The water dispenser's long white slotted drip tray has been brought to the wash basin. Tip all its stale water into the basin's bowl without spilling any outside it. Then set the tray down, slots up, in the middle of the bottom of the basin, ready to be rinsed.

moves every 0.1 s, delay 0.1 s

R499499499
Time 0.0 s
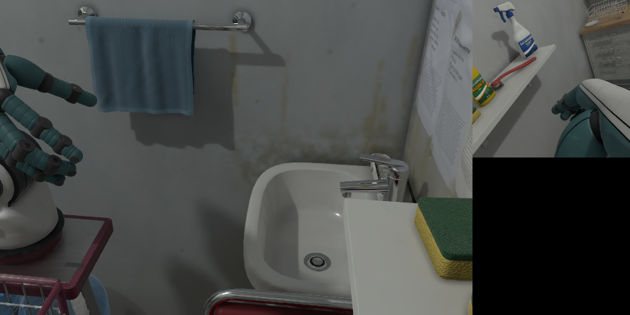C530 R452559369581557513508511401096t515488623i521606624m504606625r487607622e337526456

R500499499
R505499500499499500500
R513498501498497500500
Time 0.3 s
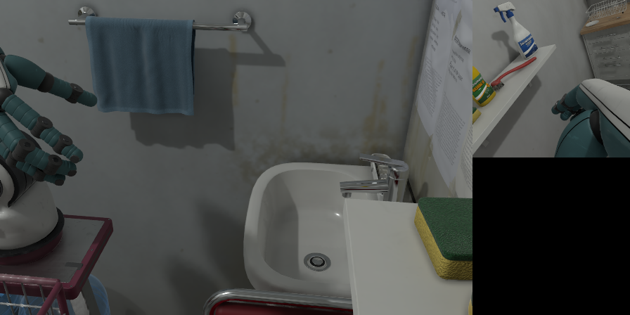C530 R452559370581557513508511401096t515488623i521606624m504606625r487607622e337526456

R522497504496496501500
R532496507495494501500e521491494
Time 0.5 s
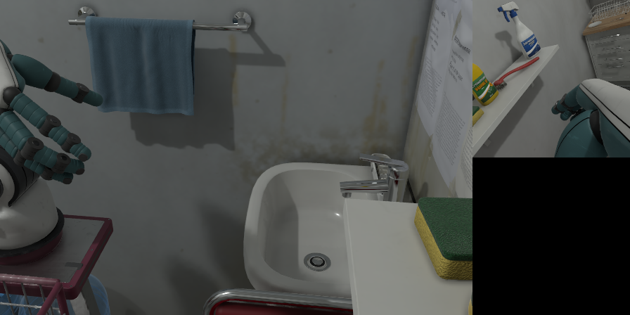C530 R456559370580558514511509401096t515488623i521606624m504606625r487607622e340524454

R541497510494492501500e527489492
R550498514492491501500e531488490
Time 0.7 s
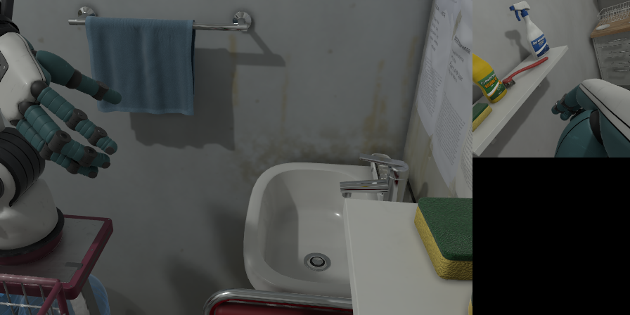C530 R464558372579559516516505401096t515488623i521606624m504606625r487607622e346522452

R557499519491490501500e535489490
R563501525490488501500e541489490
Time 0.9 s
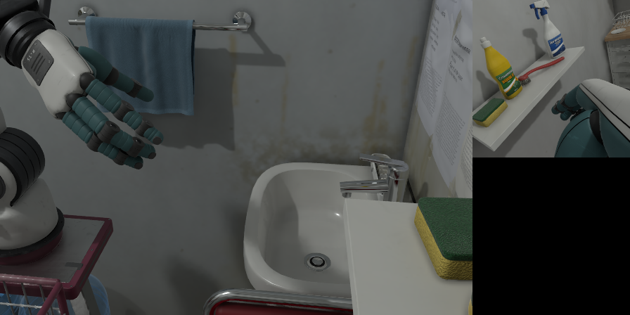C530 R476558376577561517523498403096t515488623i521606624m504606625r487607622e354519450

R568504532489487501500
R571508539488487501500
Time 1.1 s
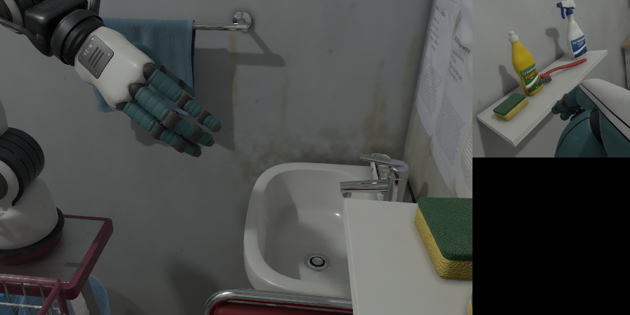C530 R487559381575563519530493405096t515488623i521606624m504606625r487607622e359518449

R574512547487487500500
R575517555487486500500
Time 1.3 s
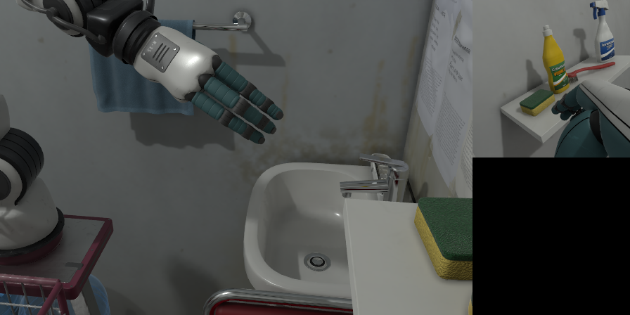C530 R507561392572567520542482411096t515488623i521606624m504606625r487607622e376515447

R572521560487486500500
R571527569487486499500
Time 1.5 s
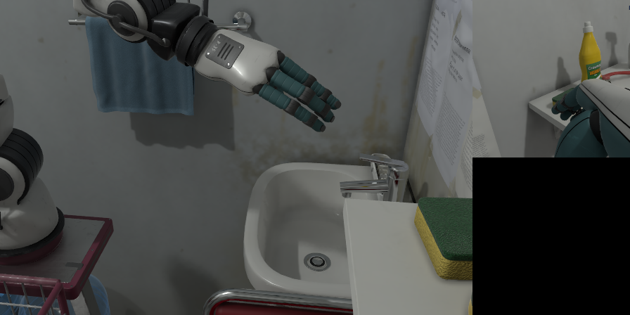C530 R523566405569569521551474418096t515488623i521606624m504606625r487607622e389515449

R565532573487487499500e560507516
R558537580487487500500e558511520
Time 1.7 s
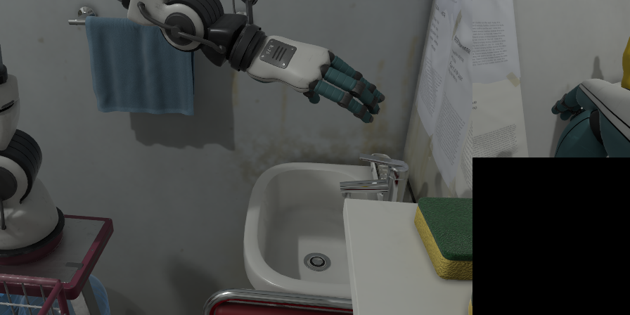C530 R539573421567571522560466428096t515488623i521606624m504606625r487607622e403517452

R549542578488488500500e555515523
R542544581488489499500e552518527
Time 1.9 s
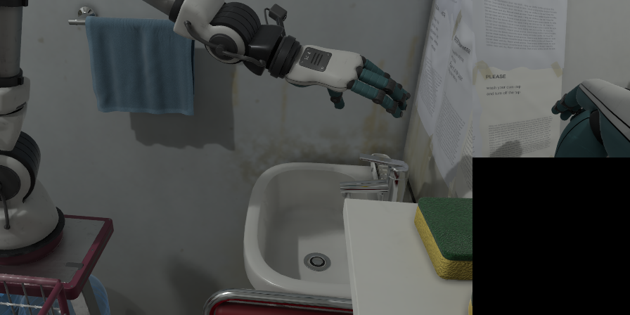C530 R551582439564574520567460437096t515488623i521606624m504606625r487607622e415520458

R535548581489490499500e550522530
R527549578489491500500e545524531
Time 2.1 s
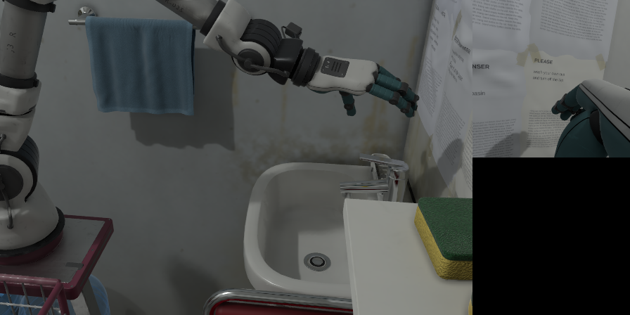C530 R561593457563575519571454447096t515488623i521606624m504606625r487607622e426525465

R518548571490492500500e538525531
R512548568491492500500e534526532
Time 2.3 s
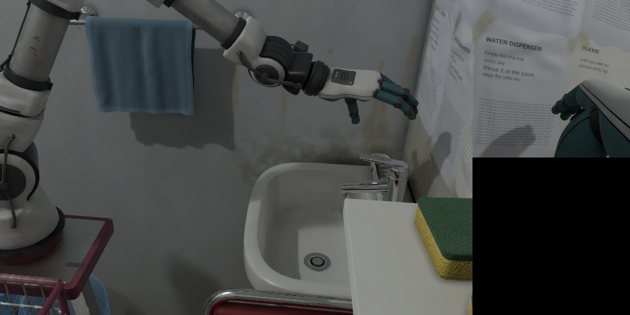C530 R566604474561577516575450456096t515488623i521606624m504606625r487607622e434530472

R506545560491493500500e529525530
R501543554492495500500e524524528
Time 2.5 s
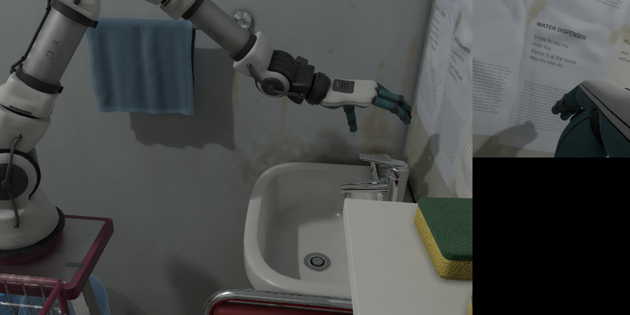C530 R568616489560579514577447464096t515488623i521606624m504606625r487607622e440535479

R498537546493496500500e519523525
R496533539493496501500e515521523
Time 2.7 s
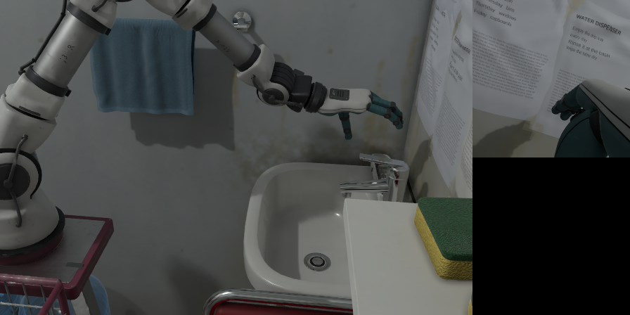C530 R569623498560579512578446469096t515488623i521606624m504606625r487607622e442538481

R495527530495497501500e511517519
R495520522496498500500e509514514
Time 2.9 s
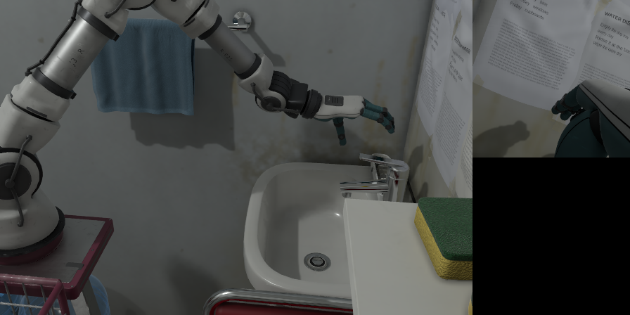C530 R568632508559580509579445475096t515488623i521606624m504606625r487607622e447544489

R495513515
R497506507499499500500
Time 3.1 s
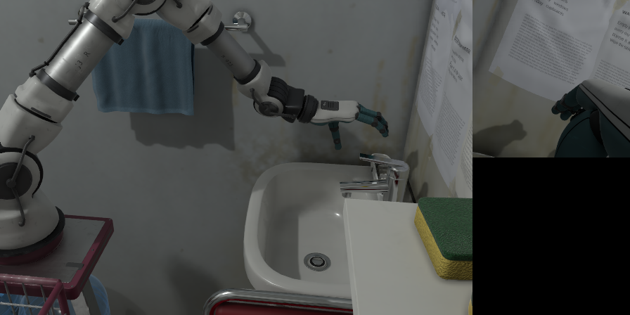C530 R567637513559581507580444478096t515488623i521606624m504606625r487607622e448546491

hold
hold
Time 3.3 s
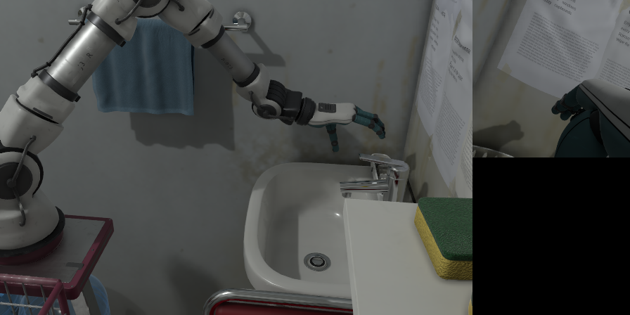C530 R567638514559581507580444479096t515488623i521606624m504606625r487607622e448547491

hold
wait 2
R498496498
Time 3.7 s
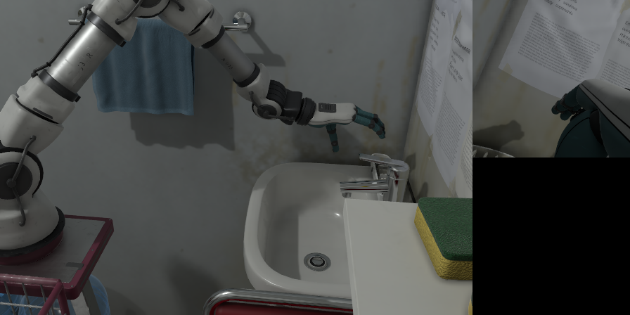C530 R567638514559581507580444479096t515488623i521606624m504606625r487607622e448547491

hold
hold
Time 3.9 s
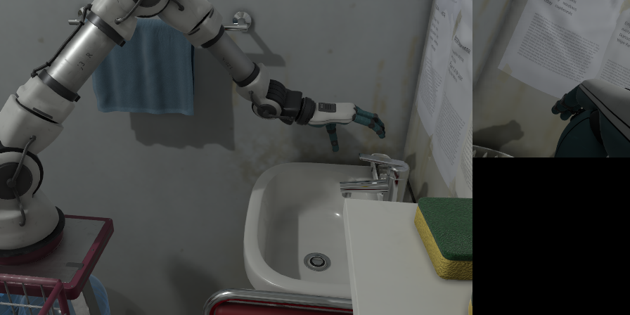C530 R566638514559581507580444479096t515488623i521606624m504606625r487607622e448546491

hold
R503506503498500500500t500503501i500498501m500499500r500496500
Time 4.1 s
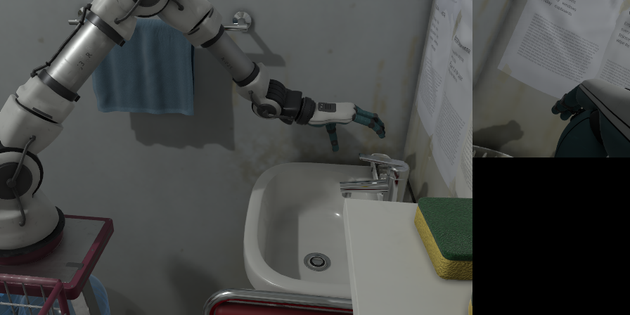C530 R566638514559581507580444479096t515488623i521606624m504606625r487607622e448546491

R508515506496500501500t500513503i500493502m500496500
R512524510494500501500t500506502i500497501m500498500
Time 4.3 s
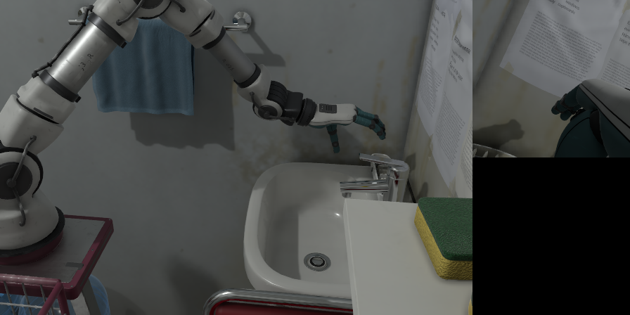C530 R568640515558581505580444480096t515489624i521605625m504606625r488604622e448547492

R515528510493500500500t500519504i500489503m500492501
R516532512493499500500t500495499i500502500m500499500
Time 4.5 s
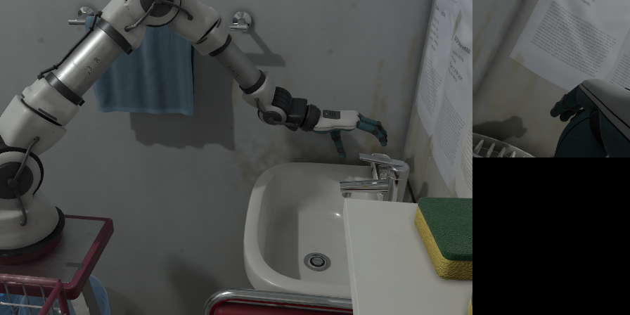C530 R572648518558582500581443483088t515498626i521600626m504603625r488603622e453556498

R514531511493499501500
R512528509494500501500
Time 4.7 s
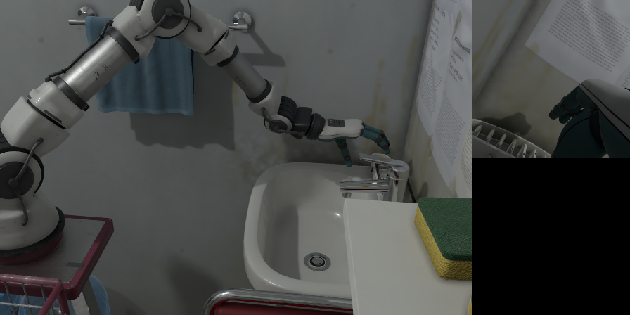C530 R575656520557582496581443487089t515496625i521599626m504601626r488603622e457563502

R509521507496500500500e512525509
R504511504
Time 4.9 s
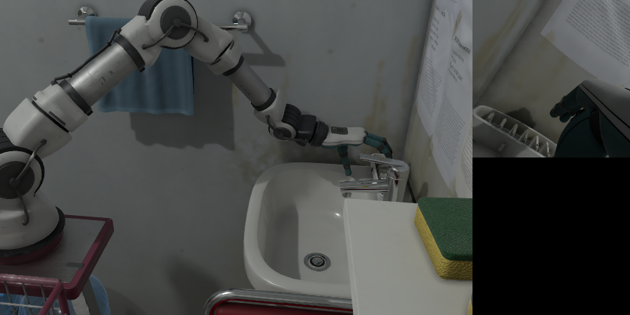C530 R578661522556582493582443489094t515492624i521600626m504602625r488603622e459568505

R500502500499500499500
hold
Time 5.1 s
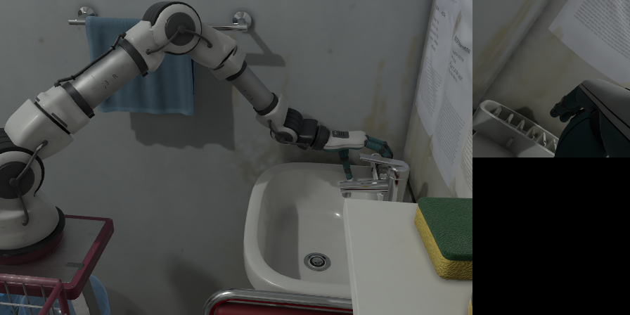C530 R578662522557582493581443489095t515492624i521601626m504602625r488603622e460569505

R499497499500500500500
hold
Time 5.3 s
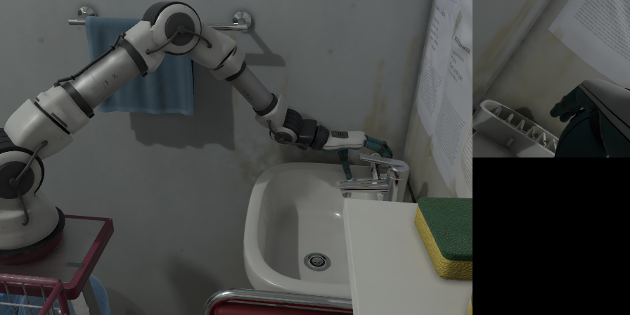C530 R578662522557582492581443490095t515491624i521601626m504602625r488603622e460569505

R500498499
R502498498501500503500
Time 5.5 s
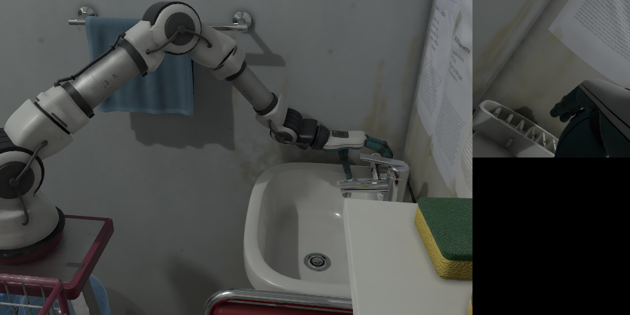C530 R578662522557582493581443490095t515491624i521601626m504602625r488603622e460569505

R506498498501500507500
R511498497501500511500
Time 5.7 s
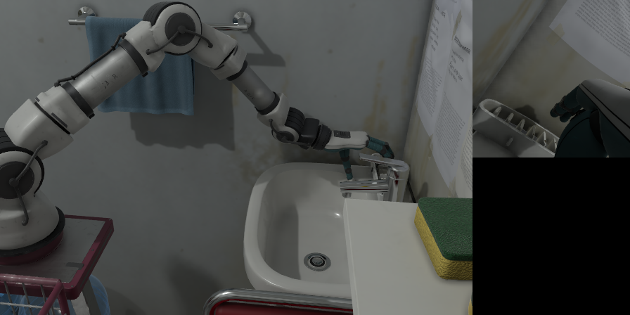C530 R579662522552585493584447489095t515491624i521601626m504602625r488603622e460569504

R513499497502500515500
R514498497503499516500e512505486
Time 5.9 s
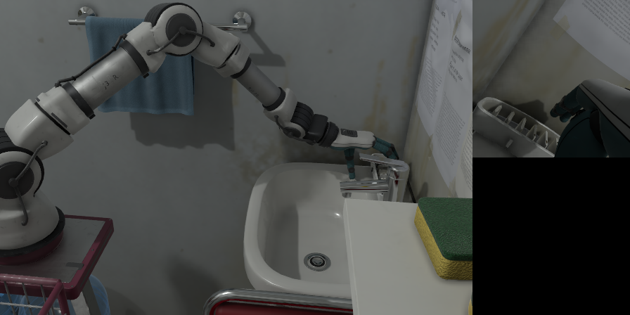C530 R582663521542590494590457488095t515491624i521601626m504602625r488603622e461570503

R512497499503499515500e521505470
R511498498502500515500
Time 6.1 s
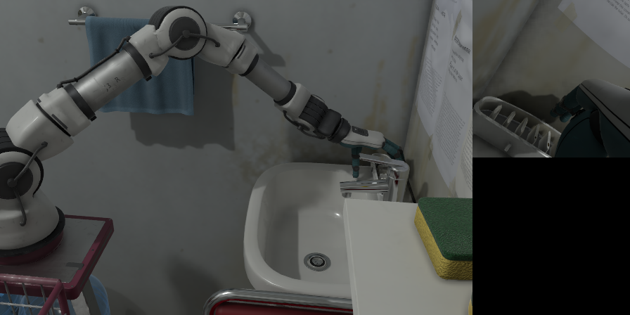C530 R584663521534594496593465488095t515491624i521601626m504603625r488603622e463571501

R509500498502500516500
R506502498502499513500
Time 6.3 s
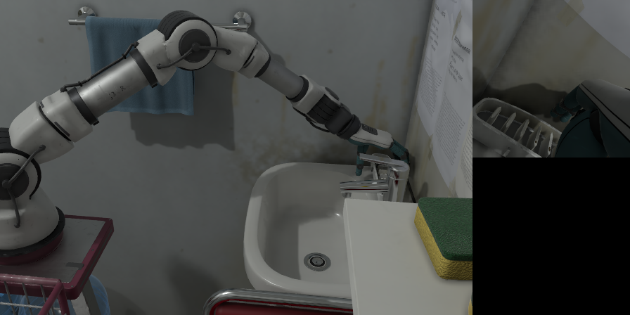C530 R587664521520598497597479487095t515491624i521601626m504603625r488603622e472574488

R503503498501499509500
R500505499501499505500
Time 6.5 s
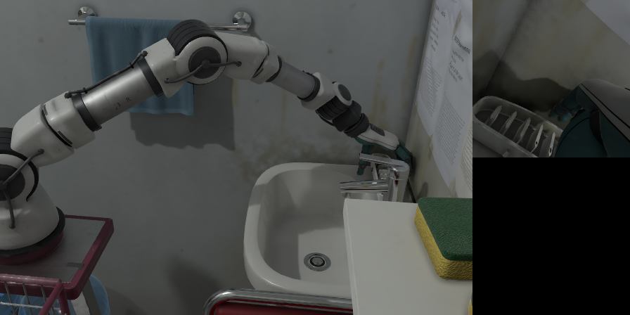C530 R587664521515599499598485488095t515491624i521601626m504603625r488603622e474575485

R500506499501500503500
R499506499500500502500
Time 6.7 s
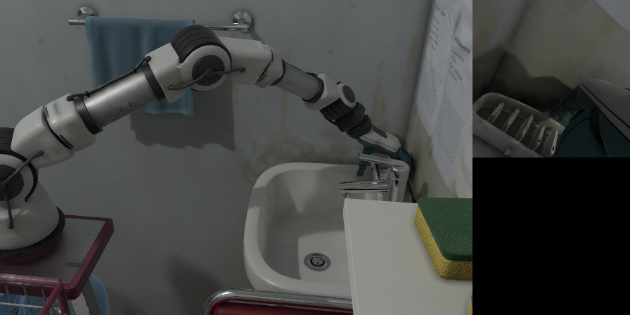C530 R588666521511599499599489488095t515491624i521601626m504603625r488603622e476578482

R499504499
hold
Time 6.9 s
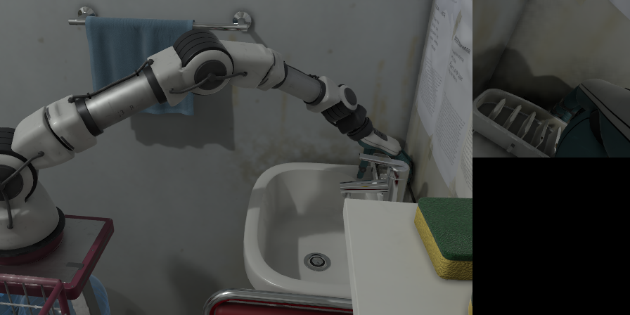C530 R588668521510600499599490488095t515491624i521601626m504603625r488603622e477580482

hold
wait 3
R498498500
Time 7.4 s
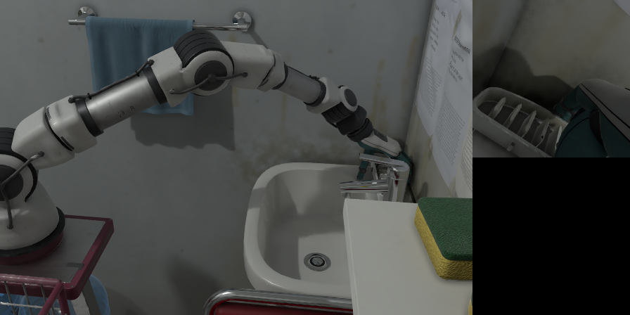C530 R588668521510599499599490488095t515491624i521601626m504603625r488603622e477580482

hold
R498498500i500502499
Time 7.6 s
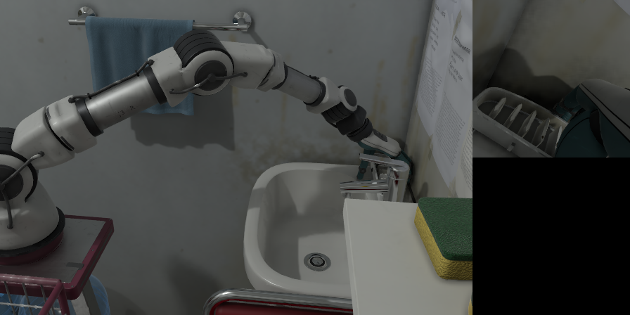C530 R588668521510599499599490488095t515491624i521601626m504603625r488603622e477580482

hold
hold
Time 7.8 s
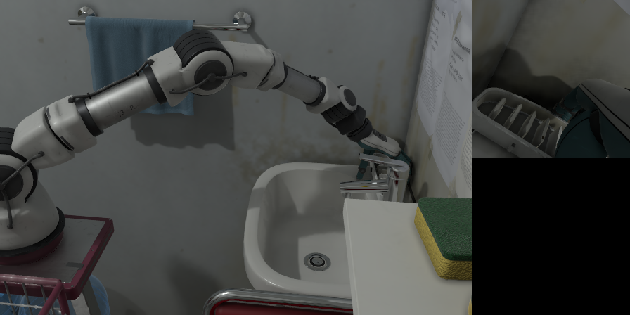C530 R588668521510599499599490488094t515491624i521600626m504603625r488603622e477580482

hold
Ri500504499
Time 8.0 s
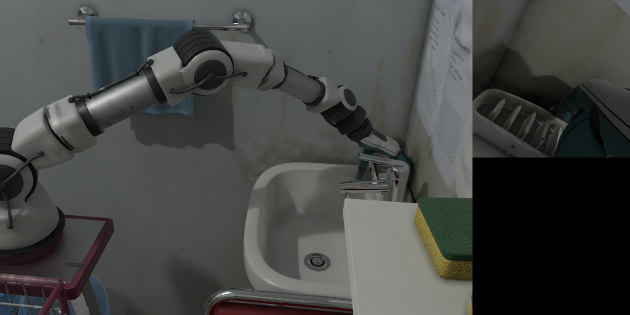C530 R588668521510599499599490488094t515491624i521599626m504603625r488603622e477580482

Ri500505498
Rt500505500i500500499m500495500r500495500
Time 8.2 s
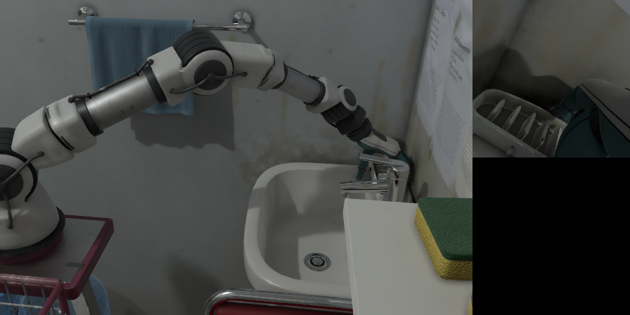C530 R588668521510599499599490488095t515491624i521601626m504603625r488603622e477580482

Ri500498500
Rt500505500m500495500r500495500
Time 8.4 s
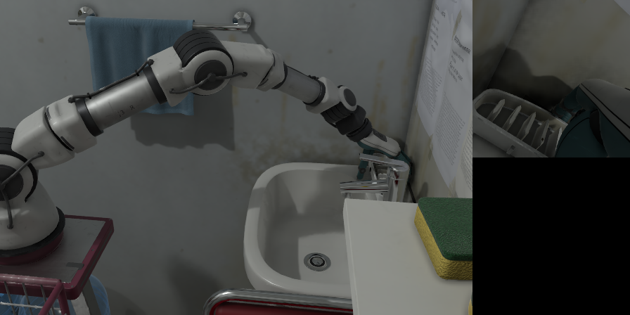C530 R588668521510599499599490488087t515496624i521597627m504599625r488599622e477580482

Rt500504500i500507498m500495500r500495500
Rt500505500m500495500r500495500
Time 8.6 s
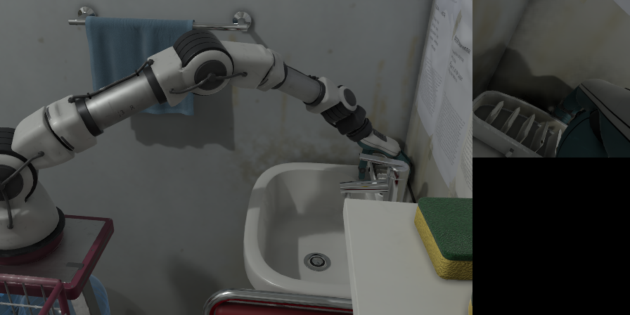C530 R588668521510599499599490488084t515498624i521597627m504597625r488597622e477580482

Rt500505500m500495500r500495500
Rt500505500m500495500r500495500
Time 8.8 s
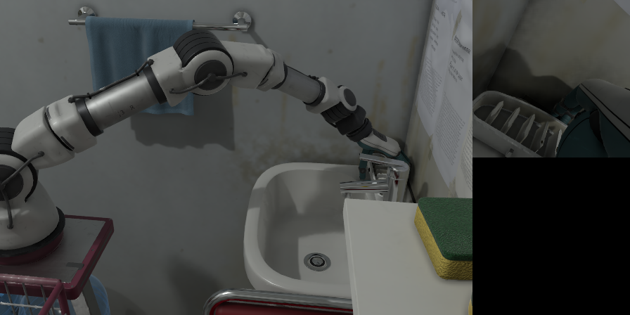C530 R588668521510599499599490488083t515500624i521603625m504594625r488594622e477580482

Rt500505500m500495500r500495500
Rt500505500m500495500r500495500
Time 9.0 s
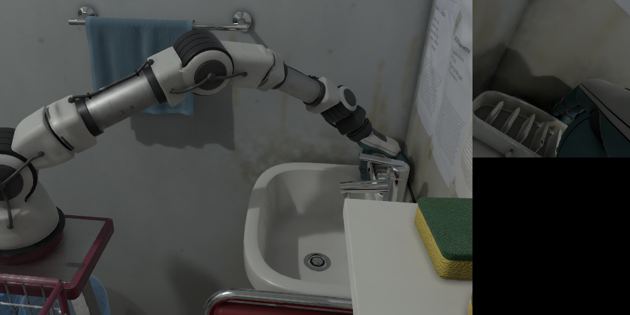C530 R588668521510600499599490488078t515504624i521604625m504590625r488590622e477580482

Rt500505500m500495500r500495500
Rt500504500m500495500r500495500
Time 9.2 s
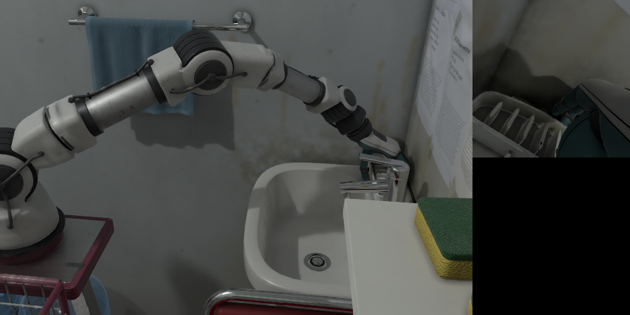C530 R588668521510600499599490488073t515507624i521604625m504587625r488587622e477580482

Rt500504500m500495500r500495500
Rt500504500m500495500r500495500
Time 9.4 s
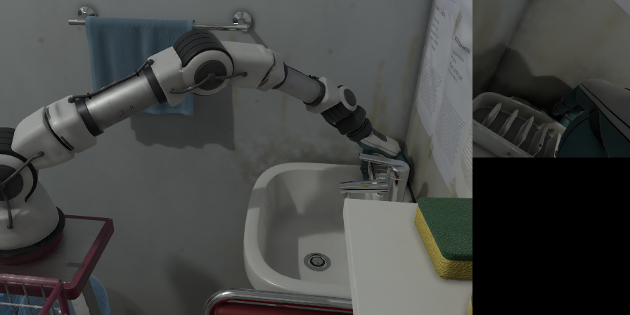C530 R588668521510600499599490488070t515509624i521604625m504584625r488585622e477580482

Rt500499500m500495500r500495500
Rt500505500i500497501m500499500r500505500
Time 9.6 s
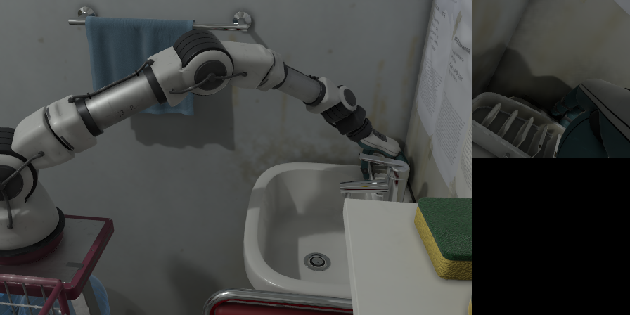C530 R588668521510600499599490488069t515508624i521604625m504583625r488583622e477580482

Rt500515499i500492502m500498499r500507500
Rt501524497i500487503m500496499r500506500
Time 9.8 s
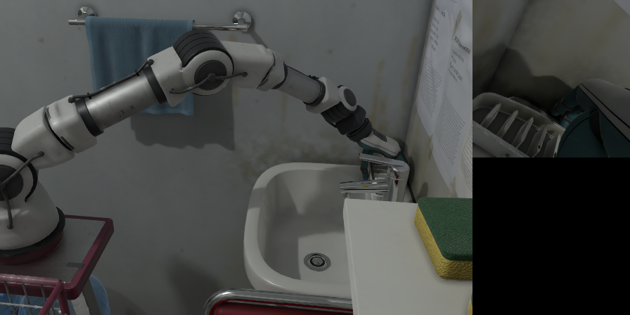C530 R588668521510600499599490488066t516510624i521601626m504584625r488587622e477580482

Rt501522497i500489502m500493498
R499496499t500519497i500491501m500486498r500497500
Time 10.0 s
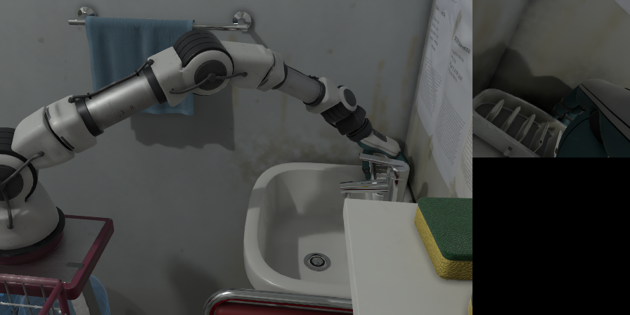C530 R588668521510600499599490488059t516516624i521594627m504587625r487589622e477580482

R498494500t499517497i500494500m501481497r500495500
R497491499t499518497
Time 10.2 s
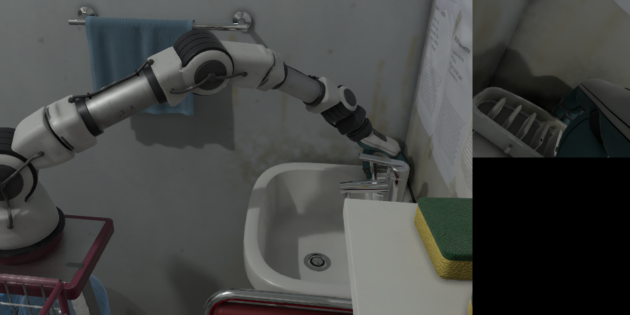C530 R587667521510600499599490488057t517516624i521590628m503587625r487587622e476579482

R495487498r500496500
R493485498t498520496i500499500
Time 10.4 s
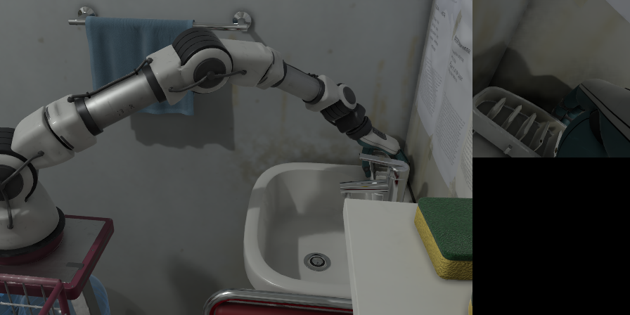C530 R587665521510599499599490488056t517515624i521588627m504586625r487586622e476577481

R490487498
R491490498
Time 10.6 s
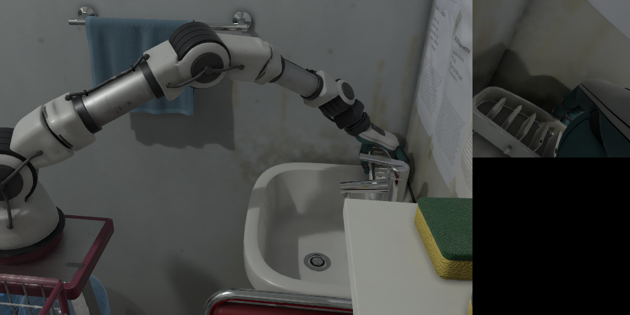C530 R585663521510599499599490488056t517515624i521589627m504586625r487586622e474574481

hold
hold
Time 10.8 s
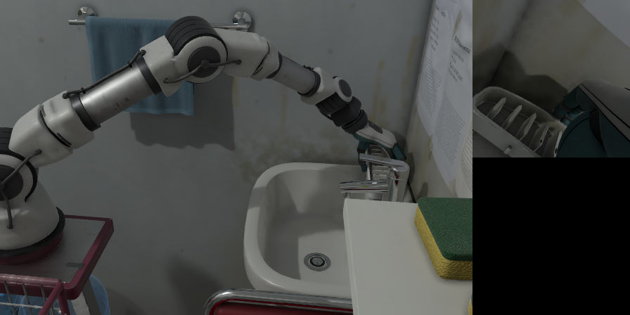C530 R584662521510599499599490488056t517515624i520589627m504586625r487586622e474573481

hold
Rt497520496r501496500
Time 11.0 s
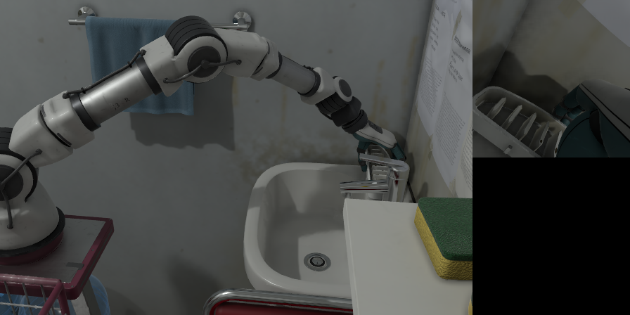C530 R584662521510600499599490488056t517515624i520589627m504586625r487586622e474573481

hold
R500497499
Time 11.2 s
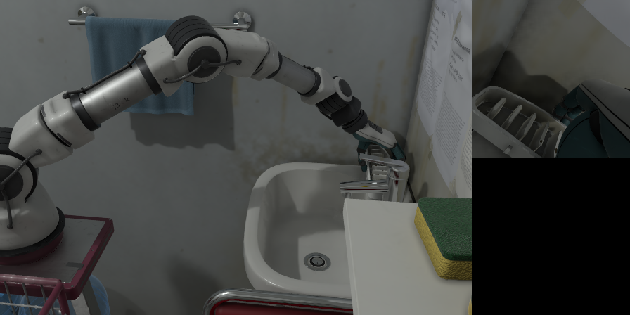C530 R584662521510600499599490488057t516515624i520589627m504586625r488586622e474573481

hold
hold
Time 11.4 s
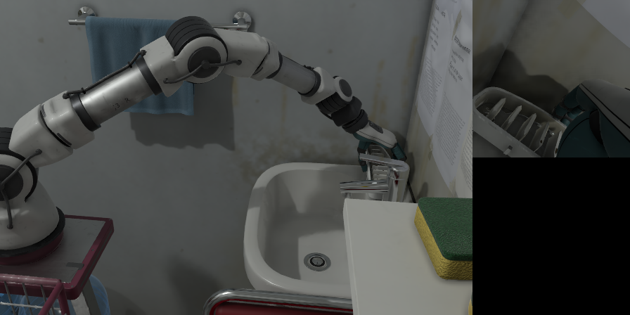C530 R584662520510600499599490488057t516515624i520589627m504586625r488586622e474573481

hold
hold
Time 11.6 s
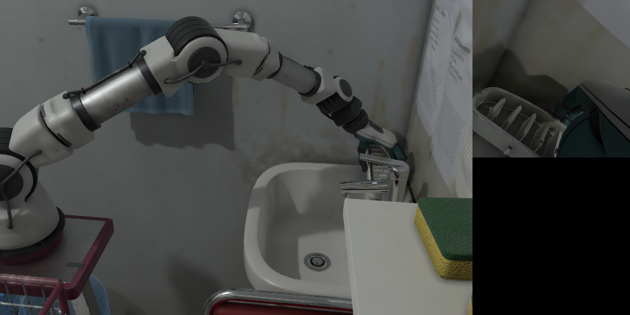C530 R584662521510600499599490488057t516515624i520589627m504586625r488586622e474573481

hold
Rt496520496m501484497
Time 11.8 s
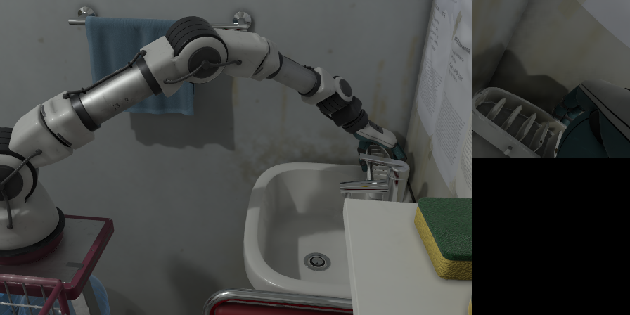C530 R584662521510600499599490488057t516515624i520589627m504586625r488586622e474573481

hold
hold
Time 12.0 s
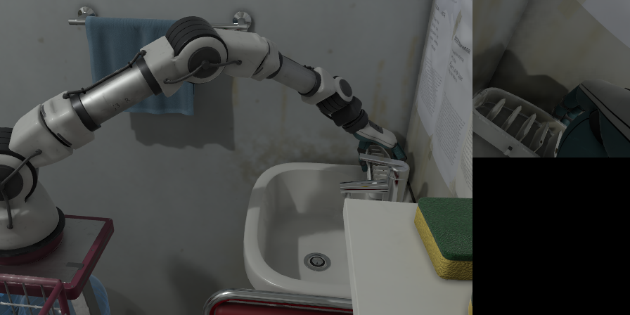C530 R584662521510600499599490488057t515515624i520589627m504586625r488586622e474573481

hold
hold
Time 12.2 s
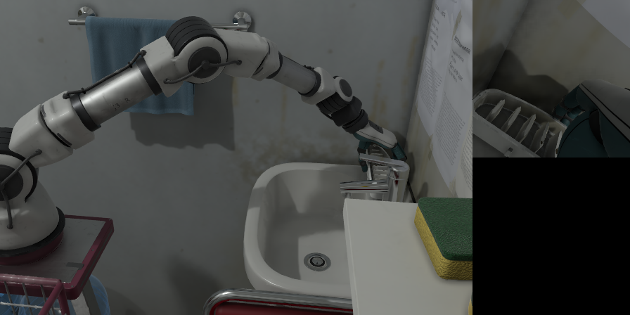C530 R584662521510600499599490488057t515515624i520588627m504586625r488586622e474573481

hold
hold
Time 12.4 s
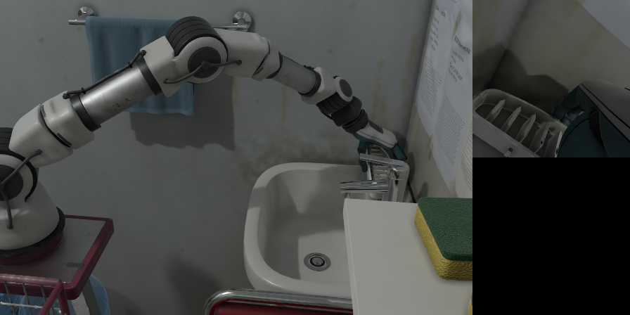C530 R584662521510600499599490488057t515515624i520588627m504586625r488586622e474573481

hold
hold
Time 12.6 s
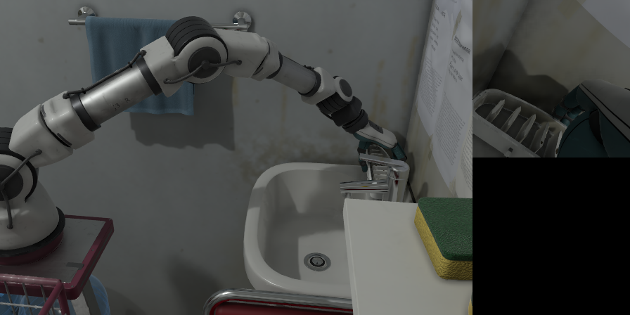C530 R584662521510600499599490488057t515515624i520588627m504586625r488586622e474573481

hold
hold
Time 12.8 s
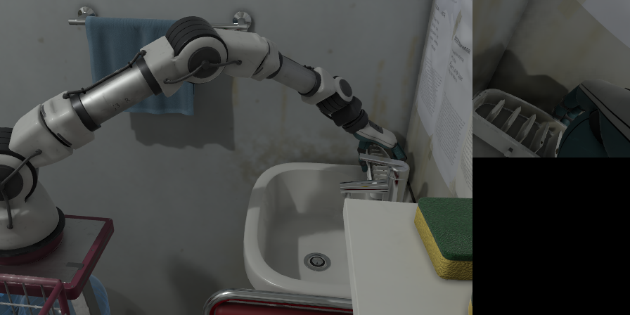C530 R584662521510600499599490488057t515515624i520588627m504586625r488586622e474573481

hold
R497497499
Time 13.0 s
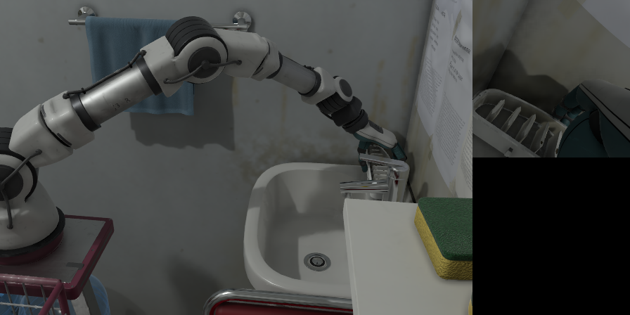C530 R584662521510600499599490488057t515515624i520588627m504586625r488586622e474573481

R491498498499500501500
R483498496498499502500
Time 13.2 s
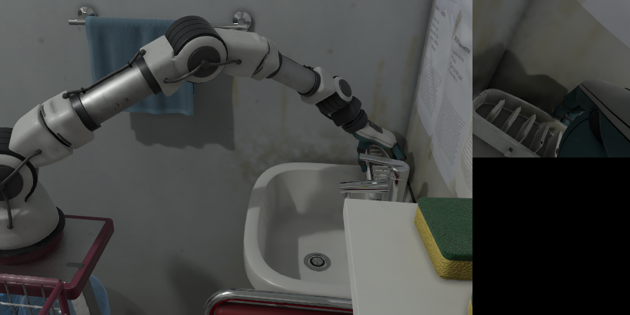C530 R583662520509600498599491488057t515515624i520588627m504586625r488586622e473572481

R471498493t499521496r500497500
R461498490499499500500e478469506
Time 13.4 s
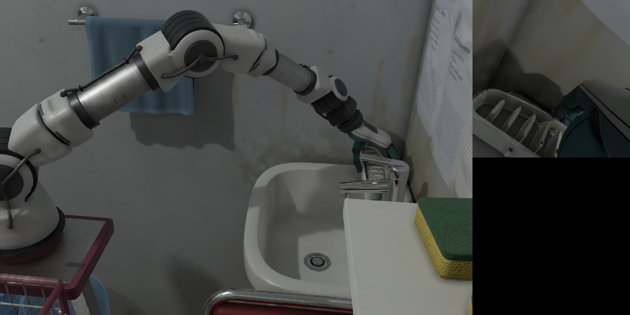C530 R577662519508600497599492489057t515515624i520588627m504586625r488587622e470567480

R455499489499498500500e473466510
R453500487
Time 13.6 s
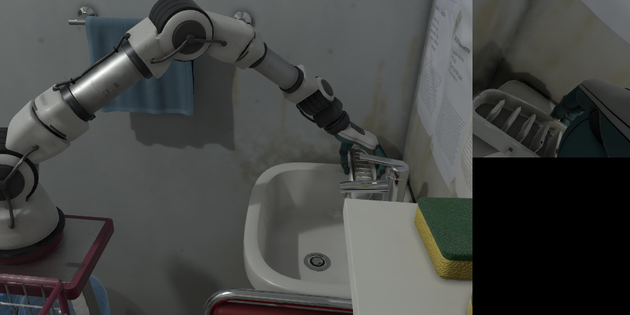C530 R570662517509600497599491490057t515515624i521588627m504586625r488587622e467563482

R456500487500499501500
R462500487
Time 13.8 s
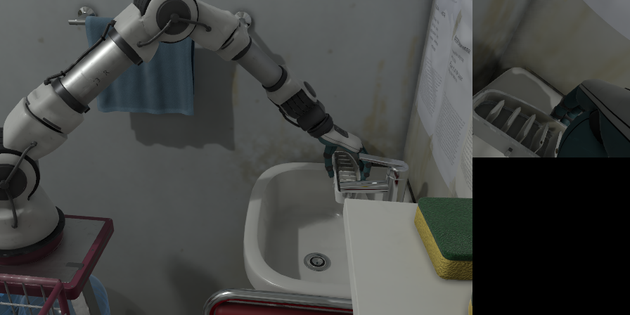C530 R558663514508600497599491491057t515515624i521588627m504586625r488587622e457552485

R473503488500499500500
R481506489501500500500
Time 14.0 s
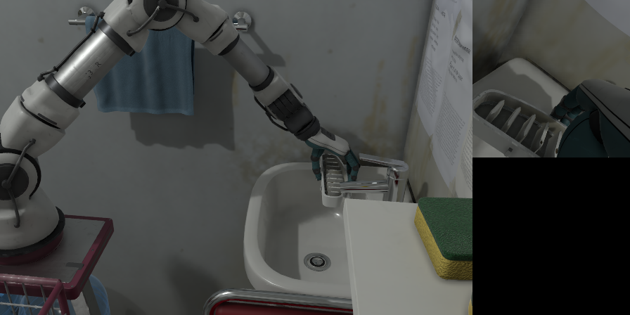C530 R551664511509600497599491492057t515515624i521588627m504586625r488587622e453549487

R486513489502501500500
R489519490503501500500
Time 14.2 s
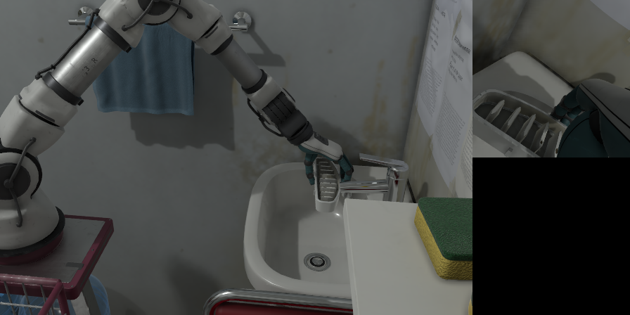C530 R549666509509600499599491491057t515515624i521588627m504586625r488587622e452549490

R490524490504502501500
R492524490506503501500
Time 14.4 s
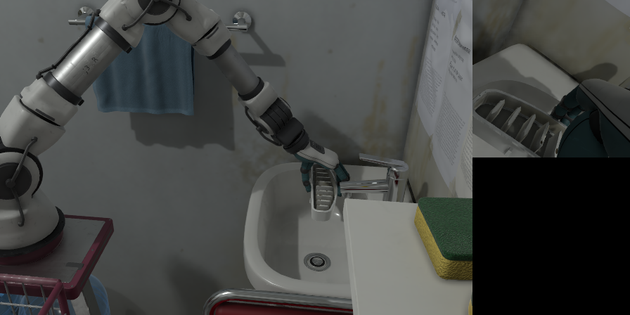C530 R546672507508600501599492490057t515515624i521588627m504586625r488587622e453551490

R494518491507503500500
R496513493508504500500
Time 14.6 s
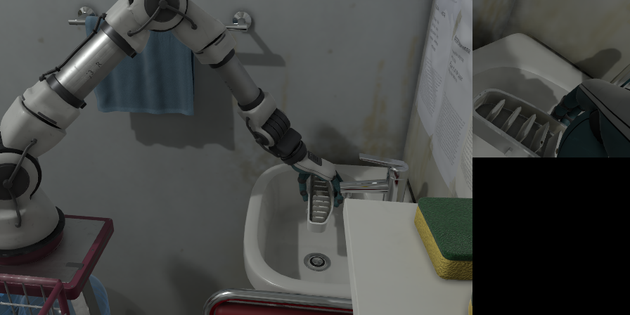C530 R546676506507600505599493488057t515515624i521588627m504586625r488587622e455552488

R498508495509505500500
R499505496511507500500
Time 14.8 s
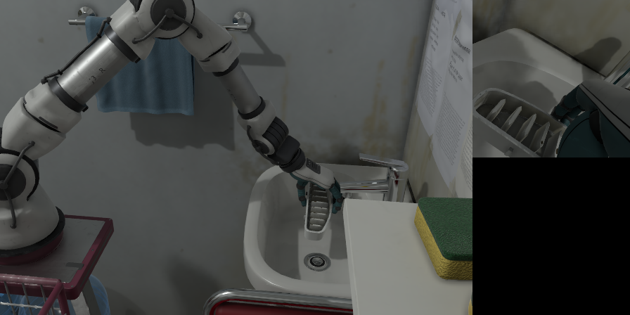C530 R545680505508599513598494483057t515515624i521588627m504586625r487587622e461553478

R499502495513509499500
R499501495515510499500
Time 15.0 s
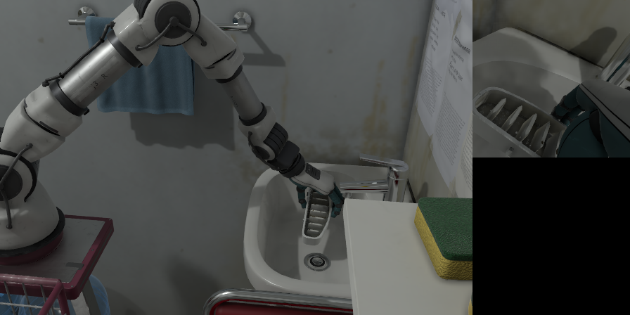C530 R545681505510597521597496476057t515515624i521588627m504586625r487587622e463554471

R499501495515510500500
R499500496515510500500
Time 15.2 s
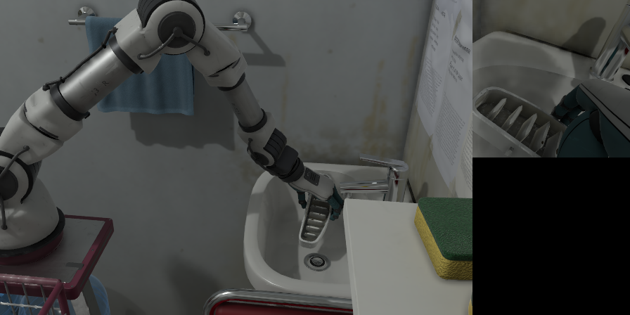C530 R545681504512594532595499468057t515515624i521588627m504586625r487587622e466555464

R498498496516510499500
R498497496516510499500
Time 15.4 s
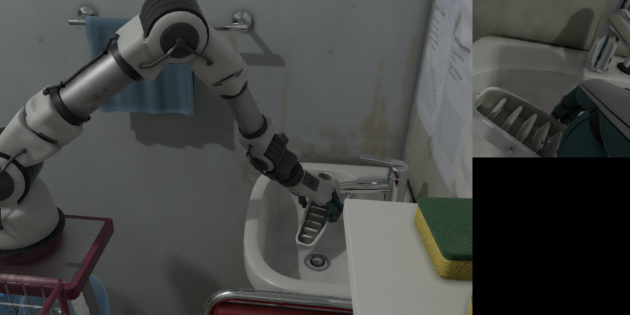C530 R545681504515590542592503461057t515515624i521588627m504586625r487587622e468557456

R498495496516510500500
R498493497515509500500
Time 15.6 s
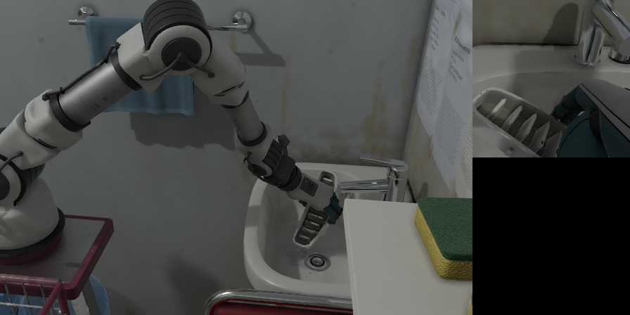C530 R545681504518586548590506456057t515515624i521588627m504586625r487587622e469558452

R498492497516509500500
R497492498516509500500
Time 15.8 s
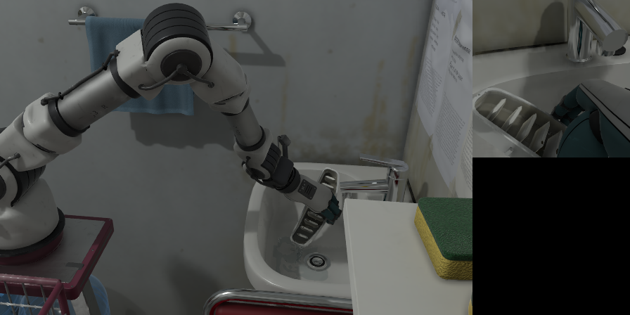C530 R545679503523577559585514449057t515515624i521588627m504586625r487587622e470561441

R497491498516509500500
R497490499517508500500e503517464
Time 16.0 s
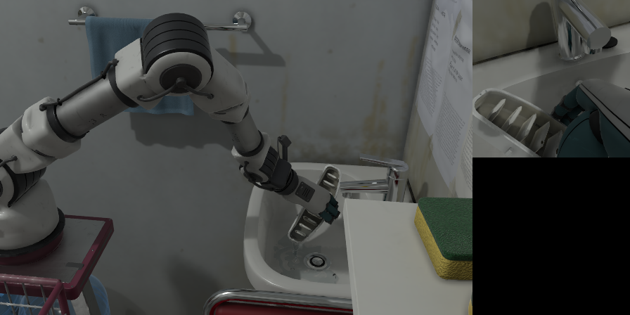C530 R545677503526572564582518446057t515515624i521588627m504586625r487587622e470562438

R497491499517508499500e503520463
R497491498517508499500t500520496r500497499e503523464
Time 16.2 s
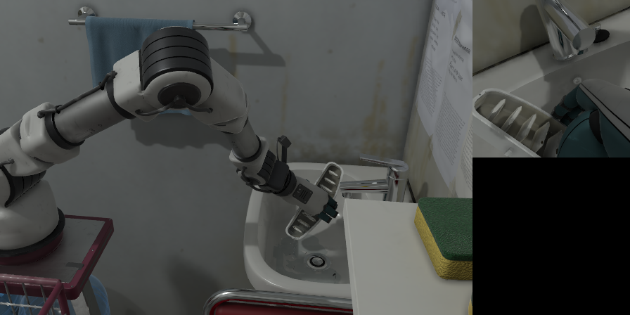C530 R545675503532561573578527443057t515515624i521588627m504586625r487587622e471567426

R496491499516507499500
R496491500517506498500
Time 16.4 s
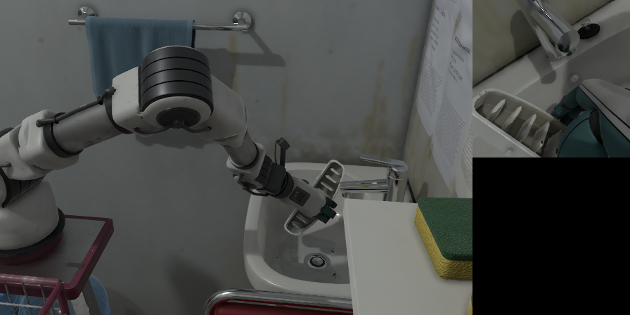C530 R544673504536552578575533443057t515515624i521588627m504586625r487587621e471572419

R496490501518507497500
R496490501517507497500
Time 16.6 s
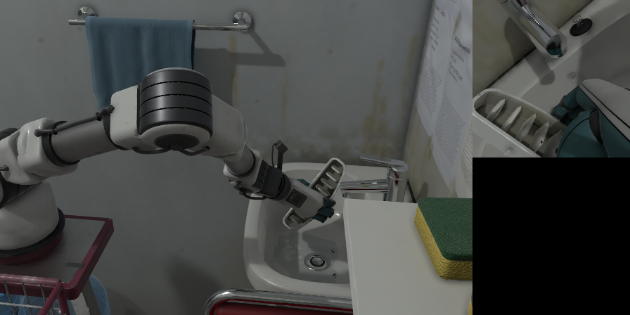C530 R544671504541540582573540444057t515515624i521588627m504586625r487587621e472578412

R496490501517506497500
R495490501517505497500t499520497r500496500
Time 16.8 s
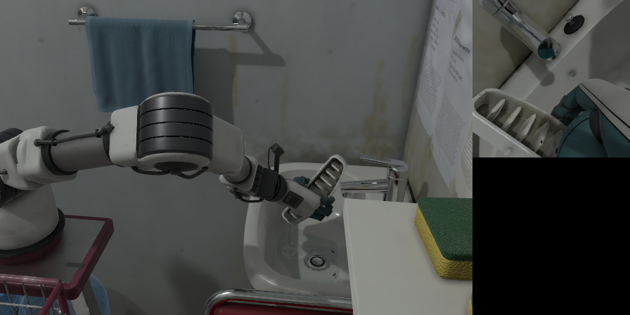C530 R543668505546529584571545446057t515515624i521588627m504586625r487587621e472585407

R495489502518505496500
R495490503518505496500e500545476
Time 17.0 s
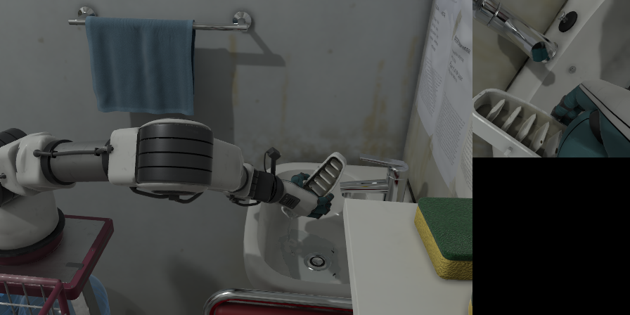C530 R543666505550516585570550449057t515515624i521588627m504586625r487586621e472593401

R496491503517504497500
R497491502516503497500
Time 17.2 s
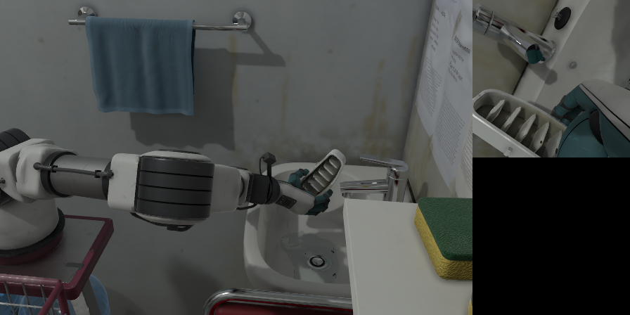C530 R542664506553504585569555454057t515515624i521588627m504586625r487586621e472602397

R497492501513501497500
R497494500510500498500
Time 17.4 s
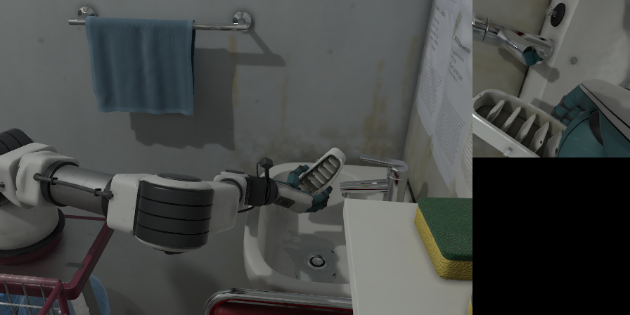C530 R542662507554494584570558459057t515515624i521588627m504586625r487586621e471609394

R498495499509499500500
R499495499508498500500
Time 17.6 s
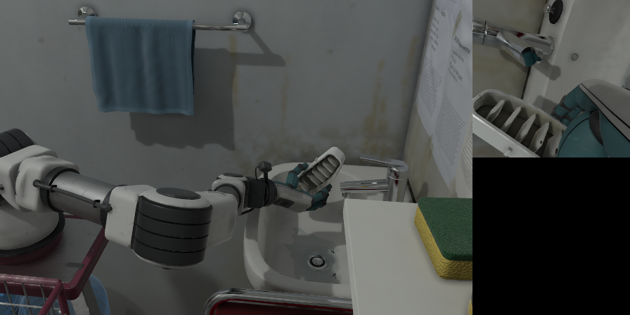C530 R541661506554489583570561463057t515515624i521588627m504586625r487586621e470613392

R499496500506497500500
R499497500505497500500
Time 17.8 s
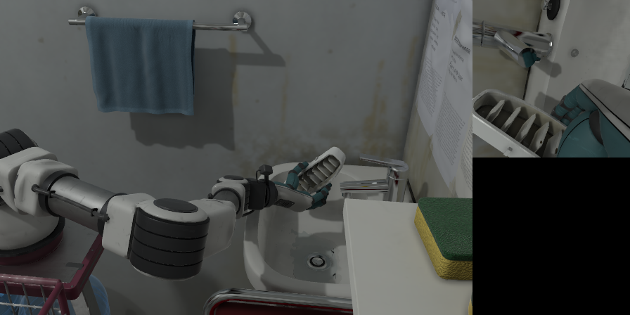C530 R541660507552485584571563467057t515515624i521588627m504586625r487586621e469616390

R499496499504498500500
hold
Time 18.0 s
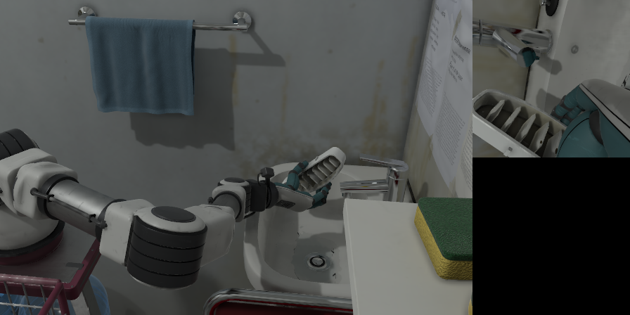C530 R541659507551482584571564471057t515515624i521588627m504586625r487586621e468618389

hold
R499498499501500500500
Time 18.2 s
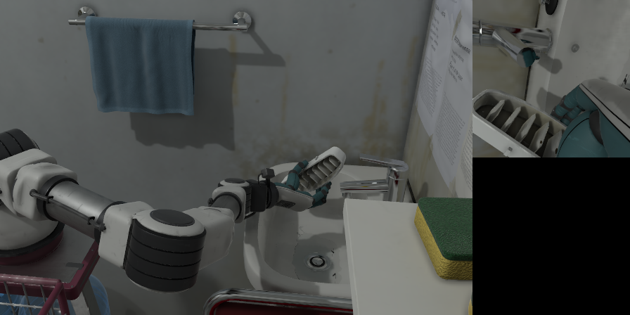C530 R541659507551482584571564471057t515515624i521588627m504586625r487586621e468618388

hold
hold
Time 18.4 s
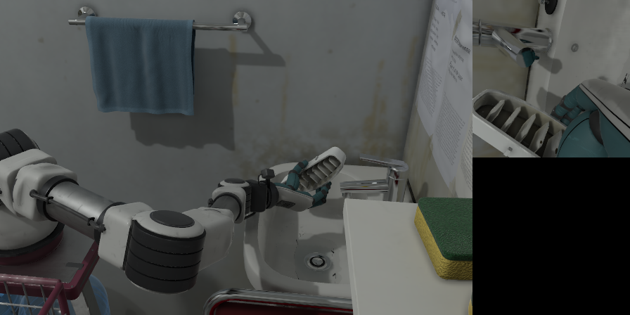C530 R541659507551481584571564472057t515515624i521588627m504586625r487586621e468619388

hold
hold
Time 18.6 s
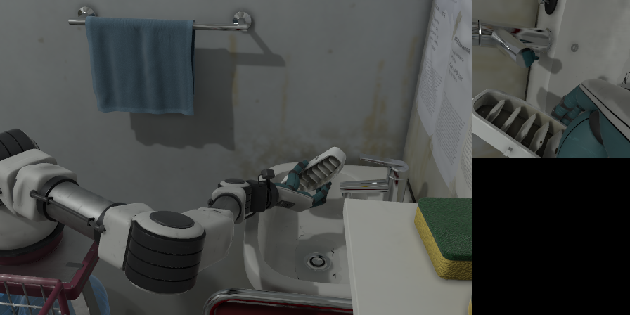C530 R541659507551481584571564471057t515515624i521588627m504586625r487586621e468619388

R499499499
hold
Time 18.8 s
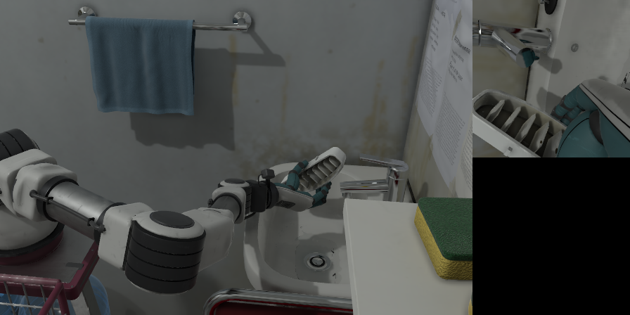C530 R541659507551481584571564471057t515515624i521588627m504586625r487586621e468619388

hold
hold
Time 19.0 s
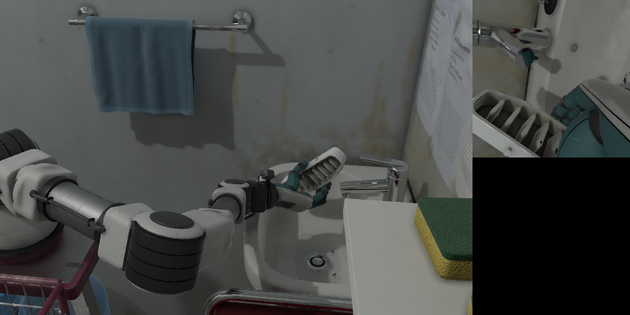C530 R541660507551481584571564471057t515515624i521588627m504586625r487586621e468619388

R499499498497500500500
R499501497493500501500t498521496
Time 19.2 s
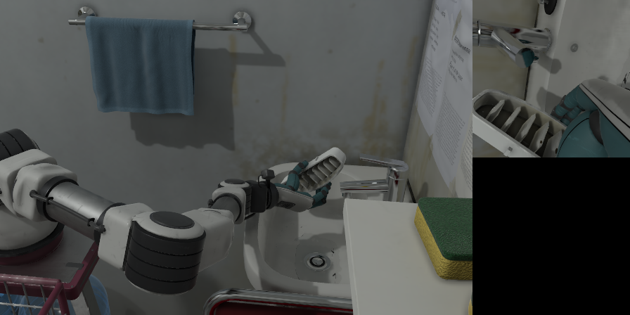C530 R541660506551483584571563470057t515515624i521588627m504586625r487586621e468617388

R499503496488500501500
R500504494484499501500
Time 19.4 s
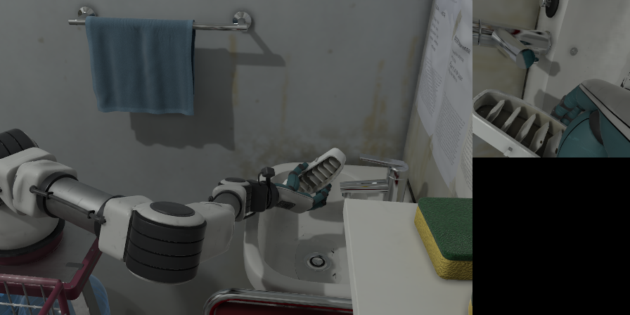C530 R541661506551491586571561465057t515515624i521588627m504586625r487586621e469611390

R500505492483499502500
R500505492482499502500
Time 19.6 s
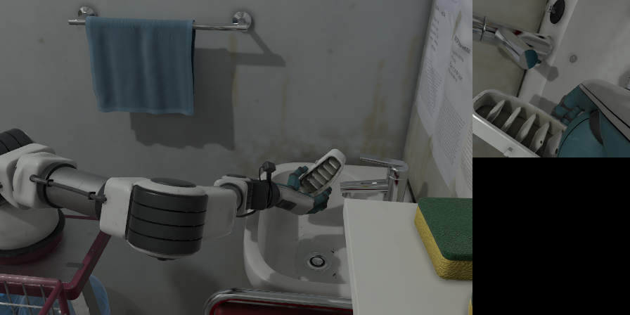C530 R541663504550503587570557458057t515515624i521588627m504586625r487586621e470601394

R500505493481498501500
R500506493481497501500
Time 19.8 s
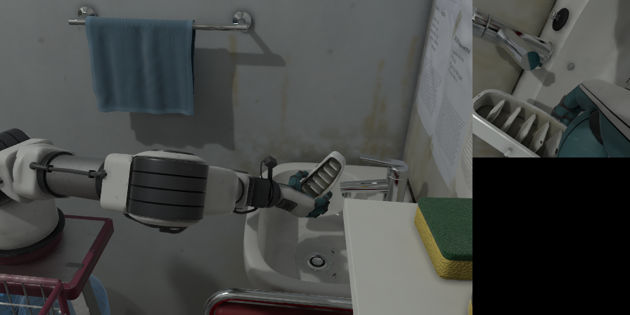C530 R542666502549516586571551451057t515515624i521588627m504586625r487586621e470591399

R501505493482496502500e500465524
R501505493482495502500
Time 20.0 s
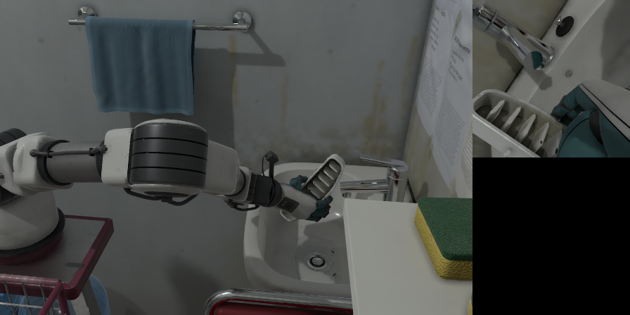C530 R542668501546528584572544446057t515515624i521588627m504586625r487586621e470584404

R501505494482494503500
R501505494482494503500
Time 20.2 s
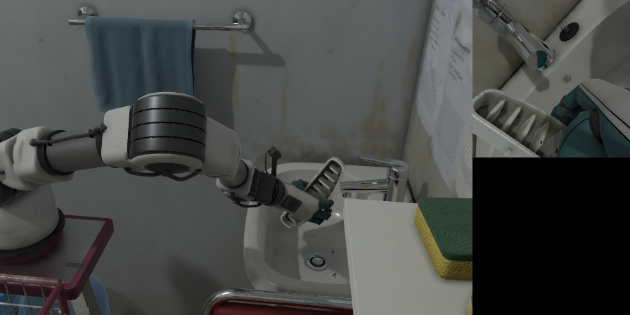C530 R542670500541541582573538444057t515515624i521588627m504586625r487586621e469576410

R502505494483493502500
R502505494483493502500
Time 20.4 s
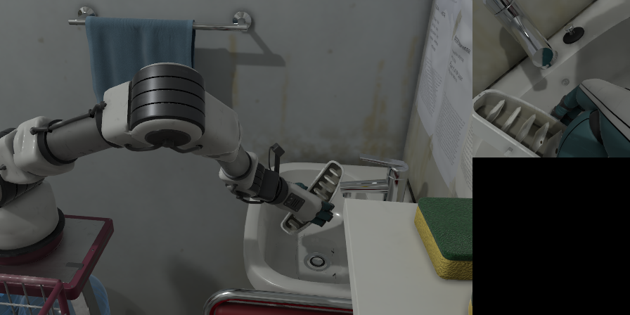C530 R543672498536551578576532443057t515515624i521588627m504586625r487586621e469570416

R501505494482492502500
R501505495483492502500
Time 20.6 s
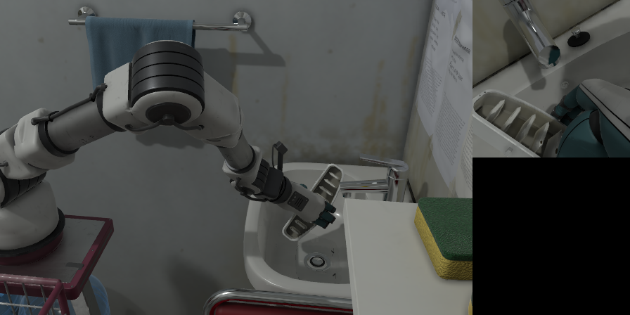C530 R543674497531562572579526444057t515515624i521588627m504586625r487586621e468564423

R501506495483492501500
R501506494483491501500
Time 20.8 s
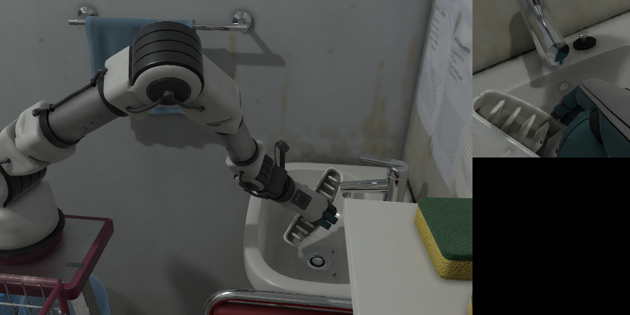C530 R543676496526571565582519446057t515515624i521588627m504586625r487586621e468560431

R501507494483491501500e499490530
R500507494483491500500
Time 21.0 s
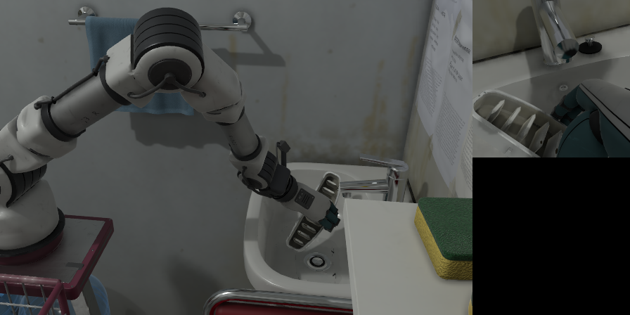C530 R543678494522577560585515449057t515515624i521588627m504586625r487586621e467559434

R500507494483490500500
R500506495483490500500
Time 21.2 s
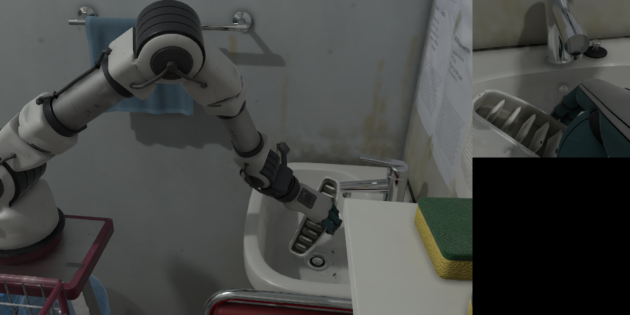C530 R543680493518584551588508454057t515515624i521588627m504586625r487586621e467557440

R500507495484491500500
R499508495484490500500
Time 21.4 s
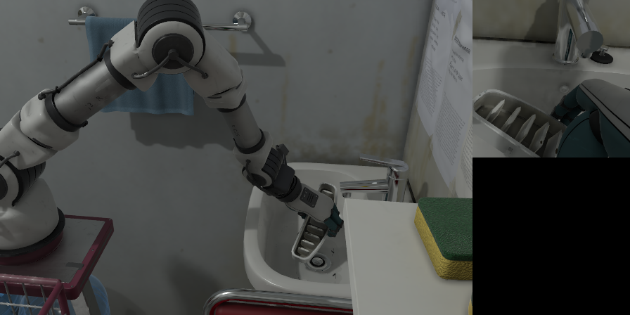C530 R543683491514591538592502462057t515515624i521588627m504586625r487586621e467556451

R499509494484490500500
R499510494484490500500
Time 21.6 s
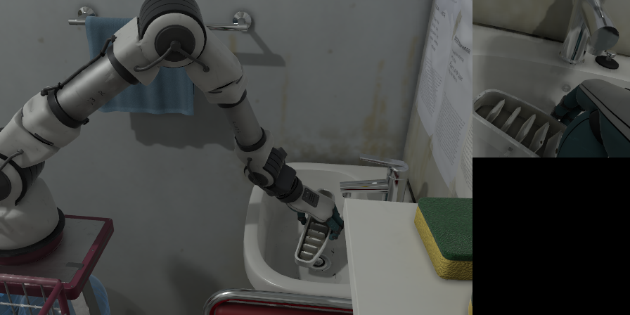C530 R543685490511595528595498470057t515515624i521588627m504586625r487586621e467556457

R499510495485490500500
R500511495486491500500
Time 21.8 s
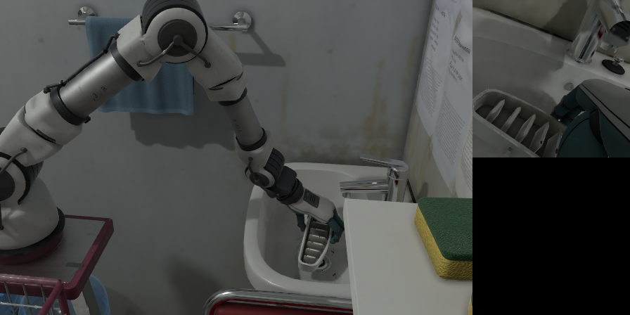C530 R543687488510598520597495475057t515515624i521588627m504586625r487586621e467556460

R499513496487492500500
R499514497489493500500
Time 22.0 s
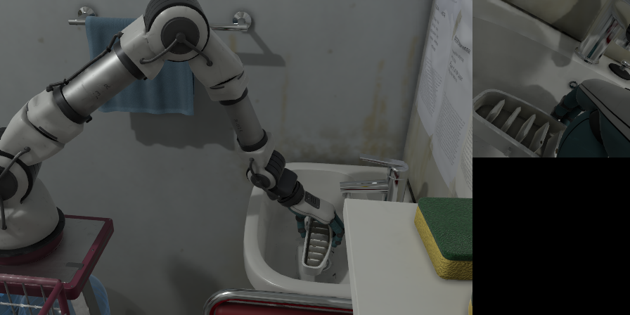C530 R543690487509599510598493483057t515515624i521588627m504586625r487586621e467558466

R500514497492495500500
R500515498493496500500
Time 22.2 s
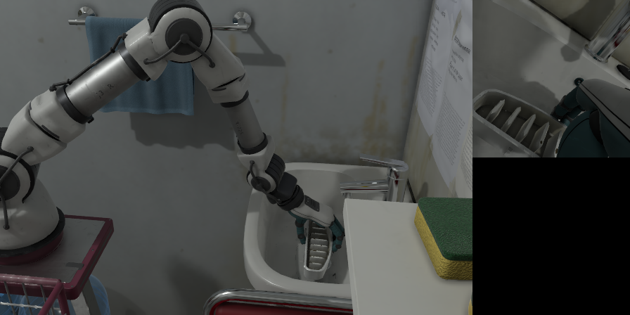C530 R544694487508600503599492488057t515515624i521588627m504586625r487586621e468560470

R499513498495497500500
R499511499497499500500e507511502
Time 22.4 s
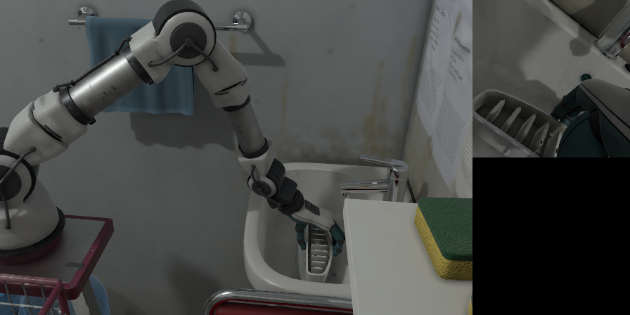C530 R544698486508600498599492492057t515515624i521588627m504586625r487586621e470564474

R499509499e507510499
R499506499e505508500
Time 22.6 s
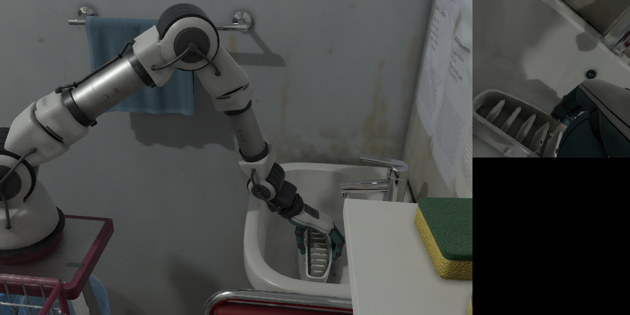C530 R544701486508600496599492492057t515515624i521588627m504586625r487586621e471566474

R499504499e504506500
R499502499e503505500
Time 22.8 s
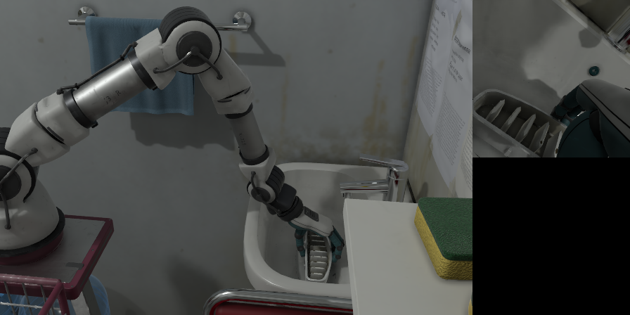C530 R544702486508600496599492492057t515515624i521588627m504586625r487586621e472567474

R499500499e502503500
Re501502500
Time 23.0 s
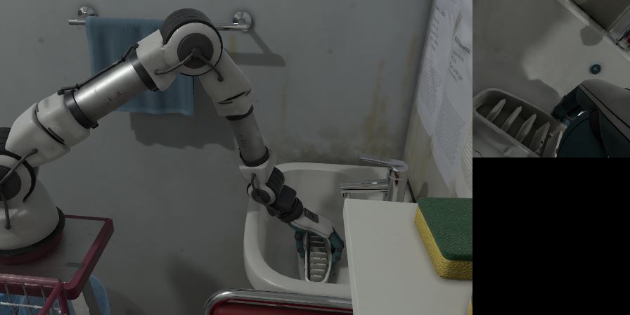C530 R544703486508600496599492492057t515515624i521588627m504586625r487586621e472567474

hold
hold
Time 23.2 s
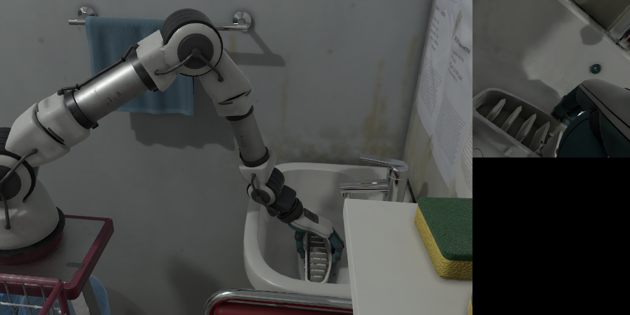C530 R544703486508600497599492492057t515515624i521588627m504586625r487586621e472567473

R499498500502499500500t498510499m501491499r500498500
R499498499503499499500t501500500i500499500m500499500r500499500
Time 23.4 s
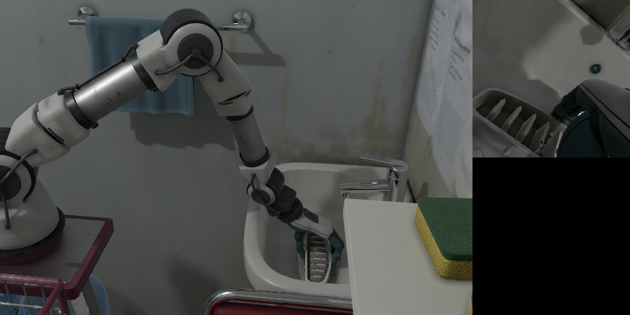C530 R544703486508600497599492492057t515515624i521588627m504586625r487586621e472567473

Rt500498500i500502500m500502500r500502500
Rt500497500i500504501m500504500r500505500
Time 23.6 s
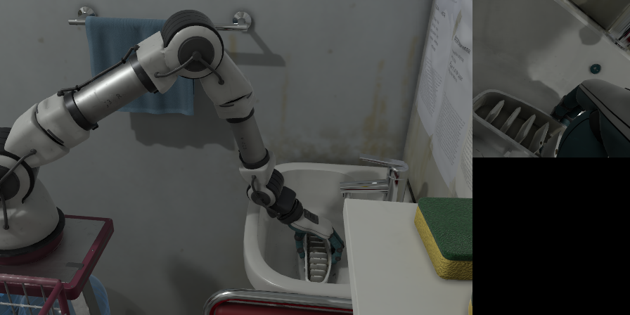C530 R544703485509600499599491493059t515513625i521588627m504586625r487587621e473567471

R498498500t499484500i500508500m500511500r500509500
R498496500t500477499i500511498m500520500r500516500
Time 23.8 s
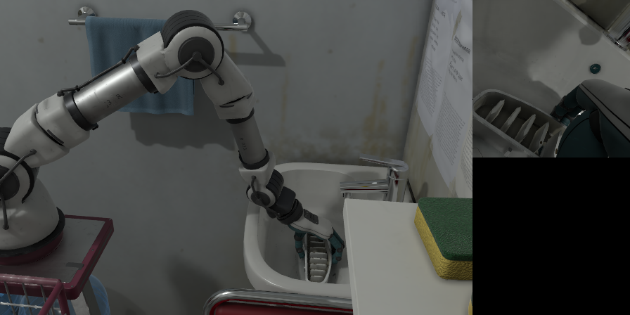C530 R543703486509600499599491493068t515509625i521593628m504591626r487591621e473567470

R498492500t500479498i500510497m500516499
R498488499i500509497m500509499
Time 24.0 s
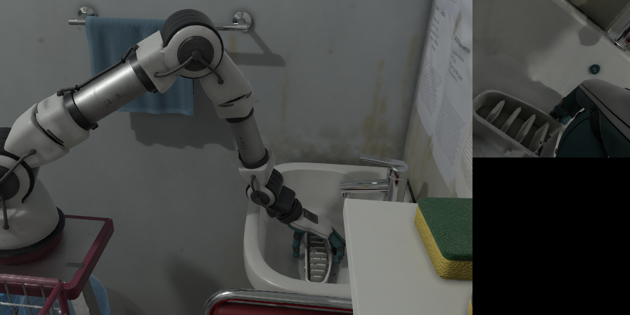C530 R543702486509600499599491493094t515492624i521598626m504605626r487602622e472566470

R498483499r500505500
R497480500500500499500
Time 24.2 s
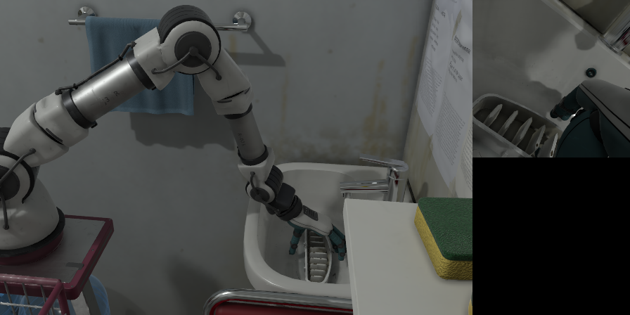C530 R543699486509600499599491493096t515488623i520600626m504606625r487605622e471564471

R496478500500500497500
R494478500500500496500i501505498
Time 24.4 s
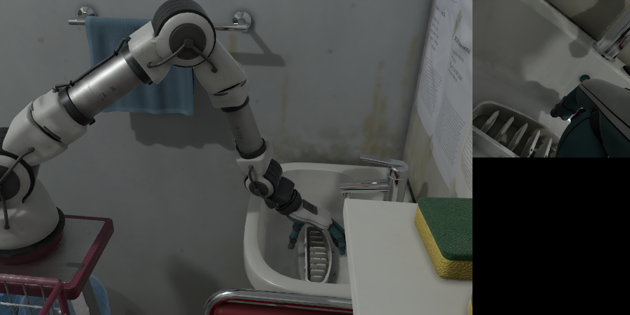C530 R542694486511599499599489493096t515488623i520601626m504606625r487607622e468560471

R490477502500500494500
R485475504499499491500
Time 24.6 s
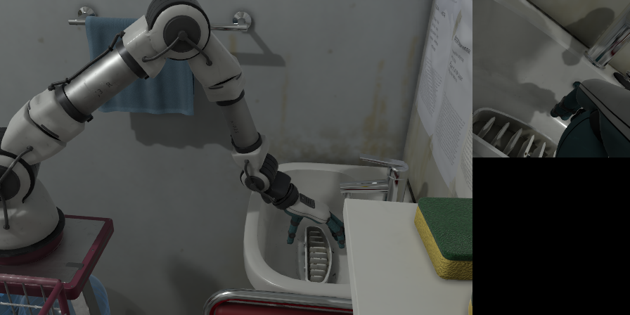C530 R541689486515599499599485493096t515488623i521601626m504606625r487607622e466557470

R482473504499498489500
R481471504499498488500
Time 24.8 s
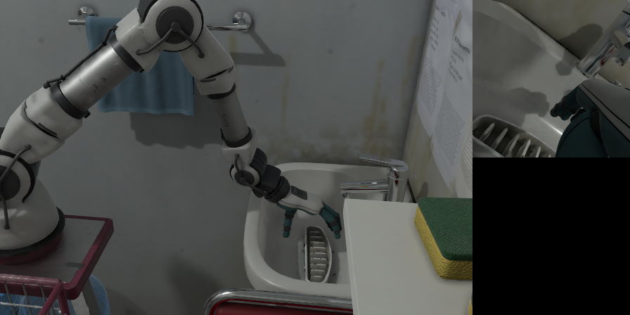C530 R538685487521598498598479494096t515488623i521601626m504606625r487607622e464555470

R480466502500498488500
R481461502500498488500e479478495
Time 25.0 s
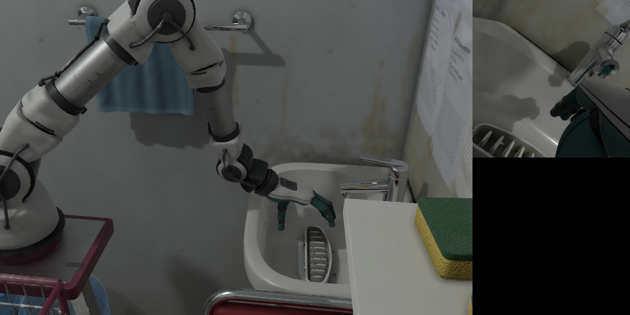C530 R533677488532595499595468496096t515488623i521601626m504606625r487607622e459548470

R482456500500499489500e475475495
R483454499499499489500e472474496
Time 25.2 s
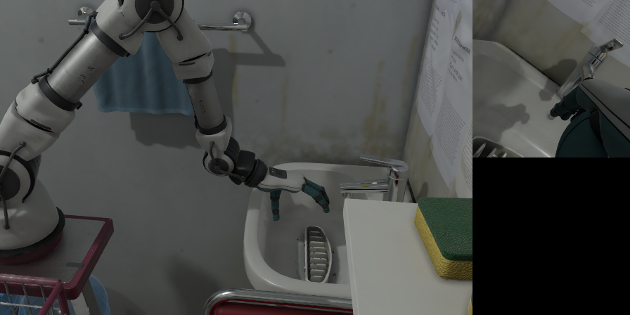C530 R530667488540591499591460497096t515488623i521601626m504606625r487607622e453543469

R485457500499498489500
R488463500500498489500
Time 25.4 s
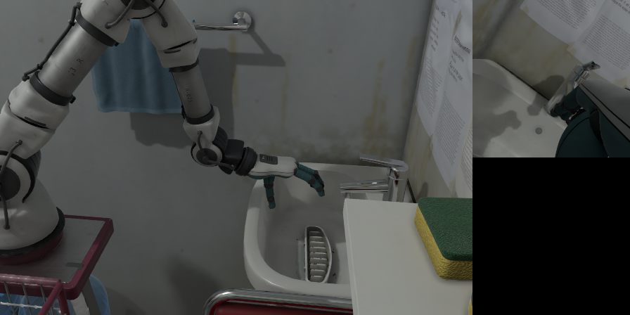C530 R527658489548588499588452499096t515488623i521601626m504606625r487607622e447538468

R490467501500498488500
R490472501500498488500
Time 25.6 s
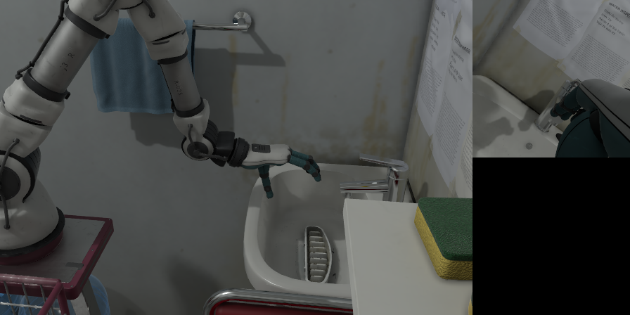C530 R525650489556583500583444500096t515488623i521601626m504606625r487607622e443535468

R492478501500498490500
R495485500500499493500
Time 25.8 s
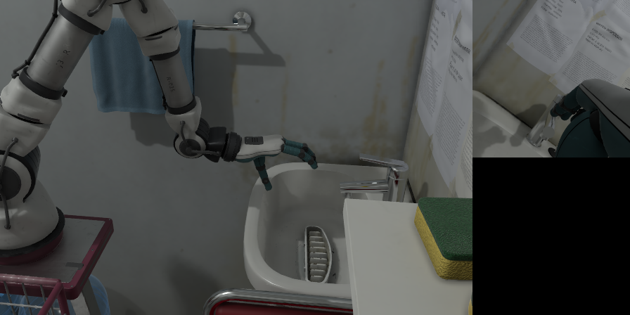C530 R524646489561579500579439501096t515488623i521601626m504606625r487607622e441534468

R497491500
hold
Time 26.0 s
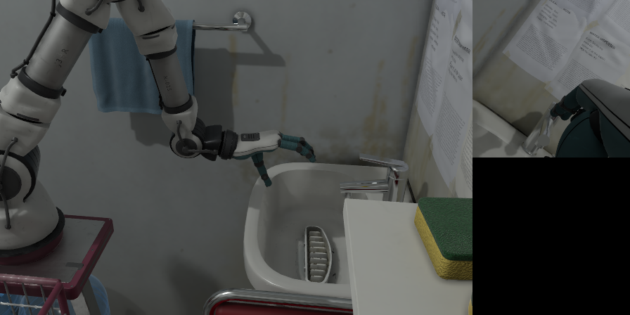C530 R523643489564576501576436501096t515488623i521601626m504606625r487607622e440533468

hold
hold
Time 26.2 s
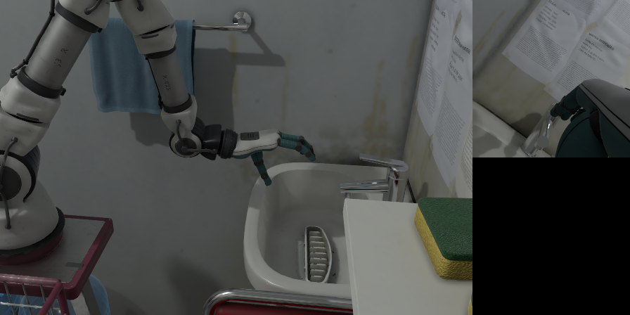C530 R523643489564576501576436501096t515488623i521601626m504606625r487607622e440533468

hold
hold
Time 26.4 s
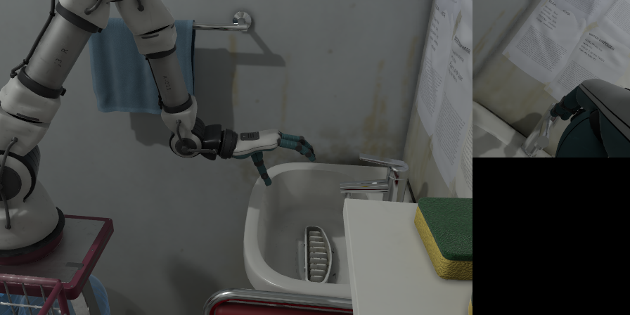C530 R523643490564577501577436501096t515488623i521601626m504606625r487607622e440533468

hold
hold
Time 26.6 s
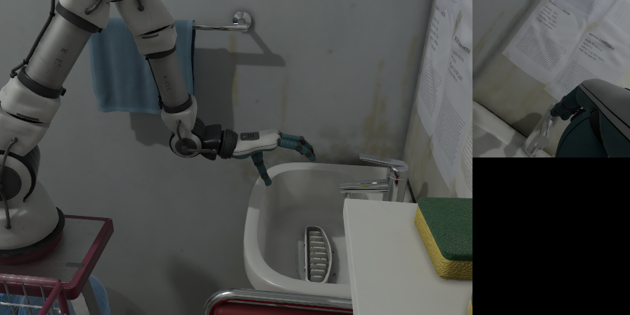C530 R523643490564577501577436501096t515488623i521601626m504606625r487607622e440533468

hold
hold
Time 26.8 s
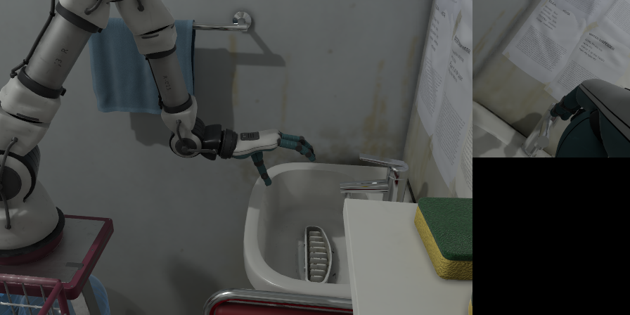C530 R523643490564577501577436501096t515488623i521601626m504606625r487607622e440533468

hold
hold
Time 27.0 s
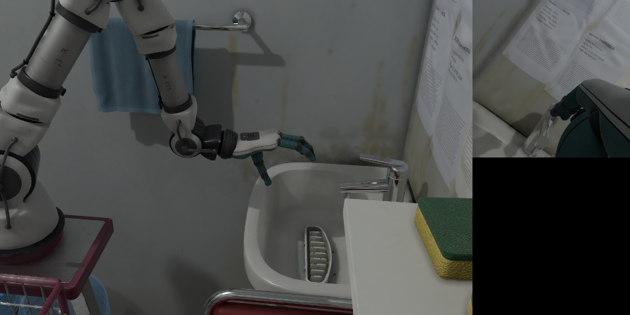C530 R523643490564577501577436501096t515488623i521601626m504606625r487607622e440533468

hold
hold
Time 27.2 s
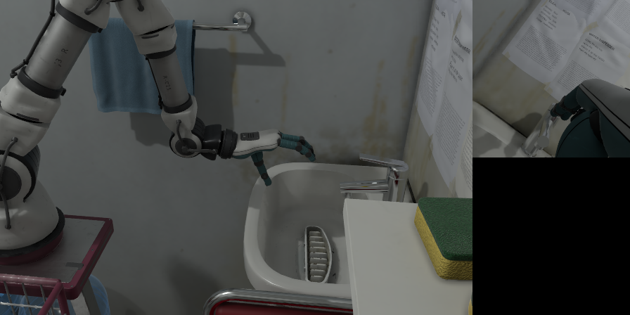C530 R523643490564577501577436501096t515488623i521601626m504606625r487607622e440533468

hold
hold
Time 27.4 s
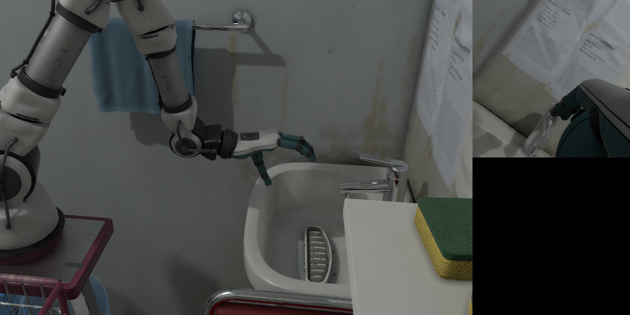C530 R523643490564577501577436501096t515488623i521601626m504606625r487607622e440533468

hold
hold
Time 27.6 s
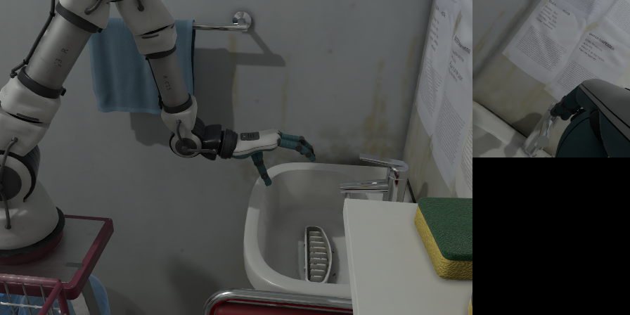C530 R523643490564577501577436501096t515488623i521601626m504606625r487607622e440533468

hold
hold
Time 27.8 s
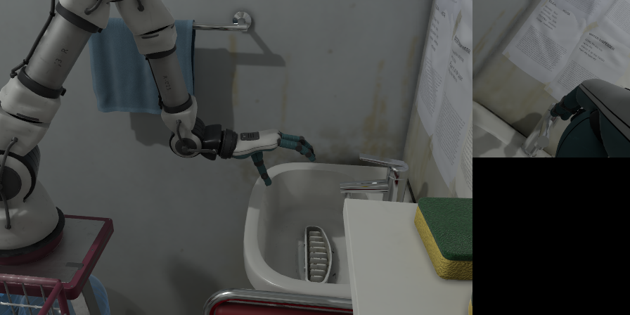C530 R523643490564577501577436501096t515488623i521601626m504606625r487607622e440533468

hold
hold
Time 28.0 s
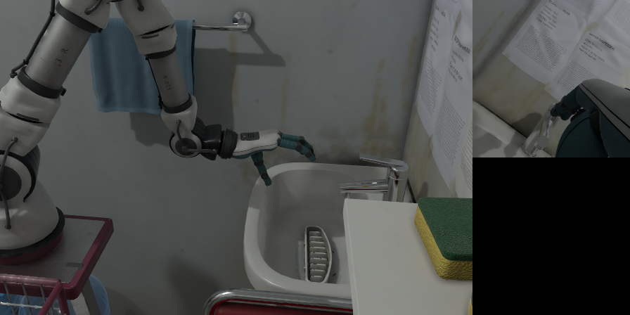C530 R523643490564577501577436501096t515488623i521601626m504606625r487607622e440533468

hold
hold
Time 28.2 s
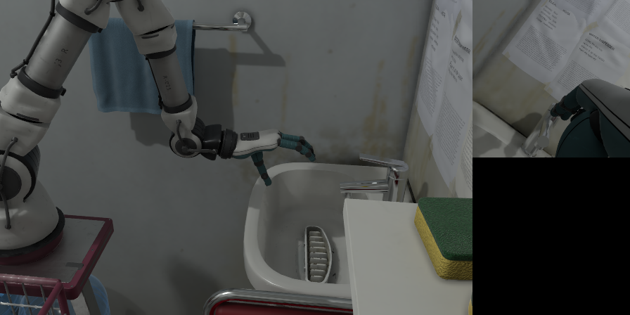C530 R523643490564577501577436501096t515488623i521601626m504606625r487607622e440533468

hold
hold
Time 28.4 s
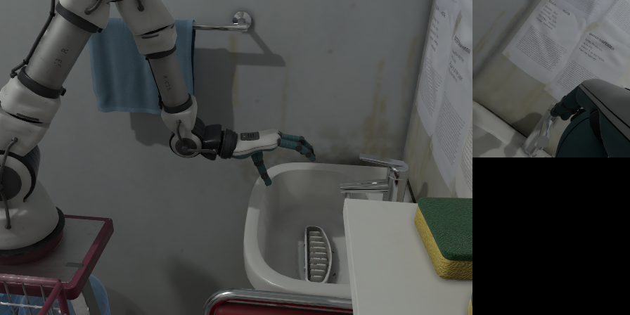C530 R523643490564577501577436501096t515488623i521601626m504606625r487607622e440533468

hold
hold
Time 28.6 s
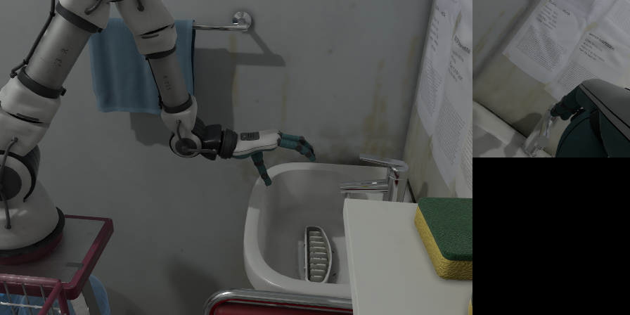C530 R523643490564577501577436501096t515488623i521602626m504606625r487607622e440533468

hold
hold
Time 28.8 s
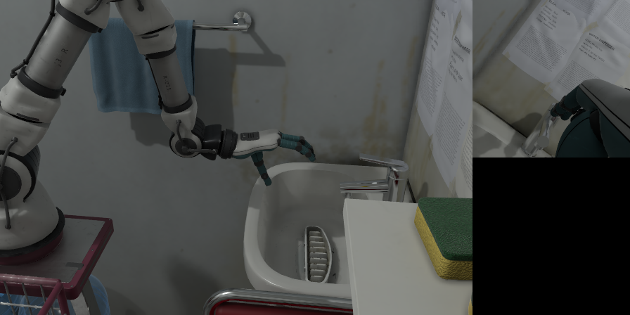C530 R523643490564577501577436501096t515488623i521602626m504606625r487607622e440533468

hold
hold
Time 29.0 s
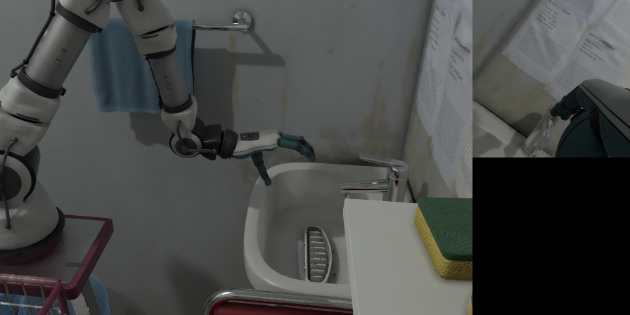C530 R523643490564577501577436501096t515488623i521602626m504606625r487607622e440533468

hold
hold
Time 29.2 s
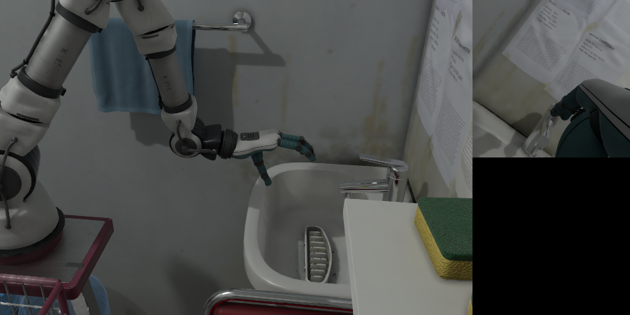C530 R523643490564577501577436501096t515488623i521602626m504606625r487607622e440533468

hold
hold
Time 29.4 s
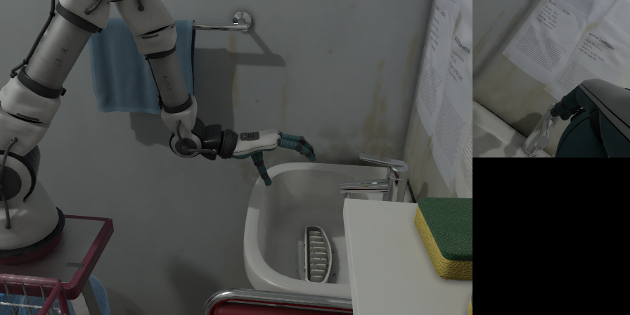C530 R523643490564577501577436501096t515488623i521602626m504606625r487607622e440533468

hold
hold
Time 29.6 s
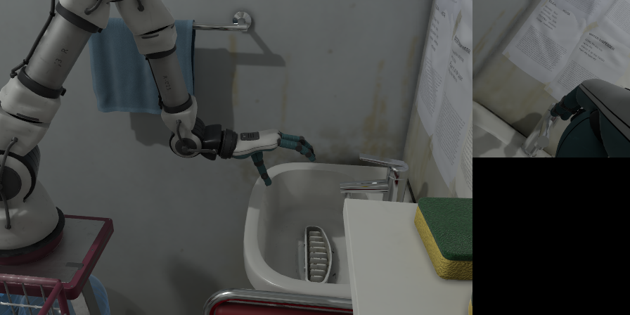C530 R523643490564577501577436501096t515488623i521602626m504606625r487607622e440533468

hold
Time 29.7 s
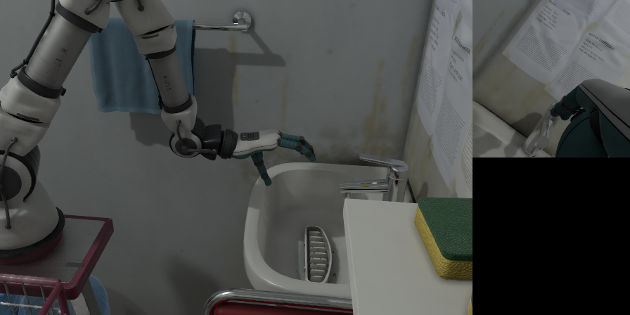C530 R523643490564577501577436501096t515488623i521602625m504606625r487607622e440533468

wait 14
Ri500504499
done
